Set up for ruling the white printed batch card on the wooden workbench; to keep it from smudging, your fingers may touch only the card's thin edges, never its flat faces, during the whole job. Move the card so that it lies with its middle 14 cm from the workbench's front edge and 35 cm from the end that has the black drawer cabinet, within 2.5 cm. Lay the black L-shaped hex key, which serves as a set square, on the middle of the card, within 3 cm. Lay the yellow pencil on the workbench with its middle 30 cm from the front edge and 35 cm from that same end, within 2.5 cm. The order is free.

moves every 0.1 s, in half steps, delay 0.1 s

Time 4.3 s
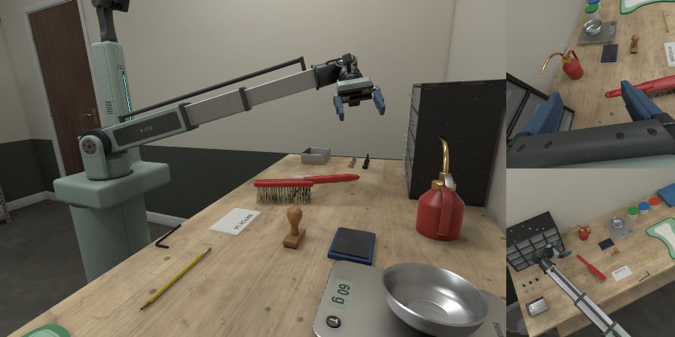C515 R575518437494558418402512515094e554491487

hold
R487506494
R469516486502502501500
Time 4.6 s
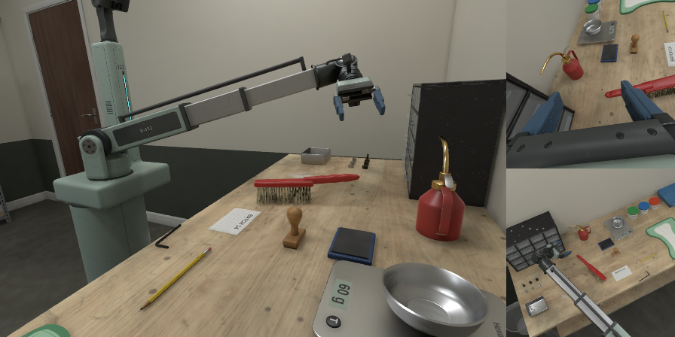C515 R575518437494558418402512515094e554491487

R445528476504506501500
R426536468506508502500
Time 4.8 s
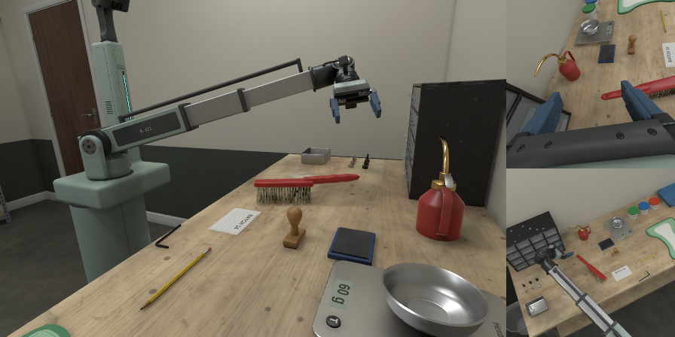C515 R570521435493558419402511516094e551492485

R414542461508508502500
R408544460510508503500
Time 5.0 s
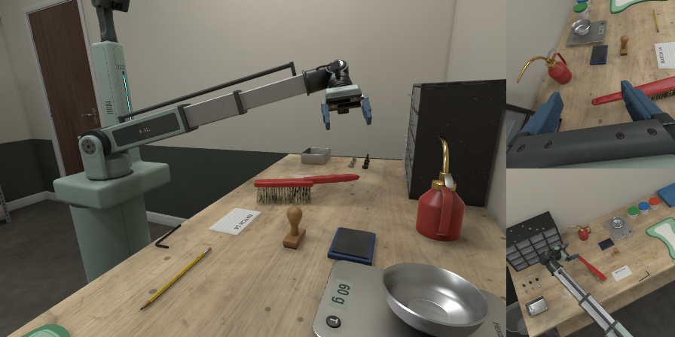C515 R561525431490560421403510520094e545495482

R409544462510510503500
R409546462510510501500
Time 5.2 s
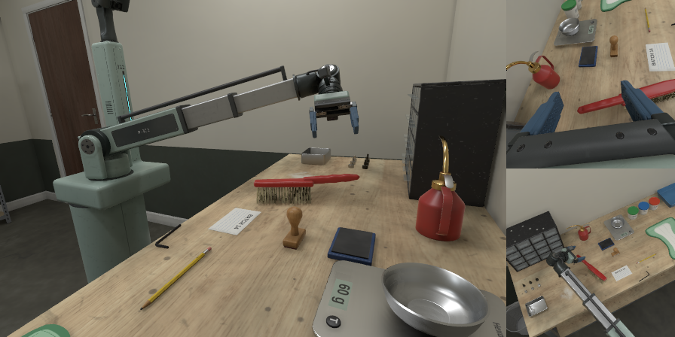C515 R554528428488562422403509522094e537498477

R409548462510510501500
R408546460510510501500
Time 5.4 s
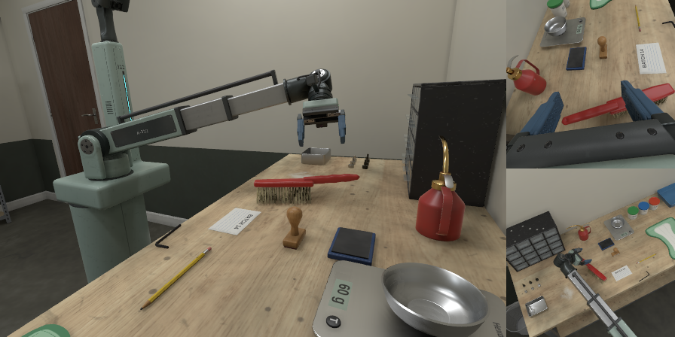C515 R542535423484565426404507527094e529502472

R406546459510512501500
R409546462510512501500
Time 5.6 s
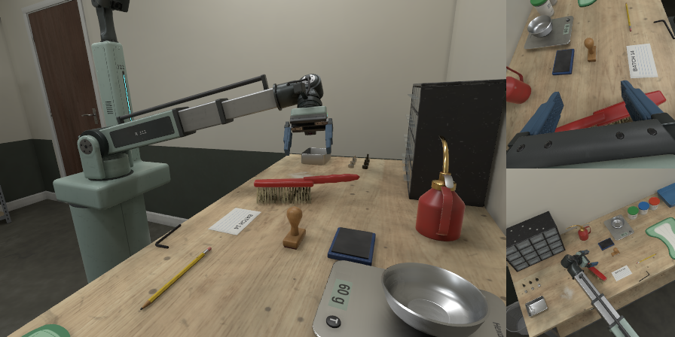C515 R534539419482567428405506530094e521505467

R406546459510510501500
R408546460510510501500
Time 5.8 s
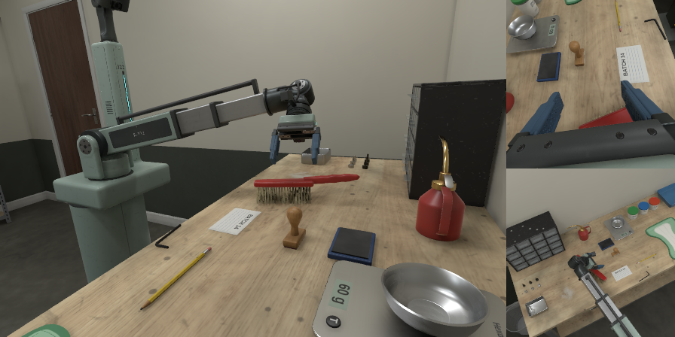C515 R522545414478571433406504535094e513508462

R407548461510510501500
R411546463508510501500
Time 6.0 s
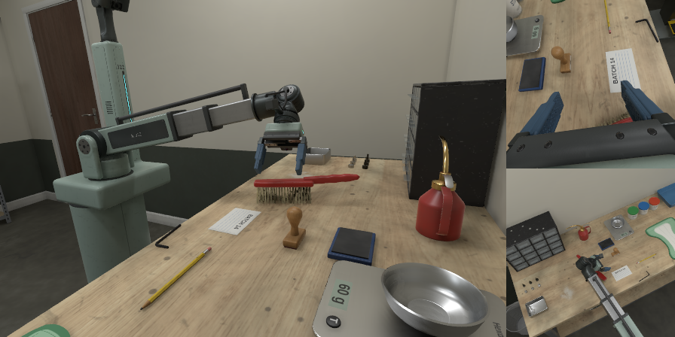C515 R512550410475573436408503538094e505511457

R413544463508508501500
R419542465506506500500
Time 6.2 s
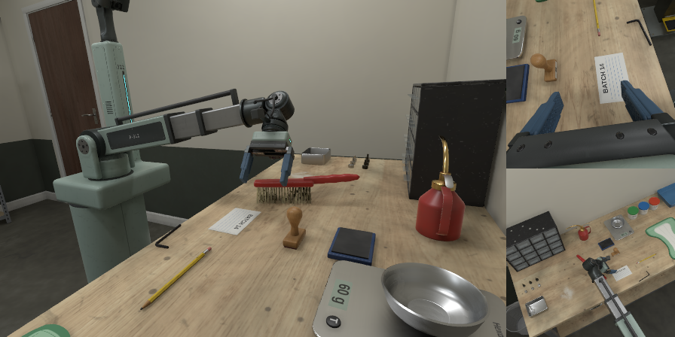C515 R502555406473575439409501542094e497515452

R433540472504506499500
R449538477504504499500
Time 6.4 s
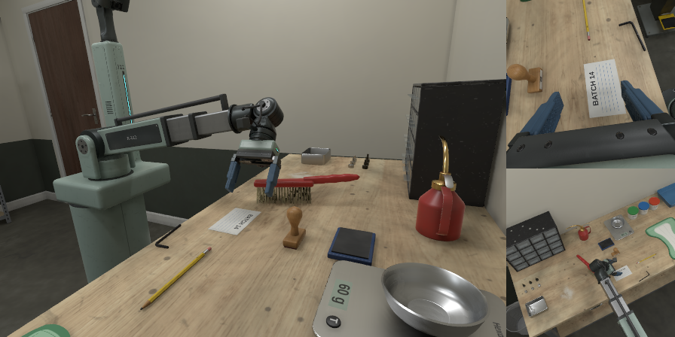C515 R494559402472576442410500544094e489518448

R468534483
R484528493502502501500
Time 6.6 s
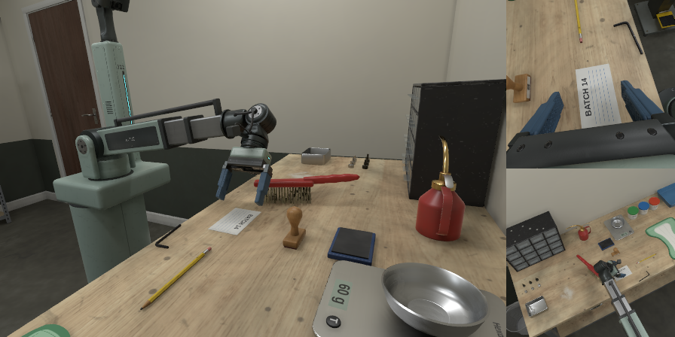C515 R490562401472577443411500545094e484521445

R492520498
hold
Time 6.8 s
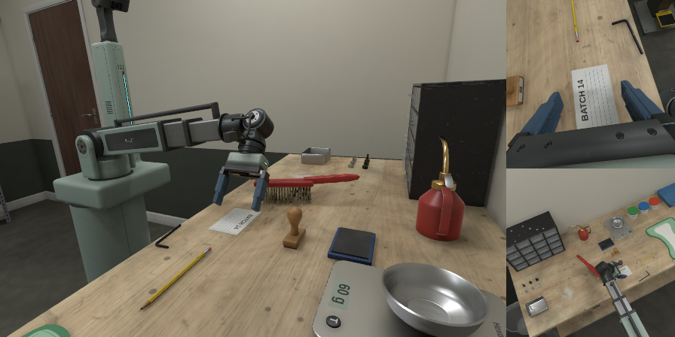C515 R488566400471577444411500545094e482524444

hold
hold
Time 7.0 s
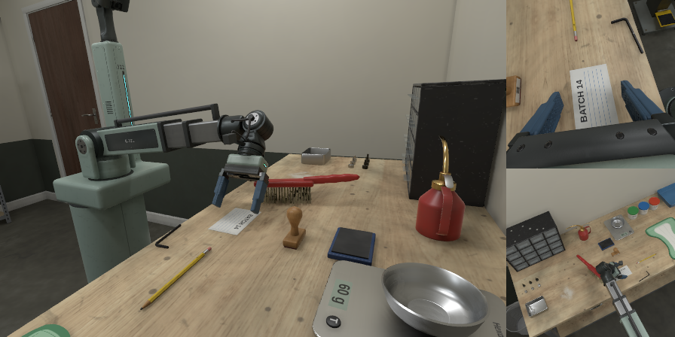C515 R487567399471577444411500545094e482525444

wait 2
R499502496500498500500
R498506493
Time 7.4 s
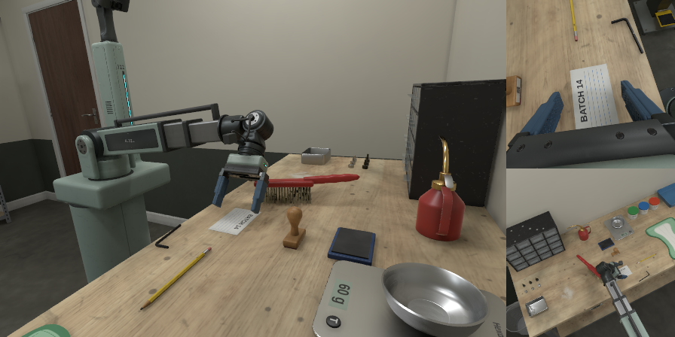C515 R487567399471577444411500545094e482525444

R497508495
R500510500
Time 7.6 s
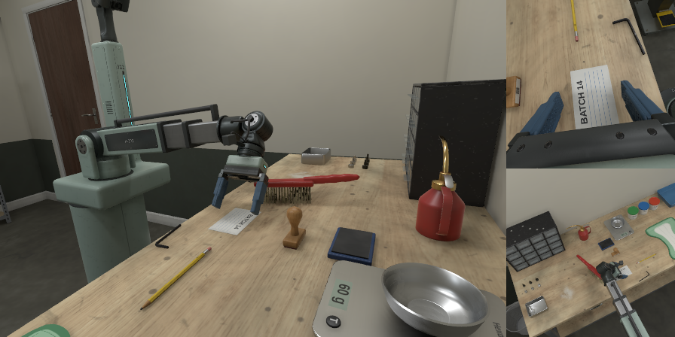C515 R487567399471577443411500545094e482525443

R500512500
R500512500
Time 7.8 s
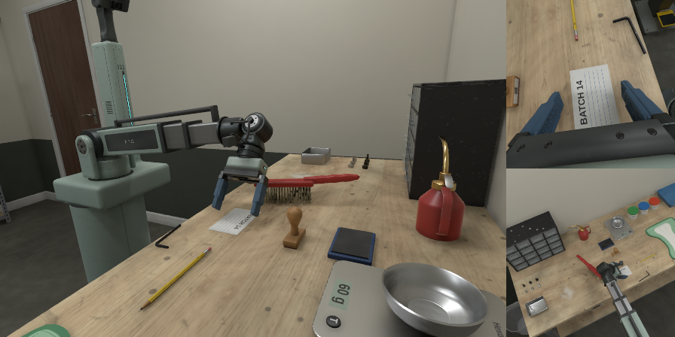C515 R487569399471577443411500545094e482526443

R500512500
R499512502
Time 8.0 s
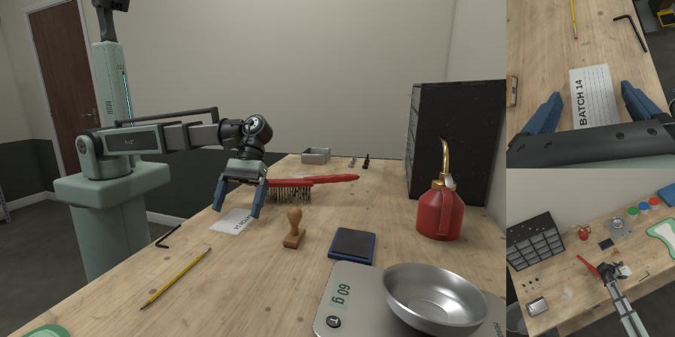C515 R487570399471577443411500545094e482527443

R500512500
R500510500
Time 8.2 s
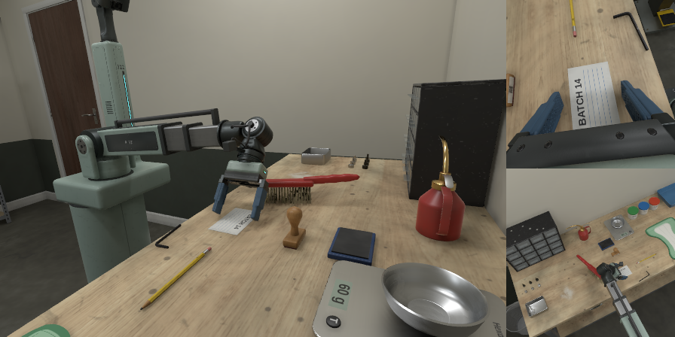C515 R487571399471577443411500545094e482528443

hold
hold
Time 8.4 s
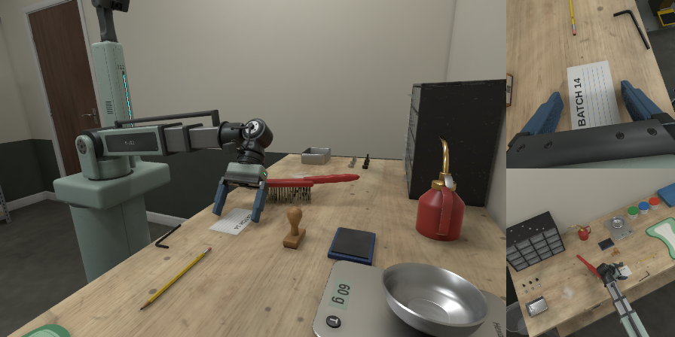C515 R487572399471577443411500545094e482529443

hold
R499500497
R496500494
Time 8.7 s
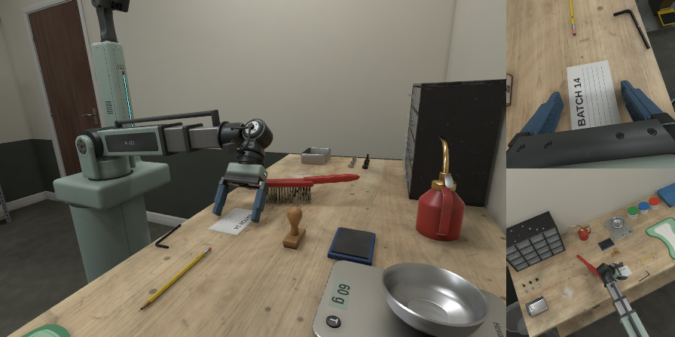C515 R487572399471577443411500545094e482530443

R494502494
R495506496
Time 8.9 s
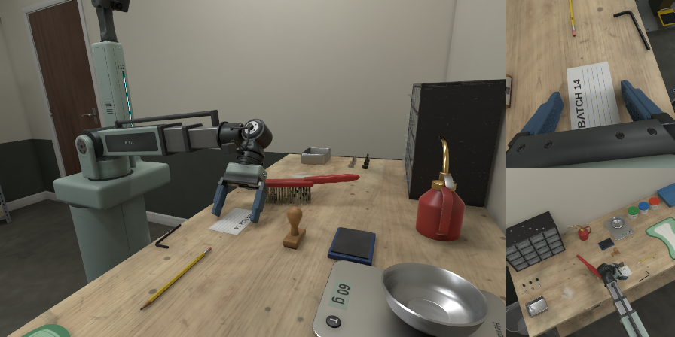C515 R486572398471577443411500545094e481530443

R498510499
R500500500
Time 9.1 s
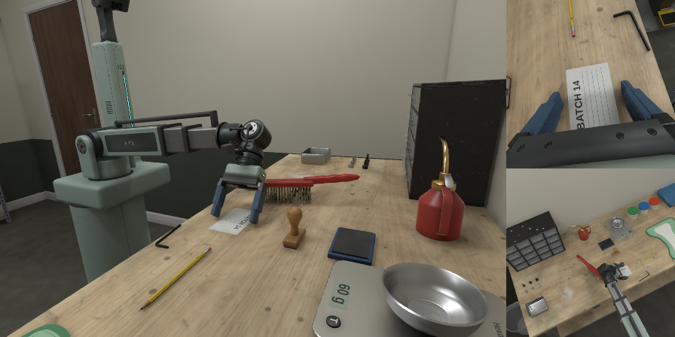C515 R486573398472577443411500545094e481530442

hold
hold
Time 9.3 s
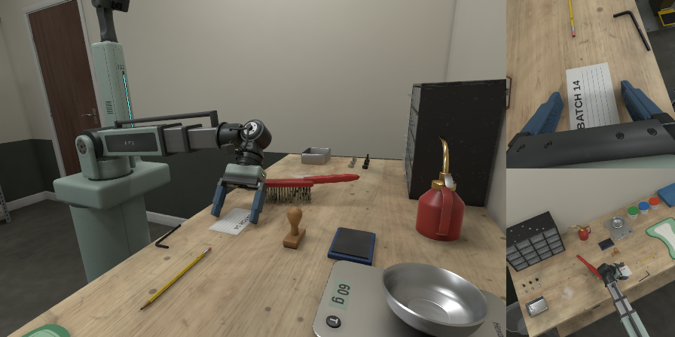C515 R486573398472577443411500545094e481530442

hold
hold
hold
R500500500500500500481
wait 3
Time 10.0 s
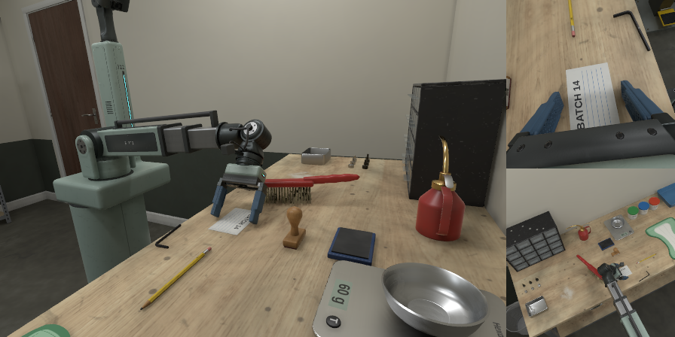C515 R486573398472577443411500545094e481530442

hold
hold
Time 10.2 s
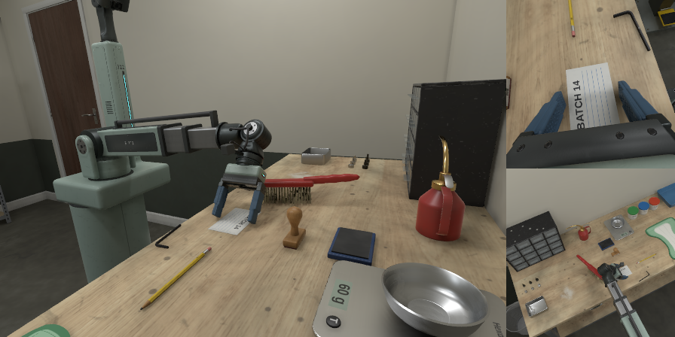C515 R486573398472577443411500545081e481530442

hold
hold
R500478500
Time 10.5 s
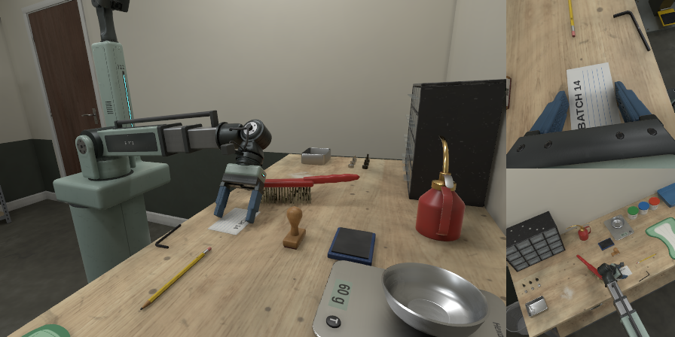C515 R486573398472577443411500545076e481530442

R500450500500498500500
R503424499500486500500
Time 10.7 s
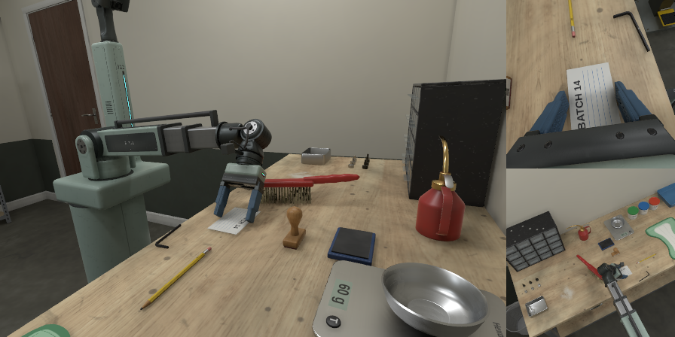C515 R486571398471577443411500545076e481529442

R506410502500474500500
R518414523500466500500
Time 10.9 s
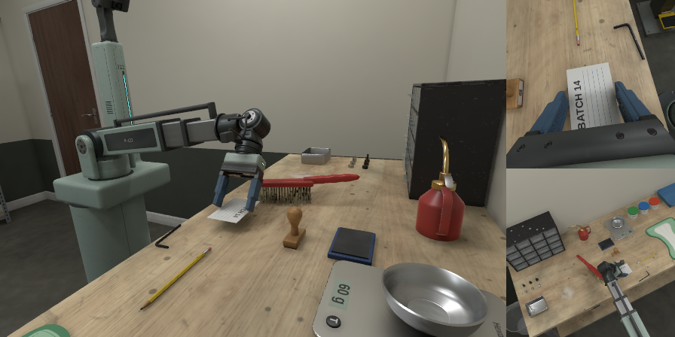C515 R486563398474578442409500541076e480522443

R533424547500462500500
R547446570498458499500
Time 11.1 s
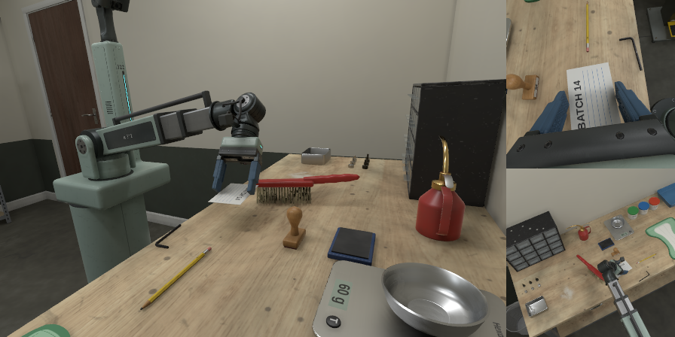C515 R488553400481578440404500529076e477513446

R554466585498456499500
R558482593500454500500
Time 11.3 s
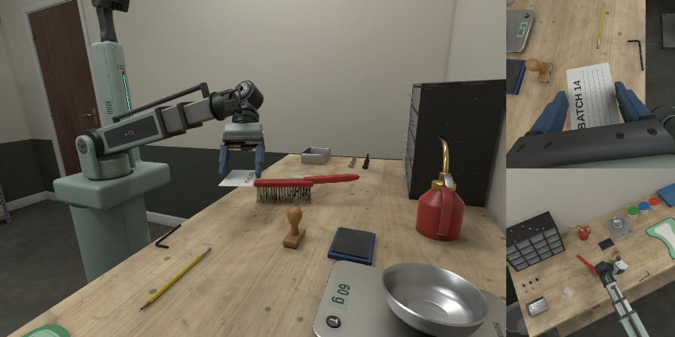C515 R493547407491578438401500515076e476508453

R559492595500454500500
R559498595500452500500
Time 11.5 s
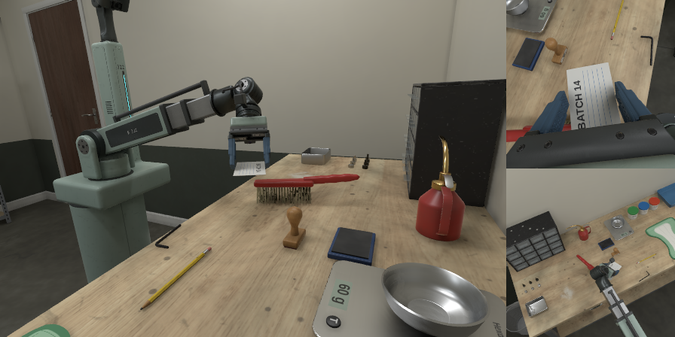C515 R499545416501577437400500498076e476507462

R559502595500452500500
R559506595500452500500
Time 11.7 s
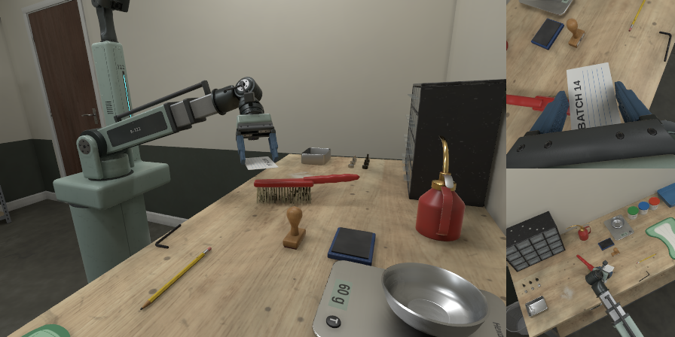C515 R506544427512577438402500480076e476506470

R560510600501450498500
R557516596503452499500
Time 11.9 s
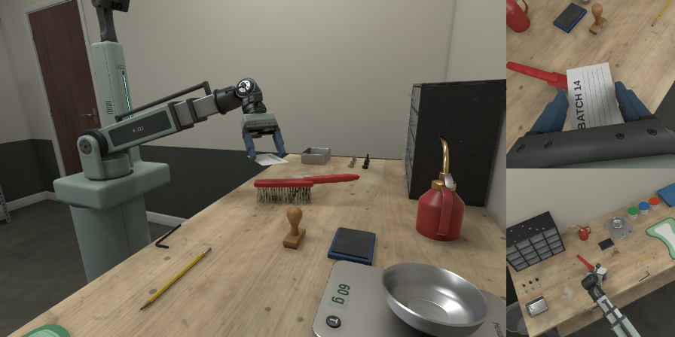C515 R512545437523577441407499463076e476507478

R557522596502452501500
R556530594500454500500
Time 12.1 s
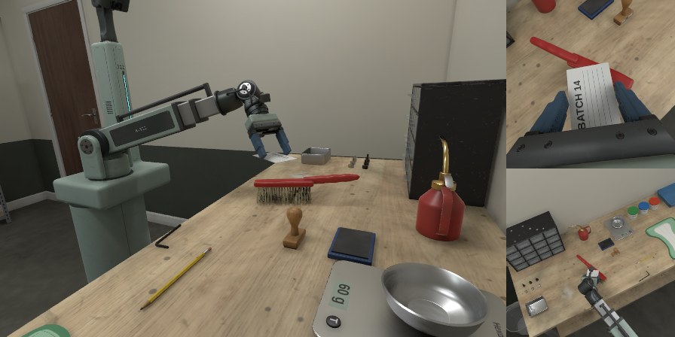C515 R517546445531577444413500451076e475508484

R556540594501454498500
R551552590503458499500
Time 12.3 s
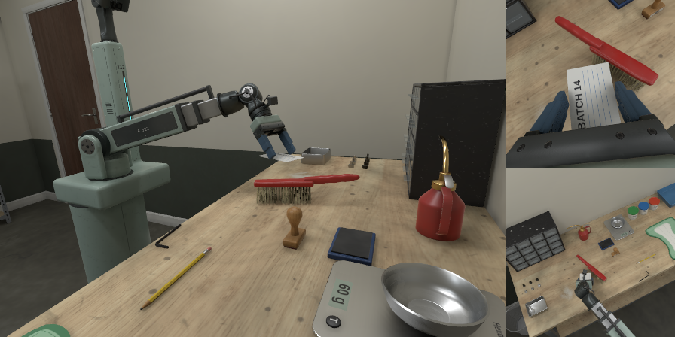C515 R524549457542577452425499433076e476511489

R547560583502460501500
R542566577500464500500
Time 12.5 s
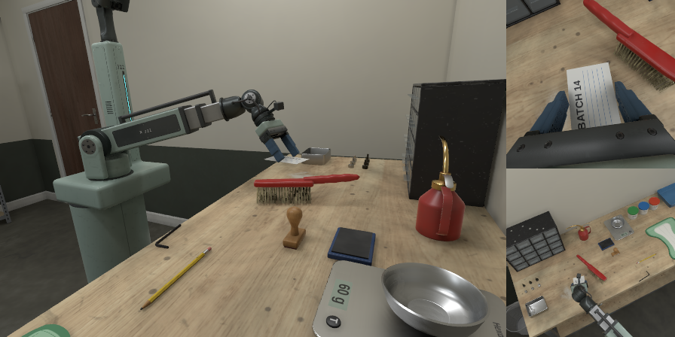C515 R529553465548577458434500425076e477515494

R536564564500470500500
R525556546502482501500
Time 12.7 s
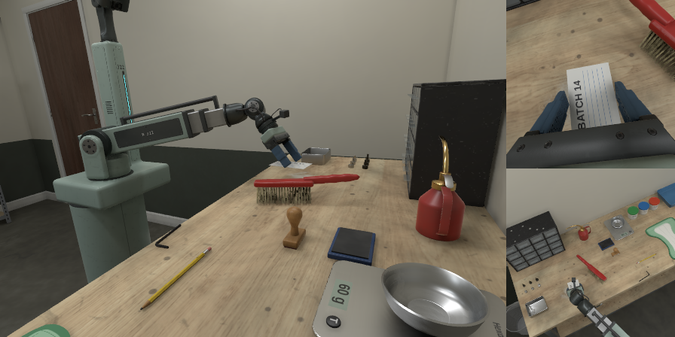C515 R533559473553577465445499416076e479521497

R515544526
R505526512
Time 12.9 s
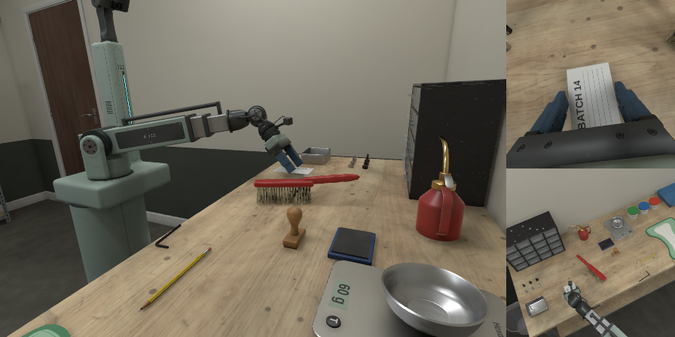C515 R537567481556577470454499411076e480526500

hold
R500500500
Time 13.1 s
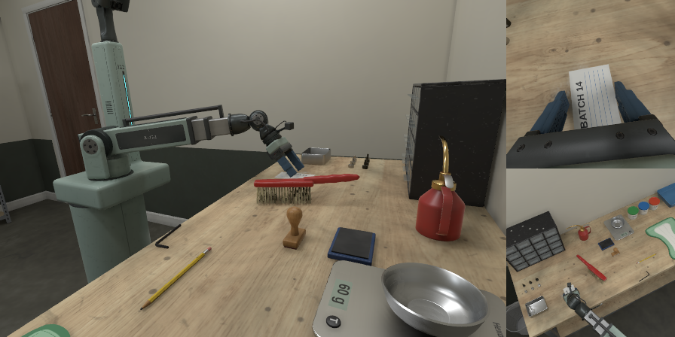C515 R538570482556578471455500411075e481528501

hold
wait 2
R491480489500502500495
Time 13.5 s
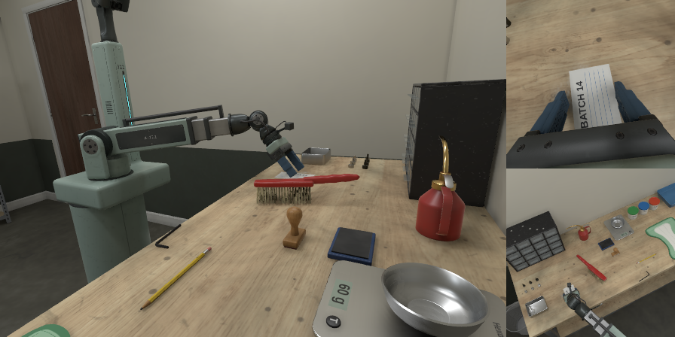C515 R538570482556578471455500411075e481528501

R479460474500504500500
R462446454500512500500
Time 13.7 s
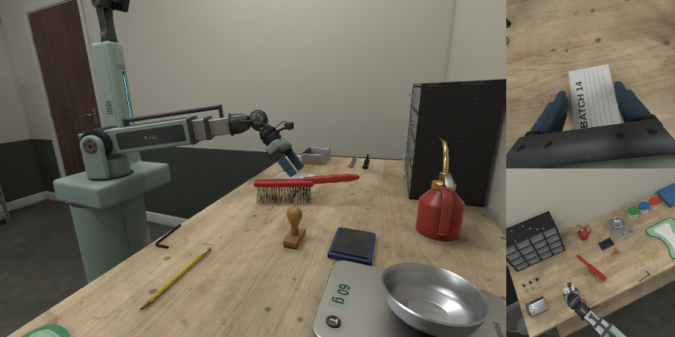C515 R538570482556578471454500411075e481527500

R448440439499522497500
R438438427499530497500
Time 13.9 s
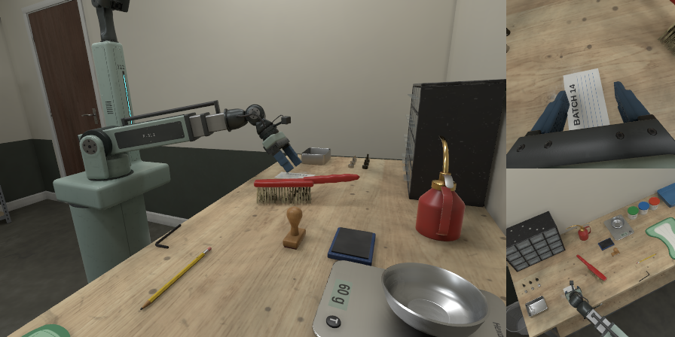C515 R534563477555578469451500413070e478522497

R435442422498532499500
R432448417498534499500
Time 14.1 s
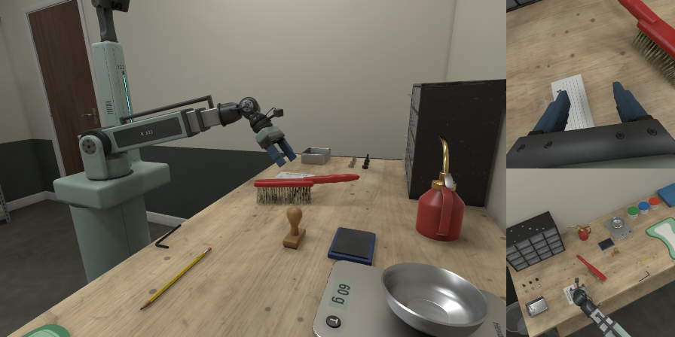C515 R527556469552577463442500419070e473517494

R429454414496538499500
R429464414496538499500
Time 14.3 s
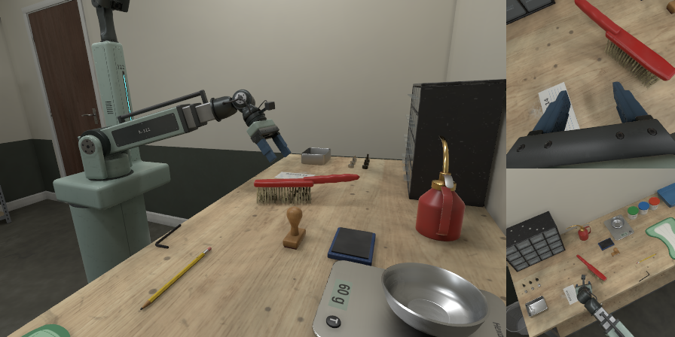C515 R520551460547577457432500426070e469512490

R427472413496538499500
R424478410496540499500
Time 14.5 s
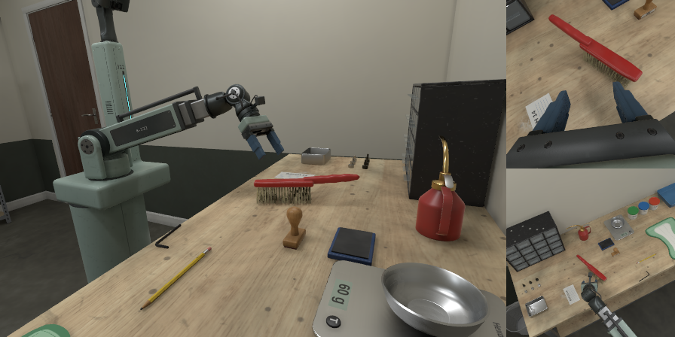C515 R512547452541576450423500436070e465510486

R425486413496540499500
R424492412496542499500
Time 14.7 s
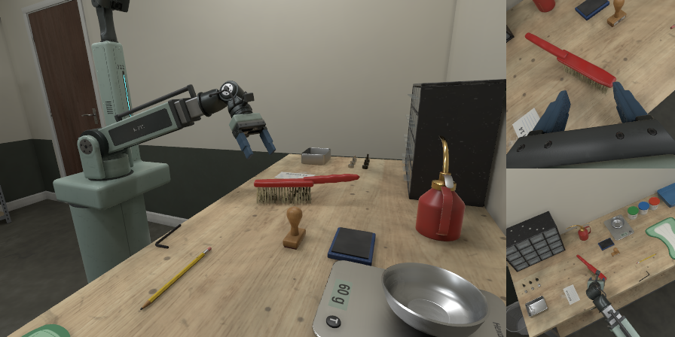C515 R504544442534575444415500448070e461508481

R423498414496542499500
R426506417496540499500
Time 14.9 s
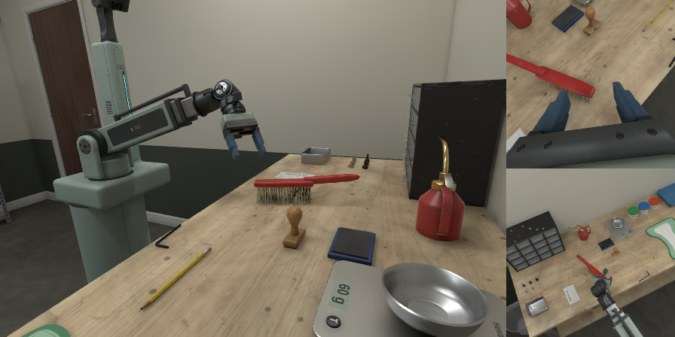C515 R498543435528575440409500458070e458508476

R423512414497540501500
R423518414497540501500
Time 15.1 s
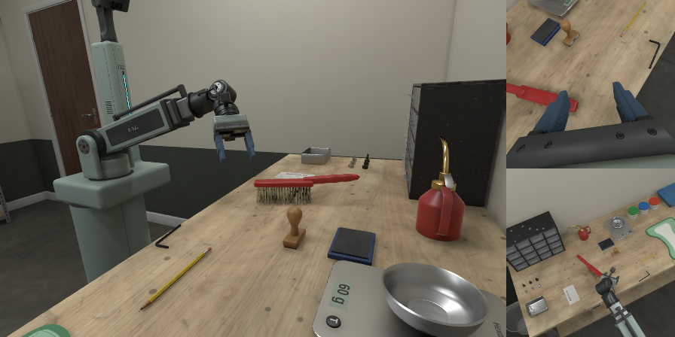C515 R488544424517574435403501475070e456508471

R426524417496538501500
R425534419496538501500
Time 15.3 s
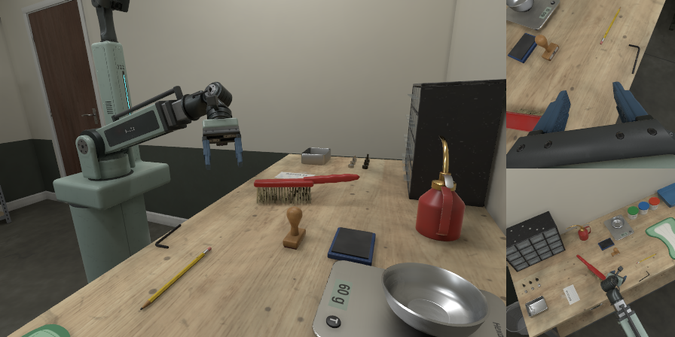C515 R479545415507573432401500490070e454510464

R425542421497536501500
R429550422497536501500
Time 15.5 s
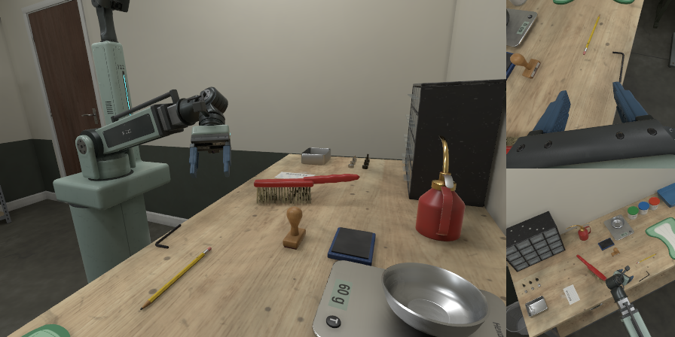C515 R471549406497572431400500504070e452513457

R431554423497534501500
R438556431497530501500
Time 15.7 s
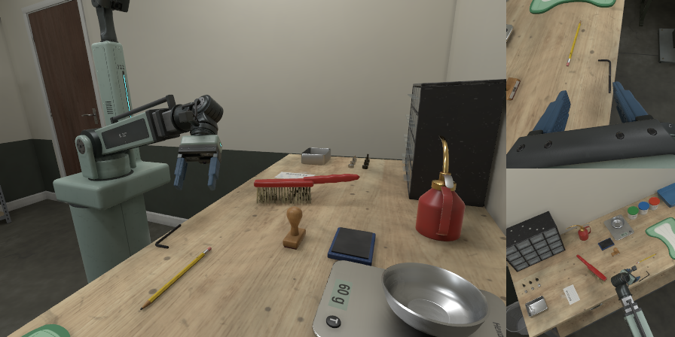C515 R465552399490572431401500514070e450518450

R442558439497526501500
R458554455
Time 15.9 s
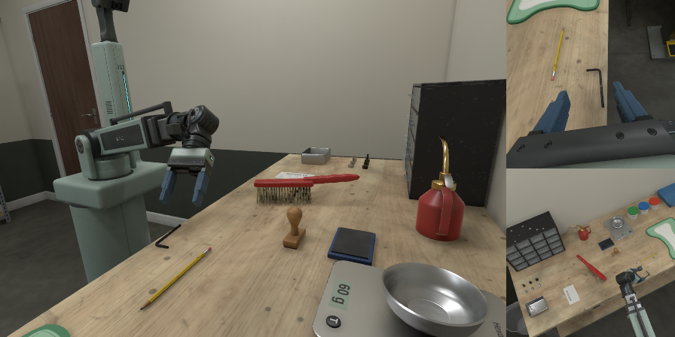C515 R456560390480571433404500528070e448523443

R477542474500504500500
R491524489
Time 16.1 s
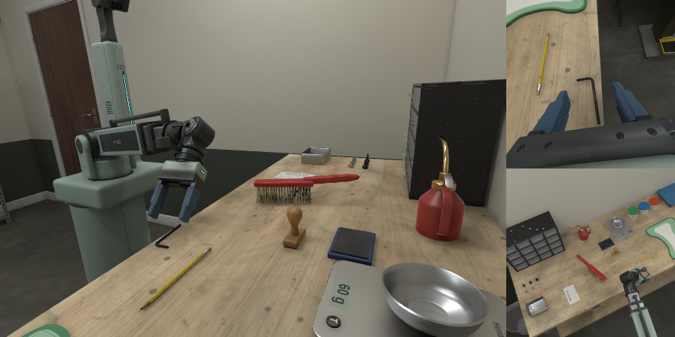C515 R451566384476571434406500534070e446528438

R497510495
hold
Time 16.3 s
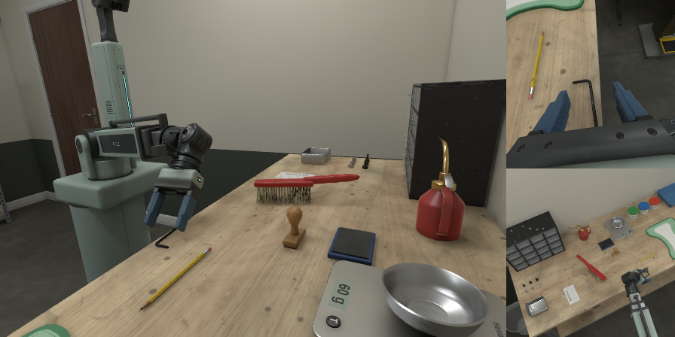C515 R450568383475571434406500535070e445530437

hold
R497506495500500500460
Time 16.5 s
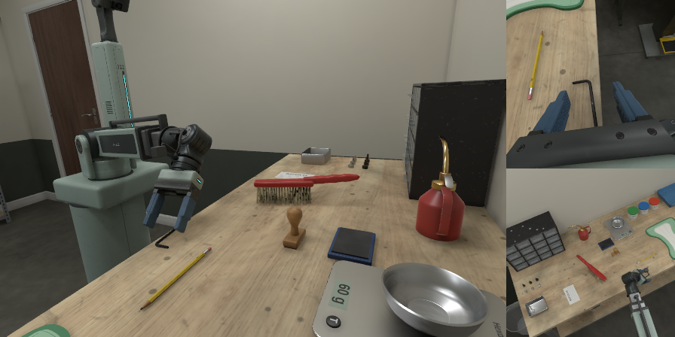C515 R450569383476571434406500535070e445530437

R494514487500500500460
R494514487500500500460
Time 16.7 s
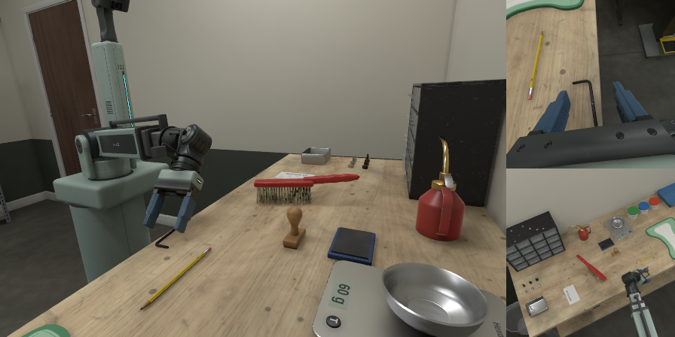C515 R449569382476571434406500535070e445531437

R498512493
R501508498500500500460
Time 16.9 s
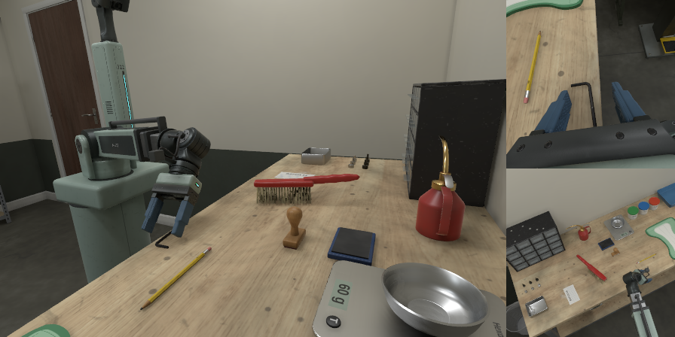C515 R449571381475571434406500535062e444532435

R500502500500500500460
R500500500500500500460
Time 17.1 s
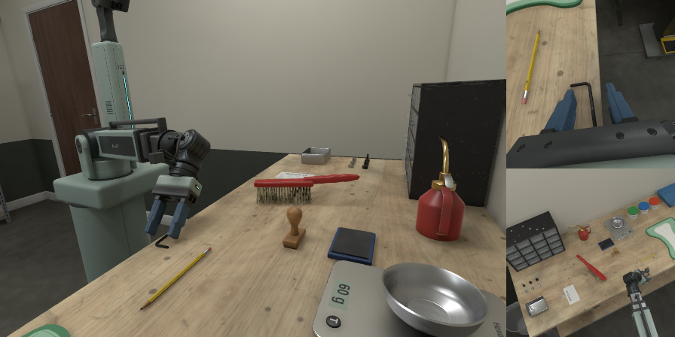C515 R449572381475571434406500535044e444533435

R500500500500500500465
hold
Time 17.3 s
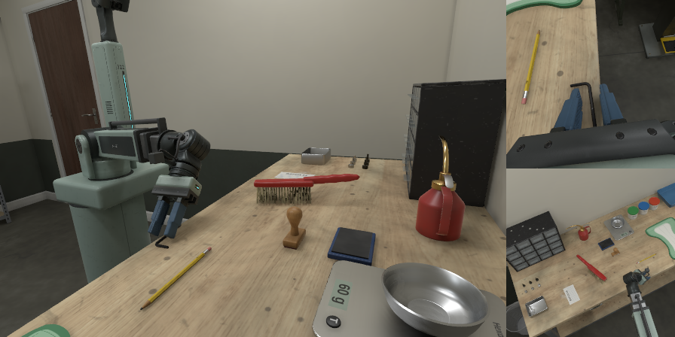C515 R449572381475571434406500535026e444533435

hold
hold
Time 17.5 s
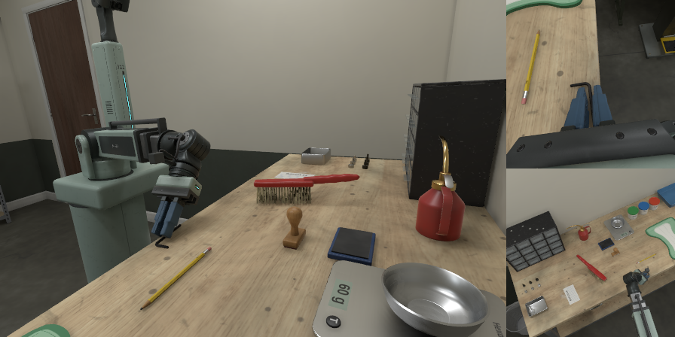C515 R449572381475571434406500535008e444533435

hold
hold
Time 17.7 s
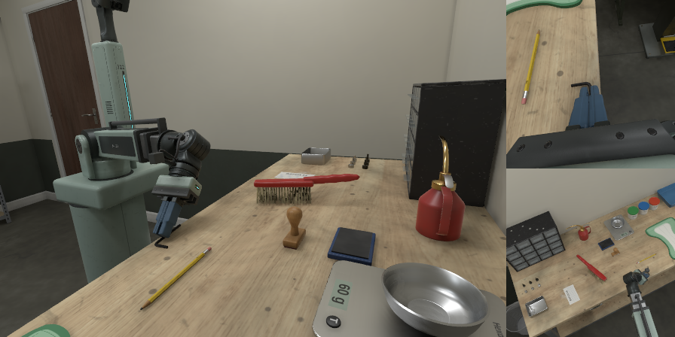C515 R449572381475571434406500535004e444533435

R509480511500498500500
R522458524500496500500
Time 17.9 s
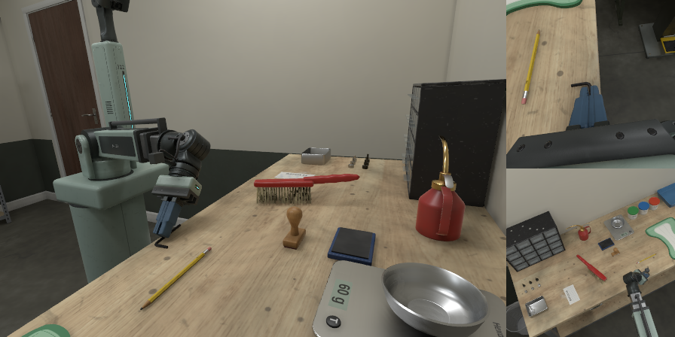C515 R449572381475571434406500535004e444533435

R539442542500488500500
R552438555500478500500
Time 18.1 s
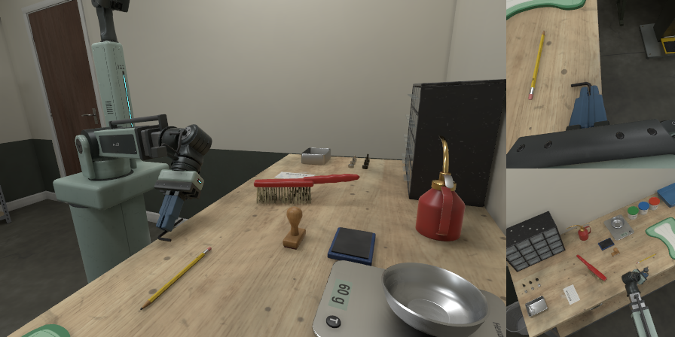C515 R451568383477571433406500533003e445529437

R561438564500470500500
R566440568500468500500
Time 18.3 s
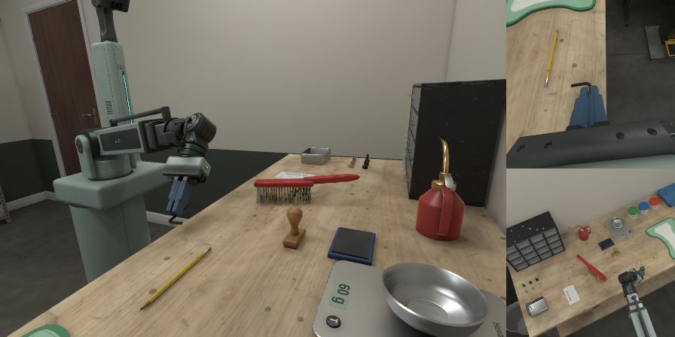C515 R456561389482571432403500526003e447524443

R573444574500466500500
R573452574500464500500
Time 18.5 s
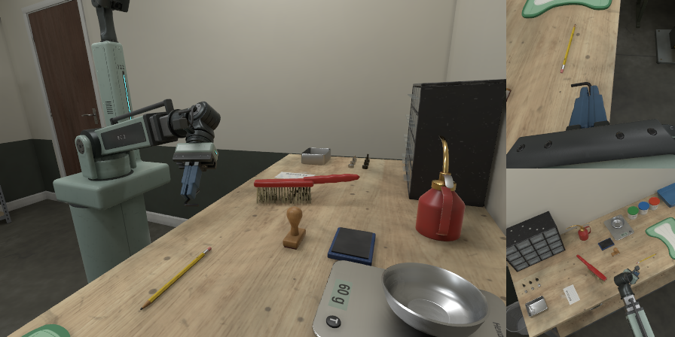C515 R464554396490571430401500514003e449518450

R576460577500462500500
R577470580500460500500
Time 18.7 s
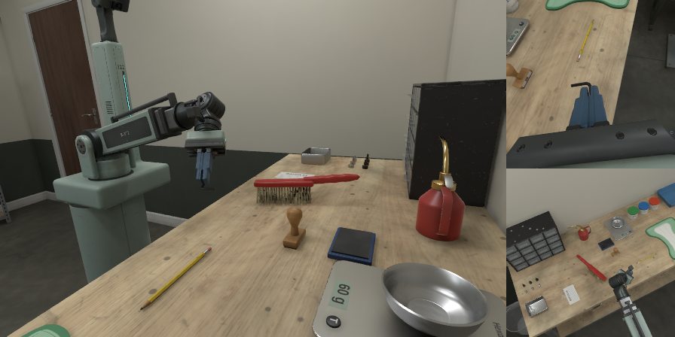C515 R471549404499571429400500501003e451514457

R578480582500460500500
R580484583501460498500
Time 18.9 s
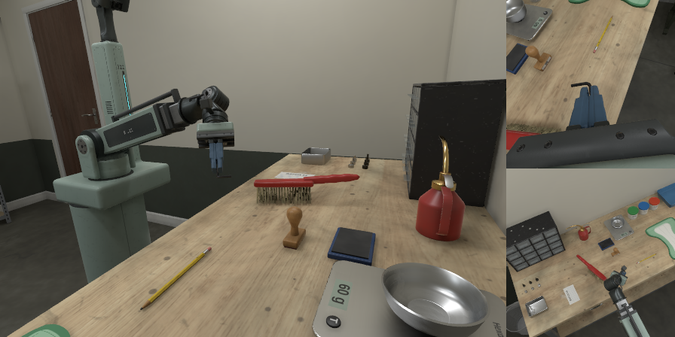C515 R480545413509571430401499487003e453511464

R580492585501460498500
R578500582500460500500
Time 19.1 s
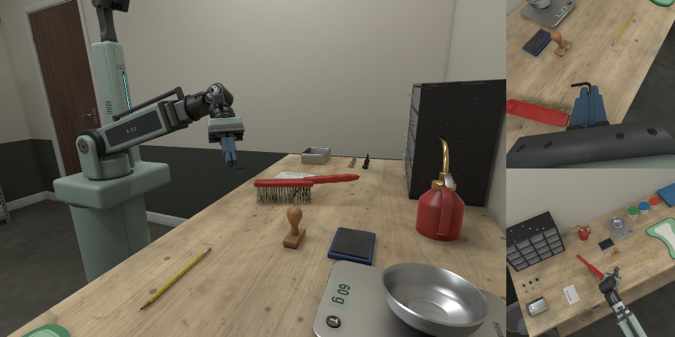C515 R488543422519571432404500473003e455510470

R578506584500460500500
R578512584501460498500
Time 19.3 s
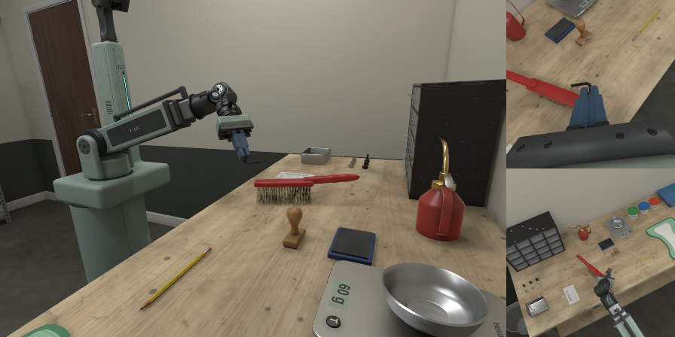C515 R496543431529571435409499459003e457510476

R578520584501460498500
R577528586502462501500
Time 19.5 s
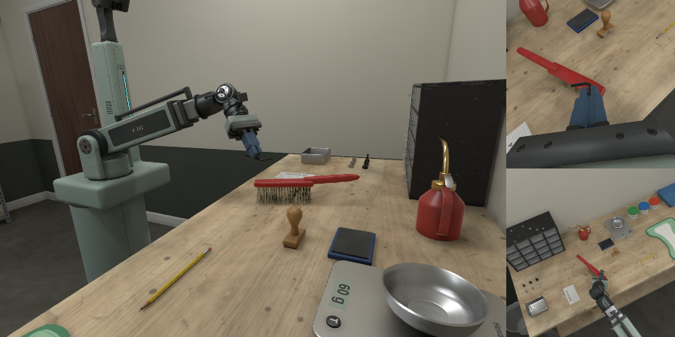C515 R505544440538570440416499446003e460510481

R577536586502462501500
R576544584503462499500
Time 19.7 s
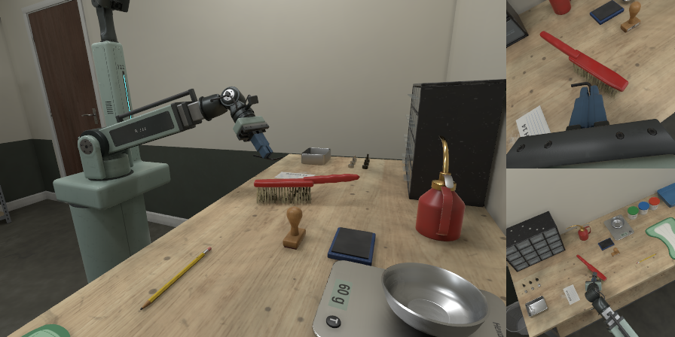C515 R513547449546571446424499435003e463512486

R572552582501464498500
R569558579500466500500
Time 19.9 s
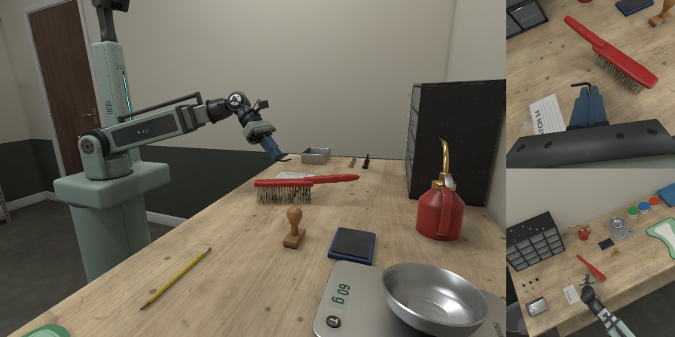C515 R519550456551571451431499427003e467516489

R564560575500468500500
R558560567502472501500
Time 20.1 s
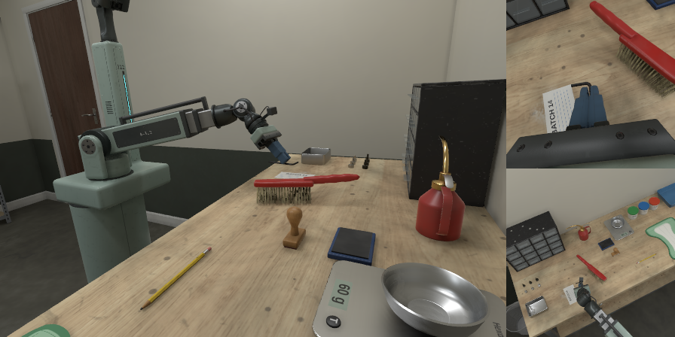C515 R528557466558570459443499418003e471521493

R541554547502484501500
R526546530
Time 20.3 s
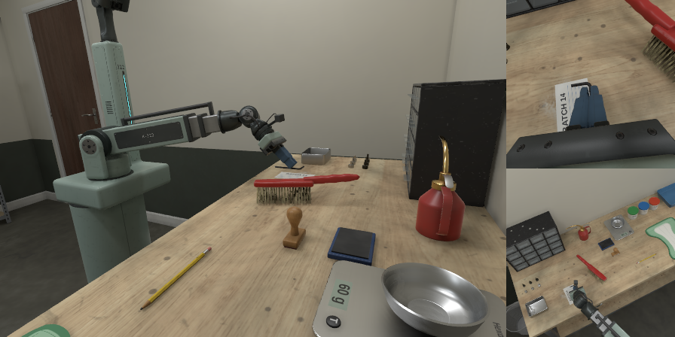C515 R535563474562571466452499412003e474526496

R511526512
R503508503
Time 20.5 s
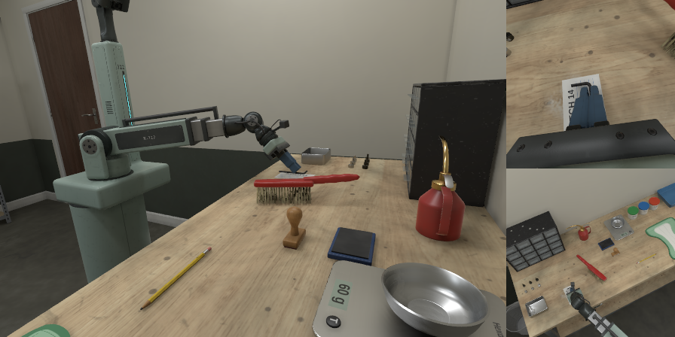C515 R538568477563571468454500411003e477530498

hold
hold
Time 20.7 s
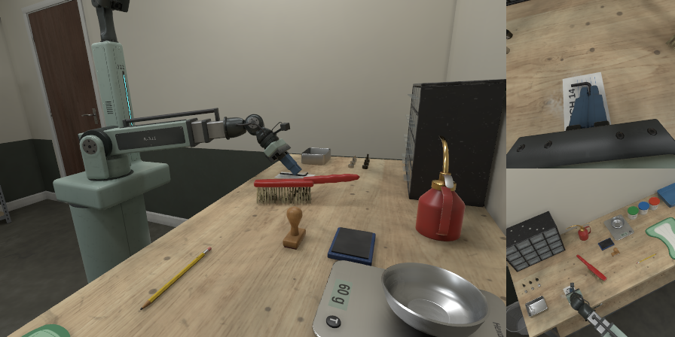C515 R538569478563571468454500411003e477531499

R500504500
R500508500
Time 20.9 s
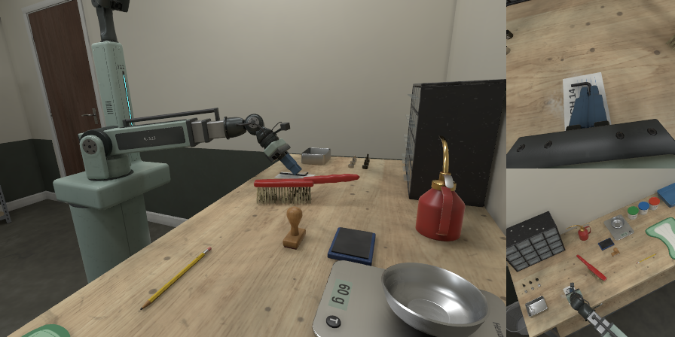C515 R538569478563571468454500411003e477531499

R500508500
R500506500
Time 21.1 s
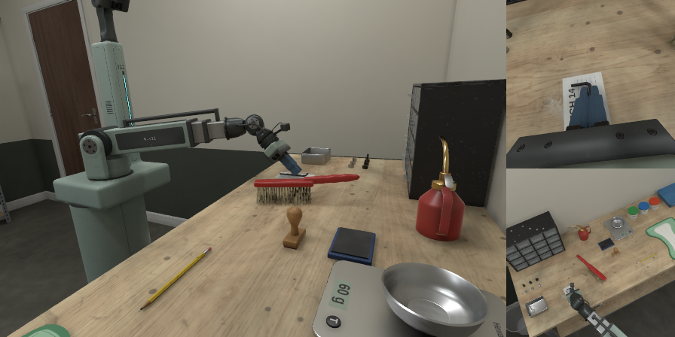C515 R538570478563571468454500411003e477531499

R500504500
hold
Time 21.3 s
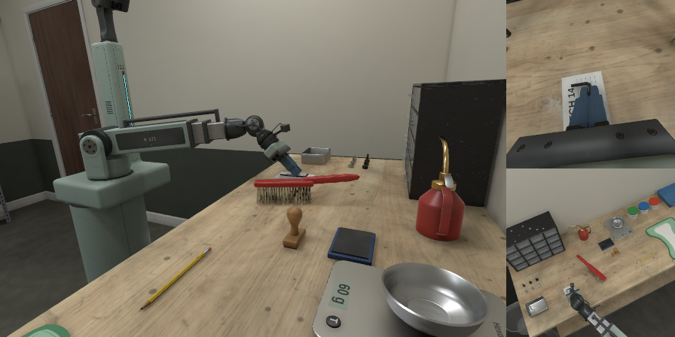C515 R538571478563571468454500411003e477532499

hold
R500500500500500500520
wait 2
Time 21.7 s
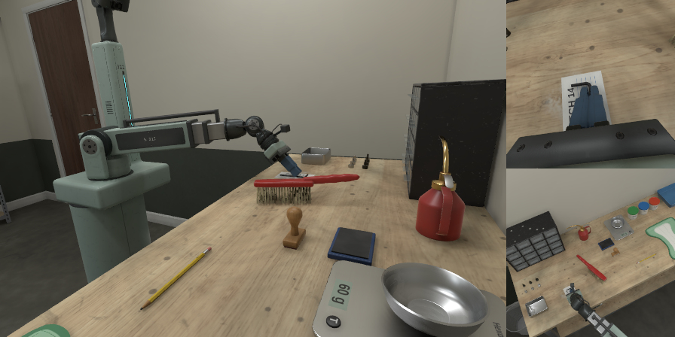C515 R538571478563571468454500411003e477532499

hold
hold
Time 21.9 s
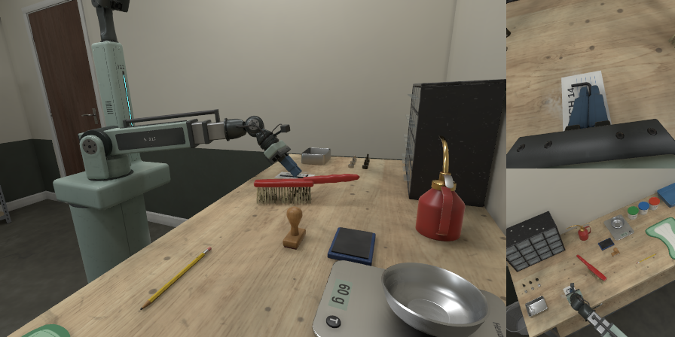C515 R538571478563571468454500411009e477532499

hold
hold
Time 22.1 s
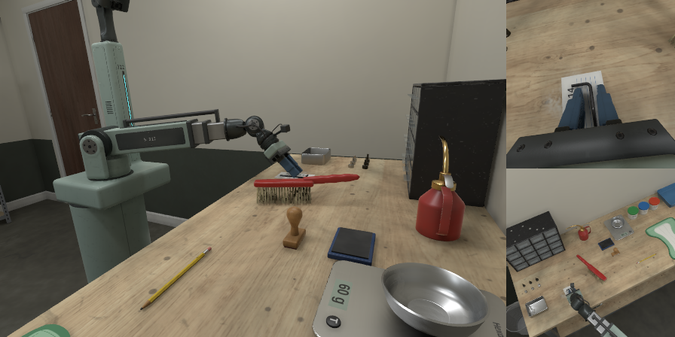C515 R538571478563571468454500411023e477532499

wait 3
R493482489500500500540
R485464474500502500540
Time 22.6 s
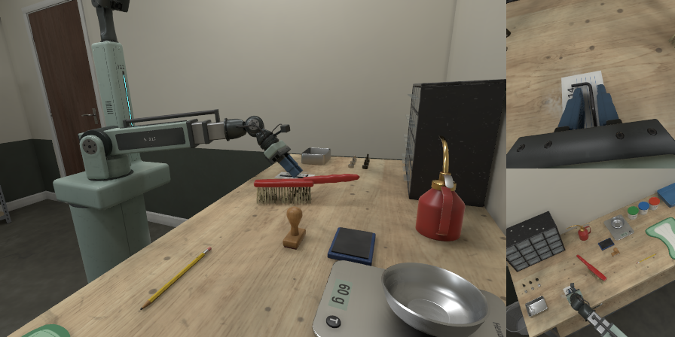C515 R538571478563571468454500411023e477532499

R476452452500510500540
R466446430501520498540
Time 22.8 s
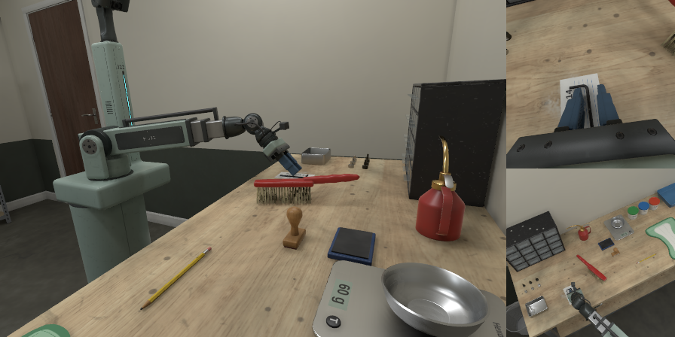C515 R537567475563571467454500411028e476529497

R459444419499526497533
R456446414498528499500
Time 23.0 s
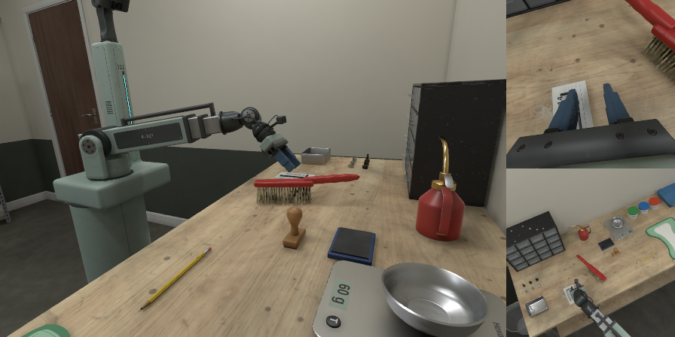C515 R533562468560571463448500415046e474524493

R455450412498530499500
R454454409498532499500
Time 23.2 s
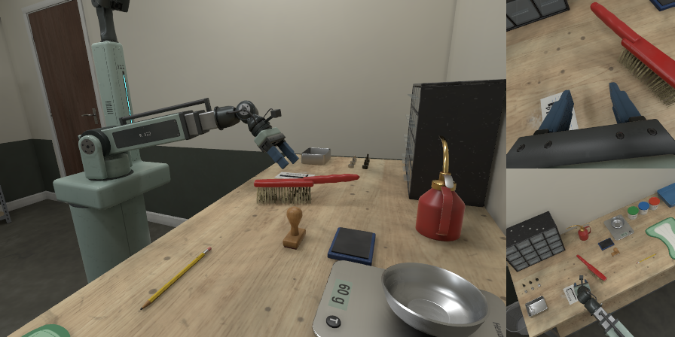C515 R528556459557570457440500420064e472520488

R450460408498534499500
R451466406498536499500
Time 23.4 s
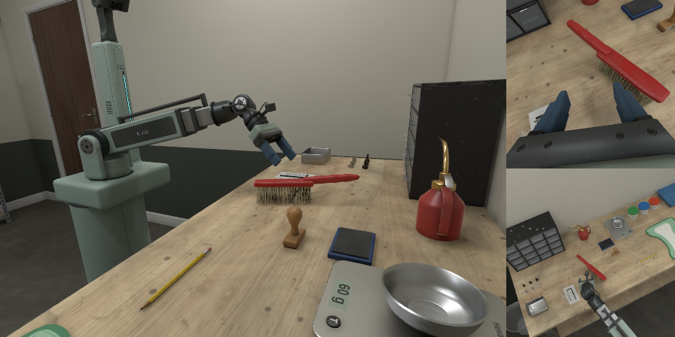C515 R523551449552570451431500428070e470516483

R449472404498536499500
R447478403498538499500
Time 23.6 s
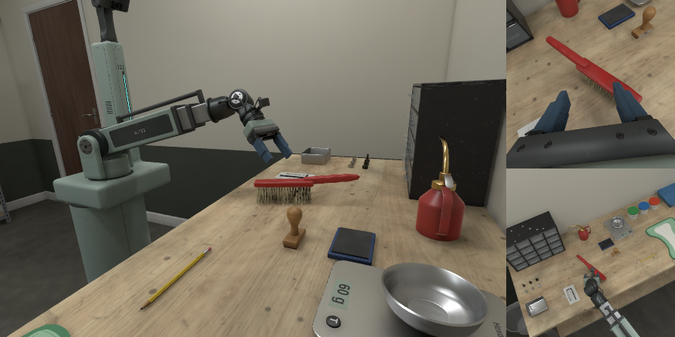C515 R519548442547570446424500434070e469513478

R446484402498538499500
R447490403498538499500
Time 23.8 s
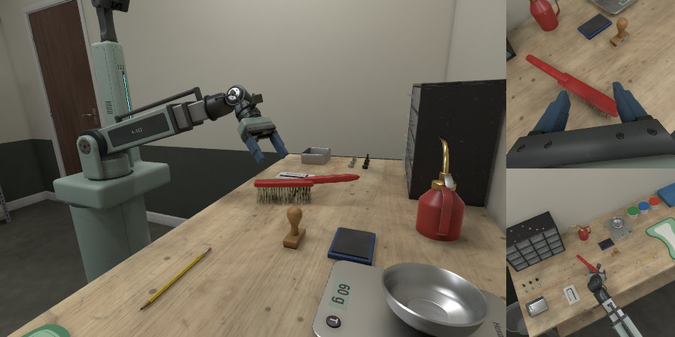C515 R512544429538569439415500448070e468511472

R447494405500538500500
R447498405499538502500
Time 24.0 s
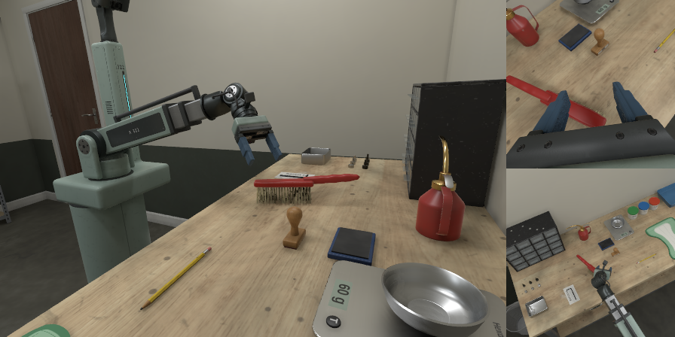C515 R506543419529569434408500460070e467510466

R447504405497536501500
R448510407498536499500
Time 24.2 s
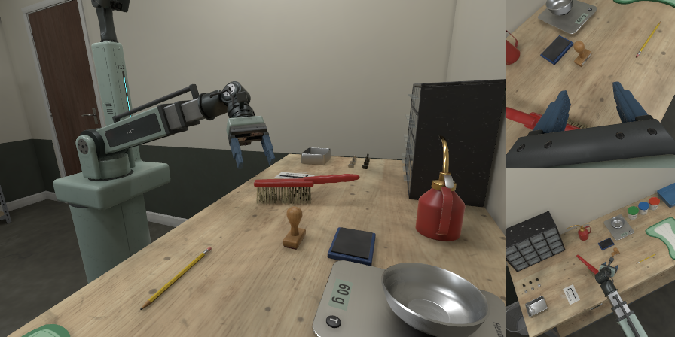C515 R500543408519569431404500474070e468509459

R446514407498538499500
R444518406497538501500
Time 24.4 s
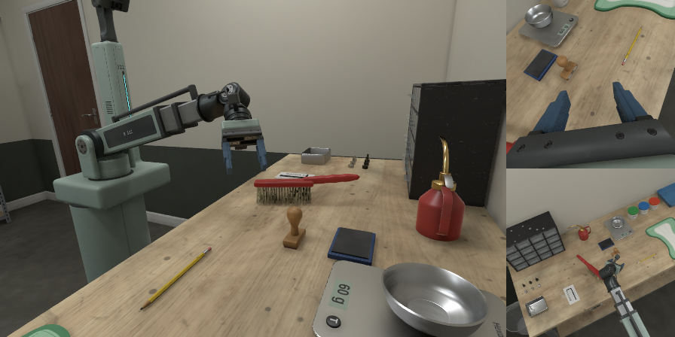C515 R495544399510569428401500486070e468510451

R446524407497536501500
R448530409497534501500
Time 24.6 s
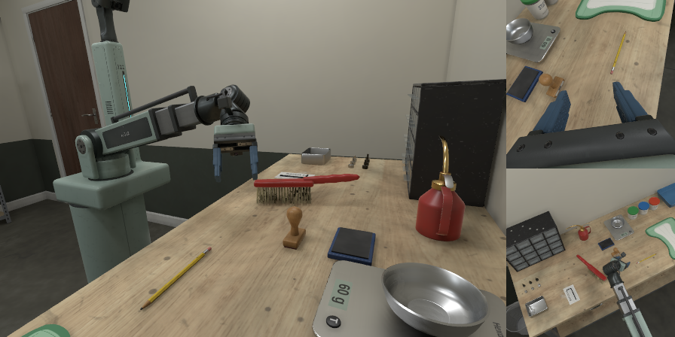C515 R489546388500568427400500500070e468512443

R451534412498532499500
R450540414500532500500
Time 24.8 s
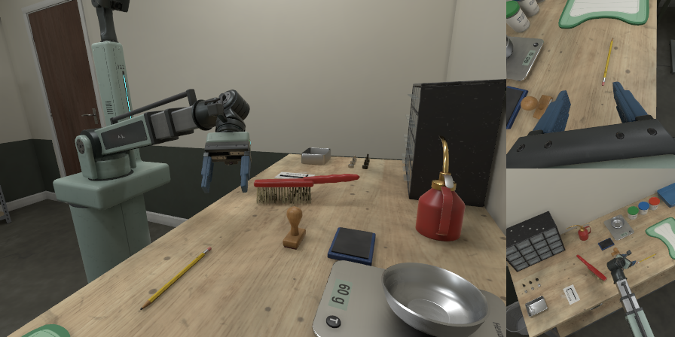C515 R483549379490568427401500513070e468514435

R449546416499532502500
R453550419499530502500
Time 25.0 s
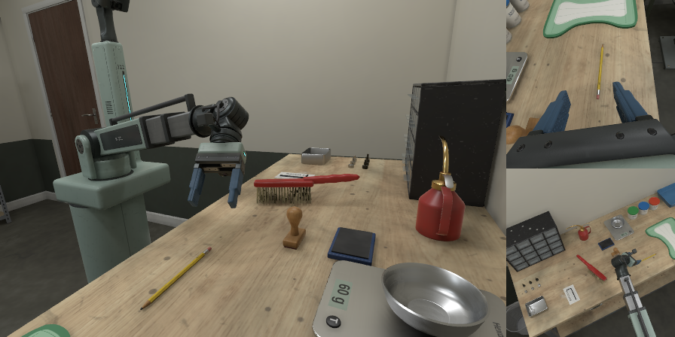C515 R477553369482568429403500525070e468518425

R456552423500526500500
R461552433500522500500
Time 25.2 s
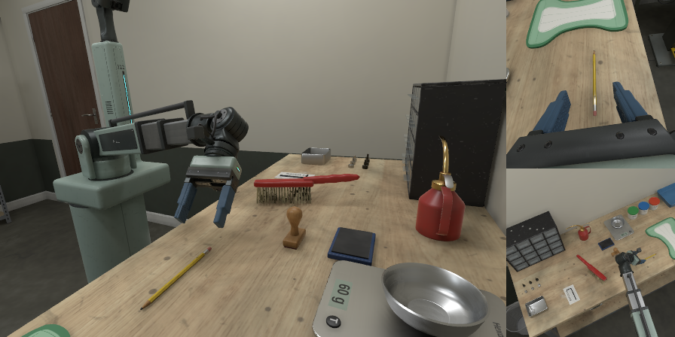C515 R472558361474567431407500536070e469522416

R473544453
R485538470
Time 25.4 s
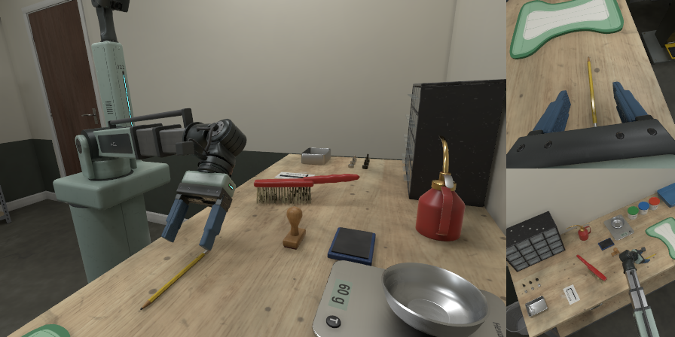C515 R469562355469568433409500542070e468527408

R494520487
hold
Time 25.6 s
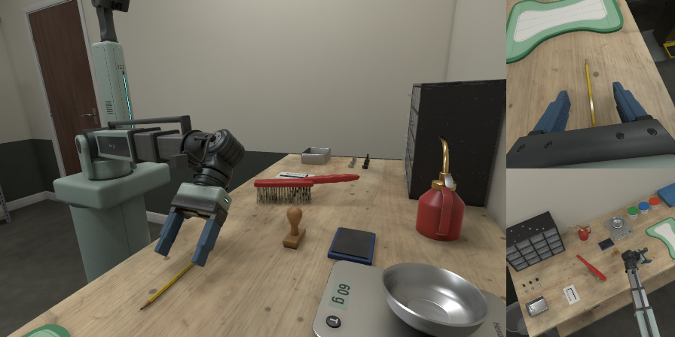C515 R466568350467567434410500545070e467531405

R500500500
hold
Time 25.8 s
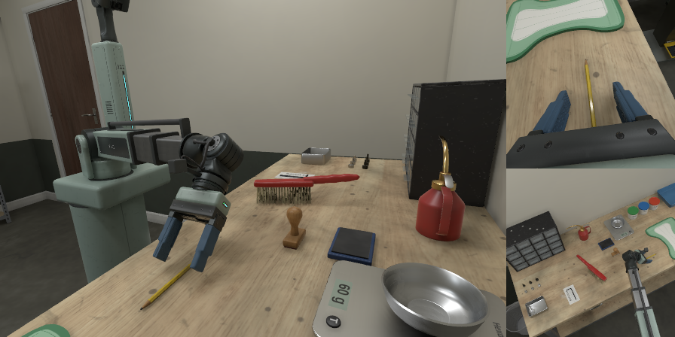C515 R466569349467567434410500544070e467531405

R500502500500502500460
R499508496500502500460
R499514491500500500460
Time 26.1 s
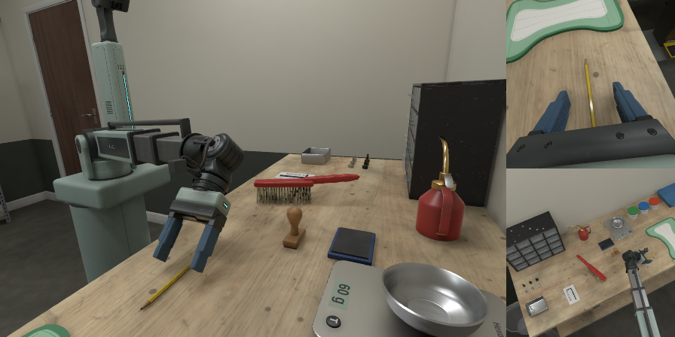C515 R466569349467567434411500545070e467532405

R497514491
R499510496500500500460
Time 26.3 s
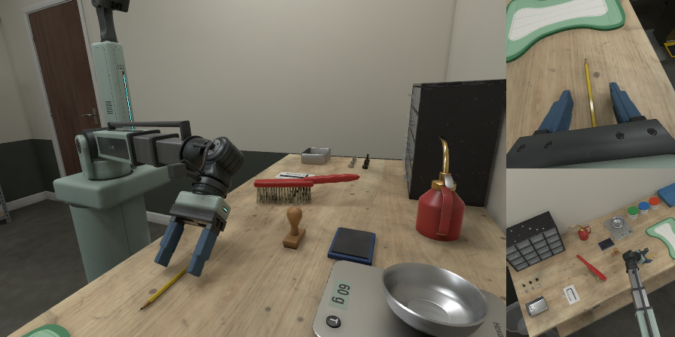C515 R466571348467567434411500545060e467533404

R501506498500500500460
R500502500500500500460
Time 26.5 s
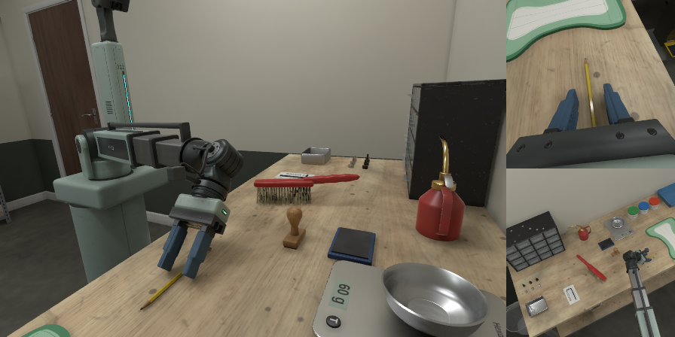C515 R465572348467567434411500545037e467534403

R500500500500500500467
R500500500
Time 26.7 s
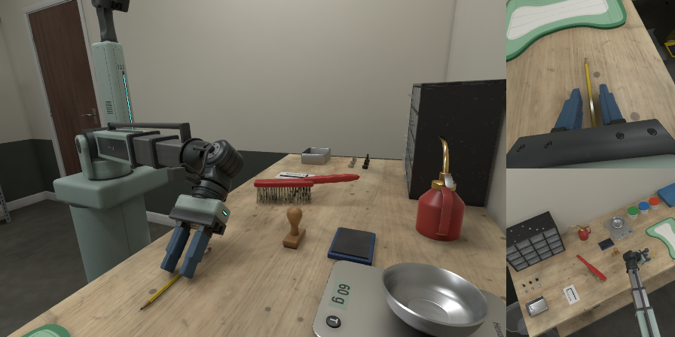C515 R465572347467567434411500545027e467534403

hold
hold
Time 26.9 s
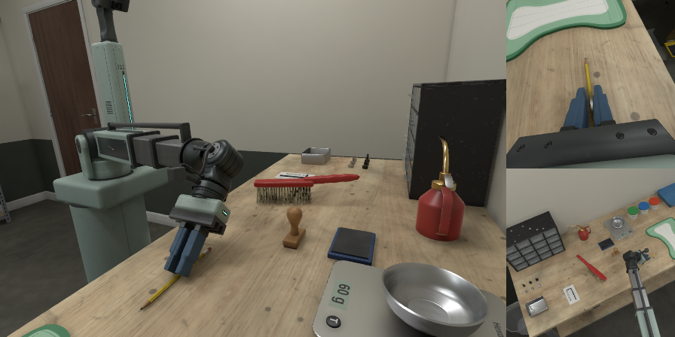C515 R465572347467567434411500545009e467534403

hold
hold
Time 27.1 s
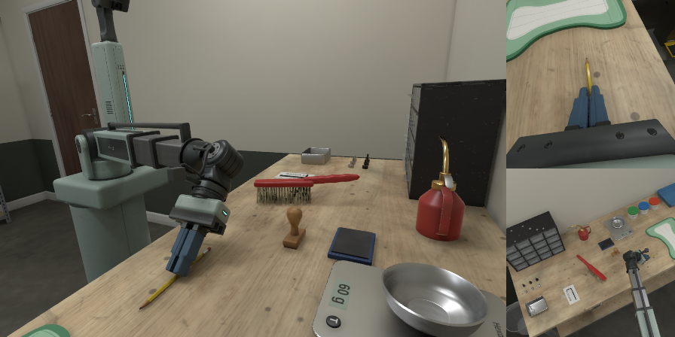C515 R465572347467567434411500545006e467534403

hold
R509482511
R520462523500498500500
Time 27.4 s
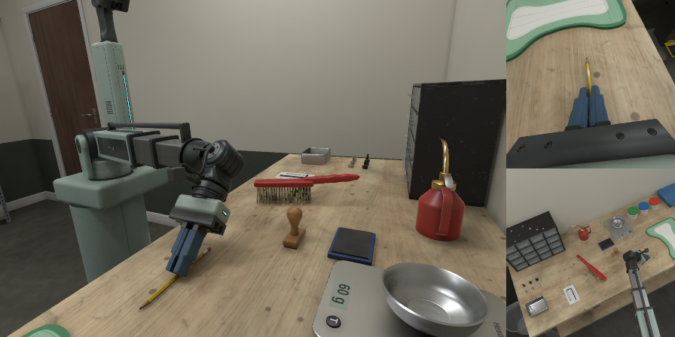C515 R465572347467567434411500545006e467534403

R536448539500494500500
R548444552500488500500
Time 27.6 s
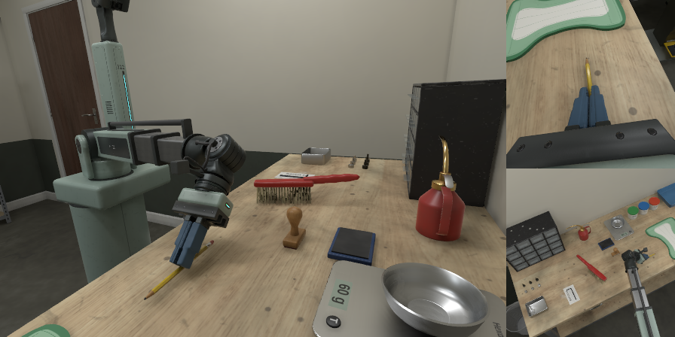C515 R467568350467567434410500544006e468531405

R559440563500486500500
R562440567500484500500
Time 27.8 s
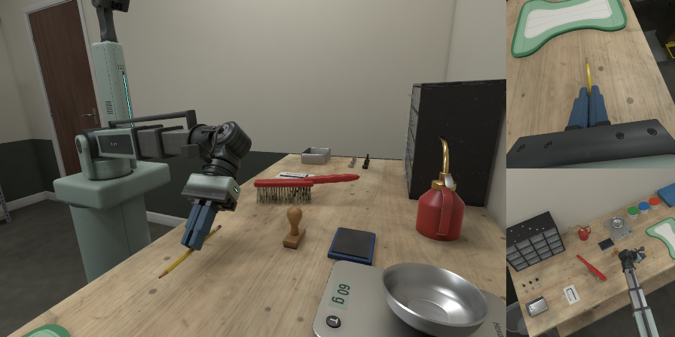C515 R473562355470567433409500541006e471526410

R566444570500482500500
R566450570500482500500
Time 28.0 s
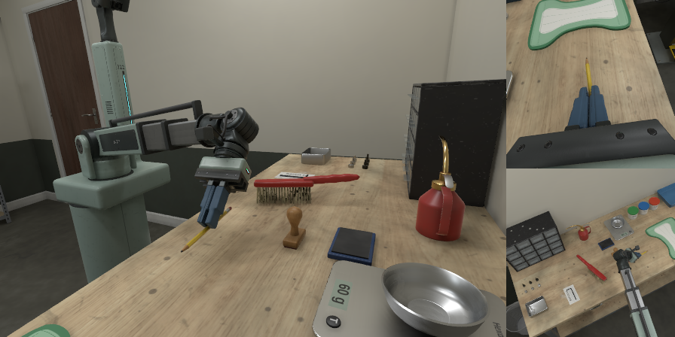C515 R479555362474567431407500536006e475520418

R569454573500482500500
R569462573500482500500
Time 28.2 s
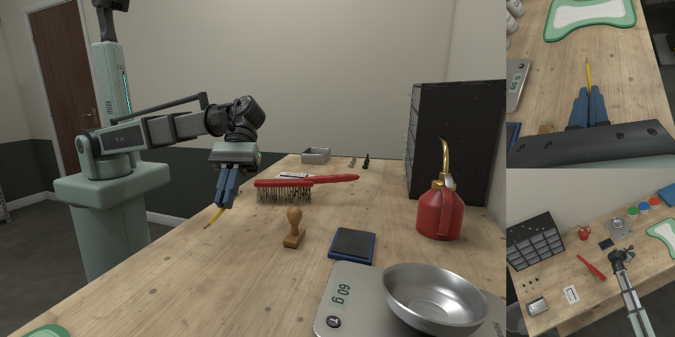C515 R487550370478567429404500529006e479515425

R572470576500480500500
R572476576500480500500
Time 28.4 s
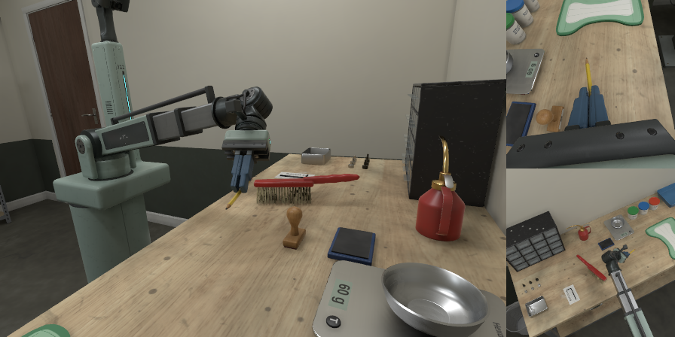C515 R494545378483567428403500523006e483511433

R573480579500480500500
R575482579500480500500
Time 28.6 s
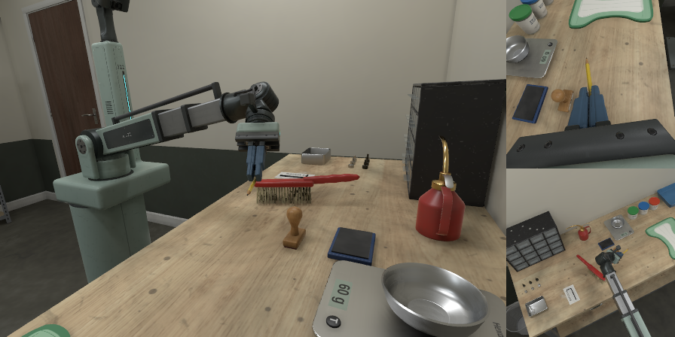C515 R502543386489567427401500515006e487509440

R575488579500478500500
R575492581501478498500
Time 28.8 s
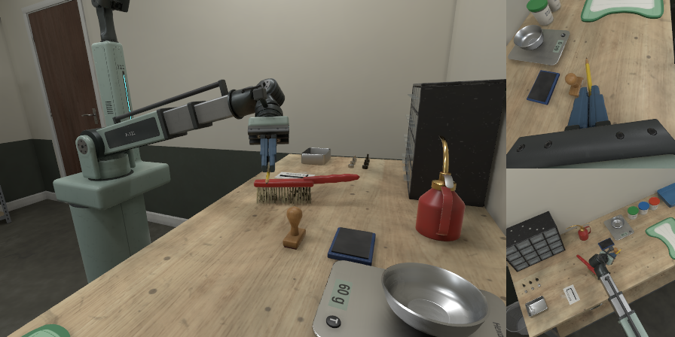C515 R508541393492567426400500510006e491508448

R575496581501478498500
R576498582500478500500
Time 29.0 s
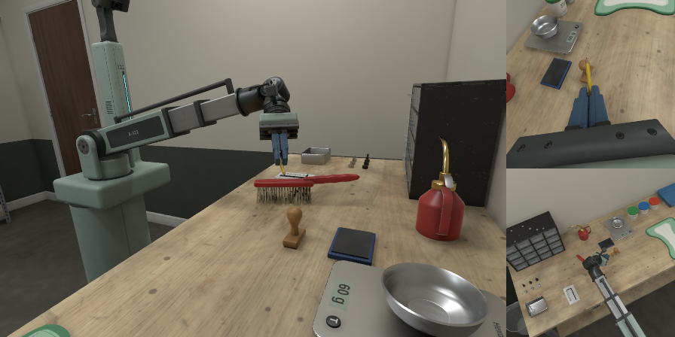C515 R518540404500567426400500500006e495507455

R575500579500480500500
R576502584500478500500
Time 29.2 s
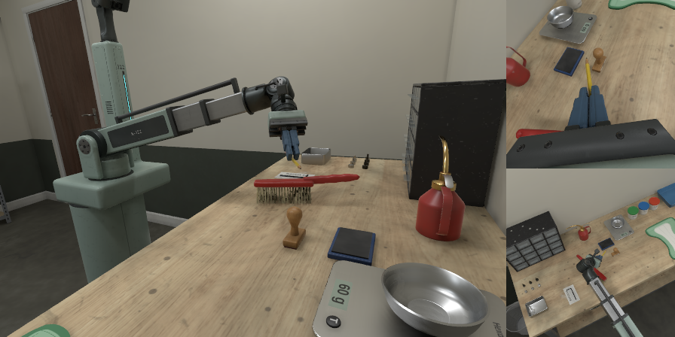C515 R524539410505567426400500494006e500506463

R576508584500478500500
R575512581500480500500
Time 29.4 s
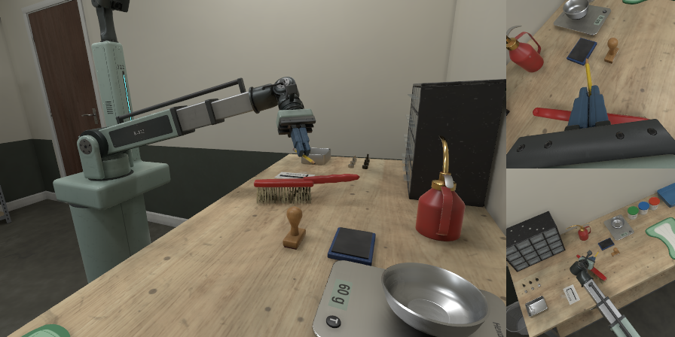C515 R532539419510567426401500486006e504507470

R575516581503480499500
R575520581503480499500
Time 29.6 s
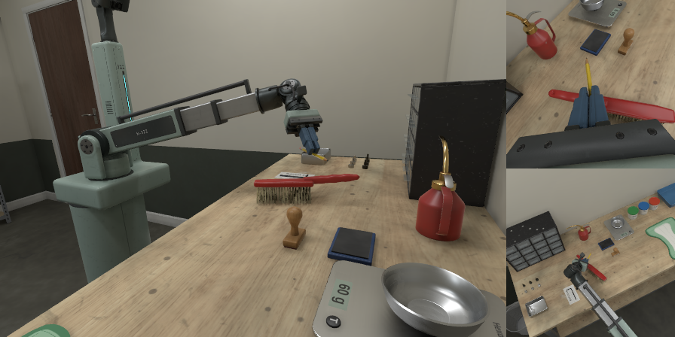C515 R542541430517567427403499477006e509508477

R571530578500480500500
R571542578500480500500
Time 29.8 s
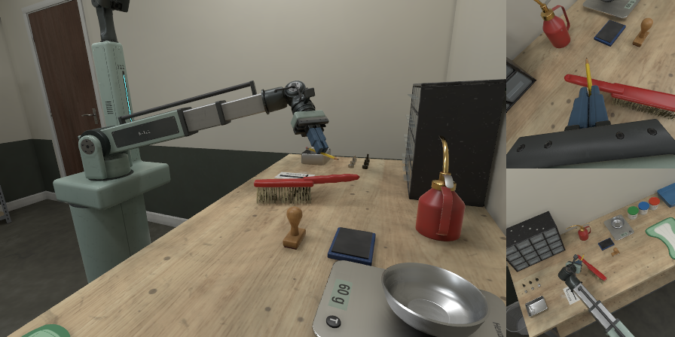C515 R548542436521567429404500471006e513509483

R563556571500482500500
R557566565500484500500
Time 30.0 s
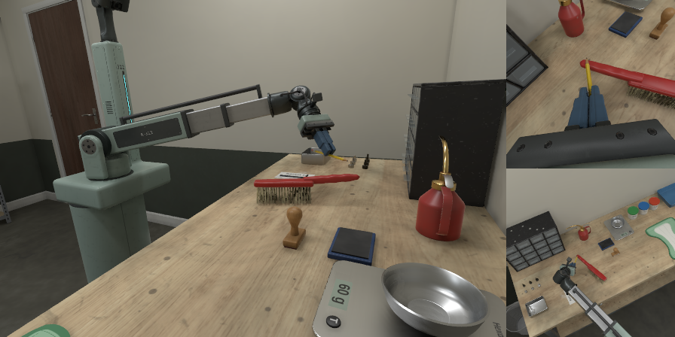C515 R558547447527567431407500463006e518513490

R546572553500486500500
R540572545503486499500
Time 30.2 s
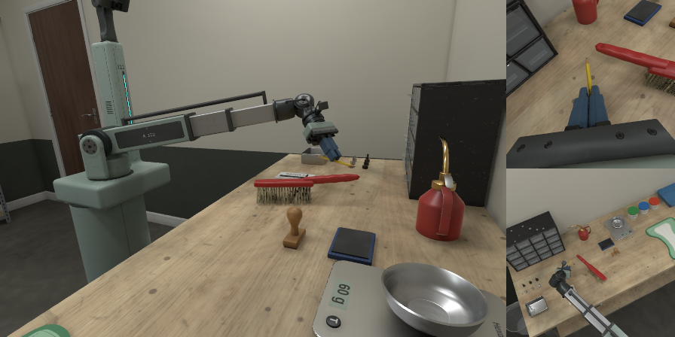C515 R564554454531567432409499457006e522519495

R531562533503490499500
R523554526500492500500
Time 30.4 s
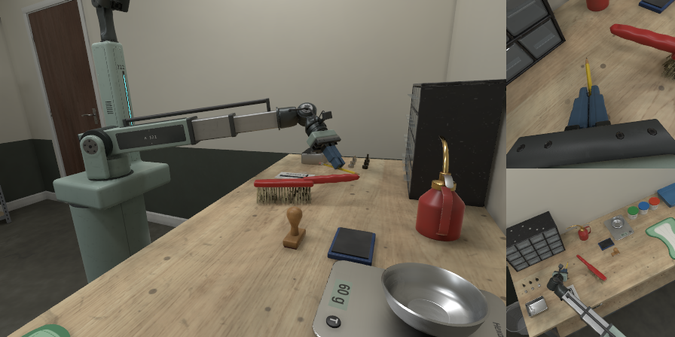C515 R569562459535567434412500453006e524526498

R515540518500496500500
R508530509
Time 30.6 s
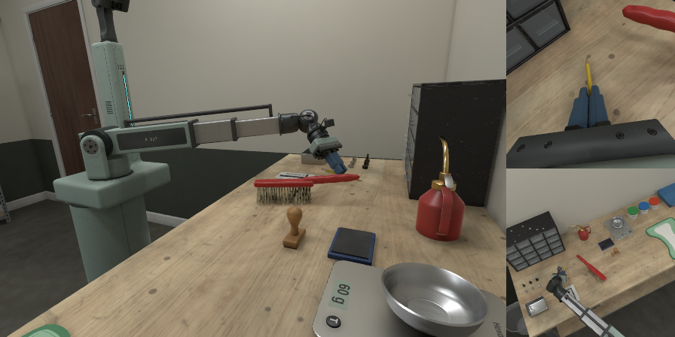C515 R571568462537567435413500451006e525531500

hold
R500504500
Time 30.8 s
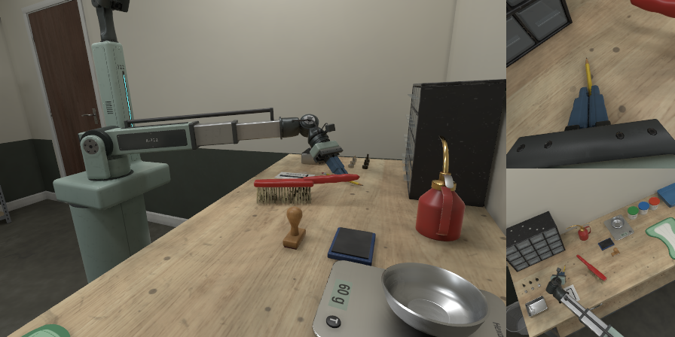C515 R572571463537567436413500450006e526534501

hold
hold
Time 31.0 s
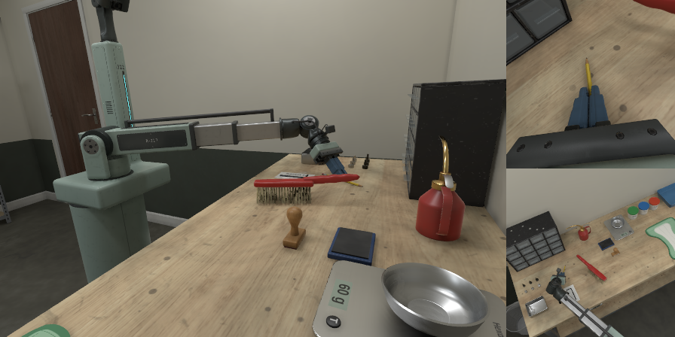C515 R572572463537567436413500450006e526534501

R500500500500500500518
hold
hold
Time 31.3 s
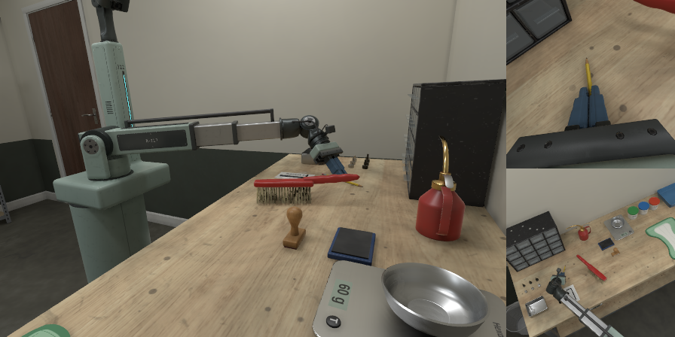C515 R572572463537567436413500450006e526534501

hold
hold
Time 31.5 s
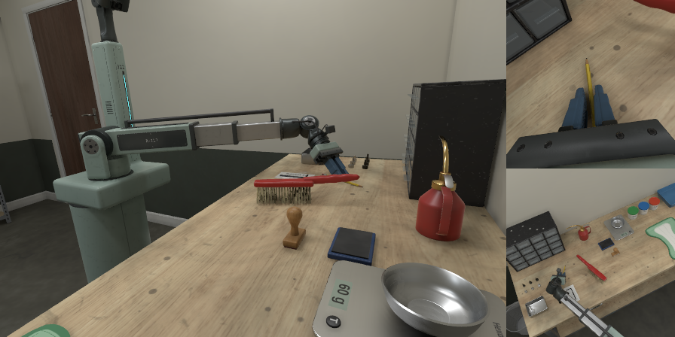C515 R572572463537567436413500450021e526534501

hold
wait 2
R499478502500500500540
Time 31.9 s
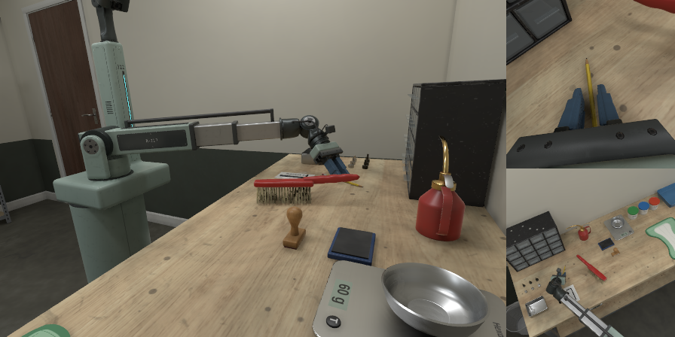C515 R572572463537567436413500450024e526534501

R497454503500500500540
R494432511500500500540
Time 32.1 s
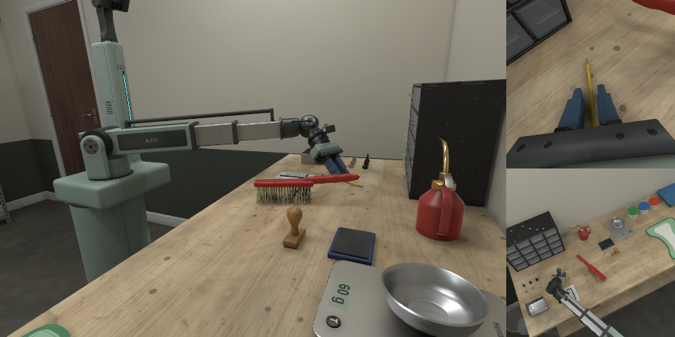C515 R572570463537567436413500450024e526533501

R491416516500500500540
R487412521500500500540
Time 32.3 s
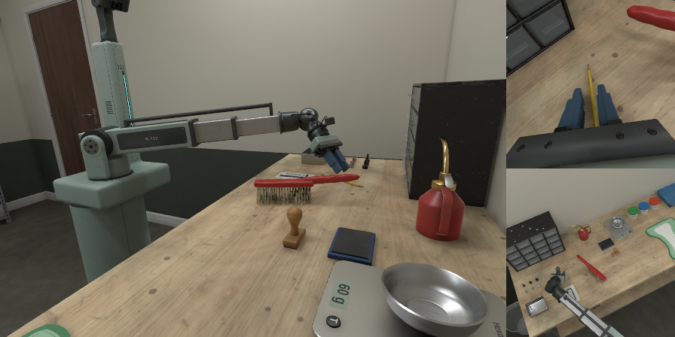C515 R572563464537567436413500450024e526527502

R487418521500500500540
R489432520500500500540
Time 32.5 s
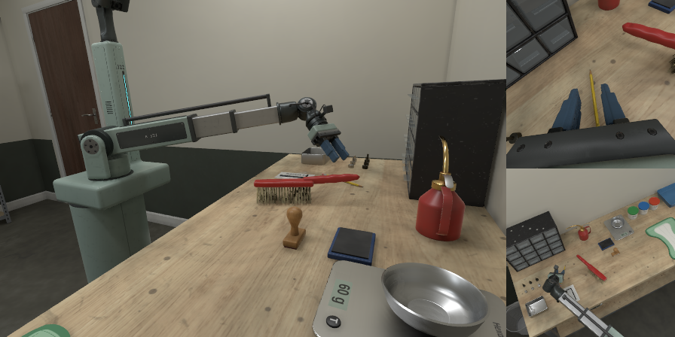C515 R570554466537567436413500450039e524518504

R493452515500500500540
R498474508500500500537
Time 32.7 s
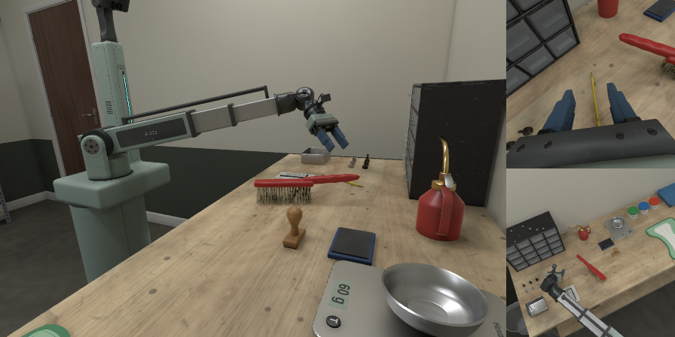C515 R569546468537567436413500450057e523511506

hold
hold
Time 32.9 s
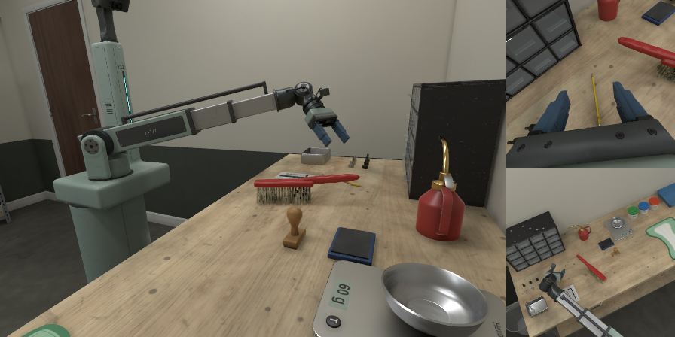C515 R569543469537567436413500450070e523508506

hold
hold
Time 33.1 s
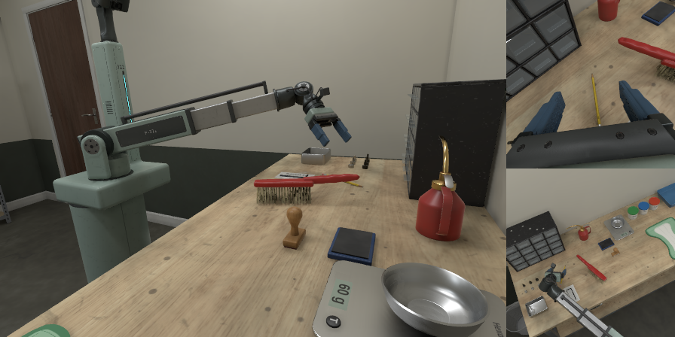C515 R569543469537567436413500450093e523508506

hold
hold
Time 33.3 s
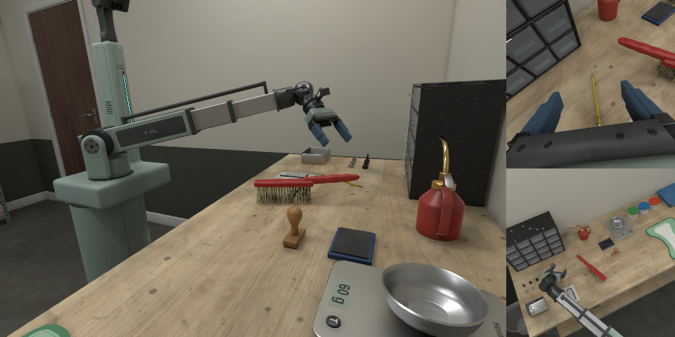C515 R569543469537567436413500450094e523509506

hold
hold
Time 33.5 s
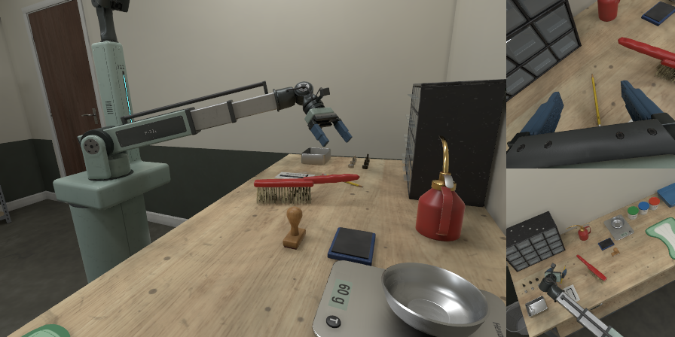C515 R569543469537567436413500450094e523509506

hold
hold
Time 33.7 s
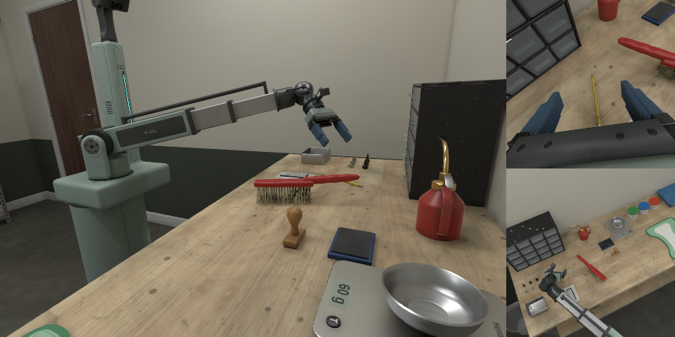C515 R569543469537567436413500450094e523509506

hold
hold
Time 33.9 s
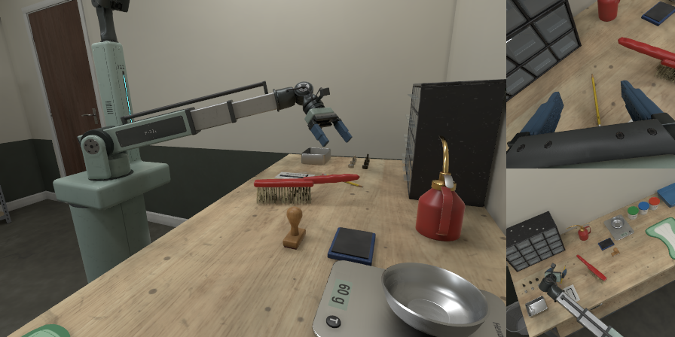C515 R569543469537567436413500450094e523509506

done
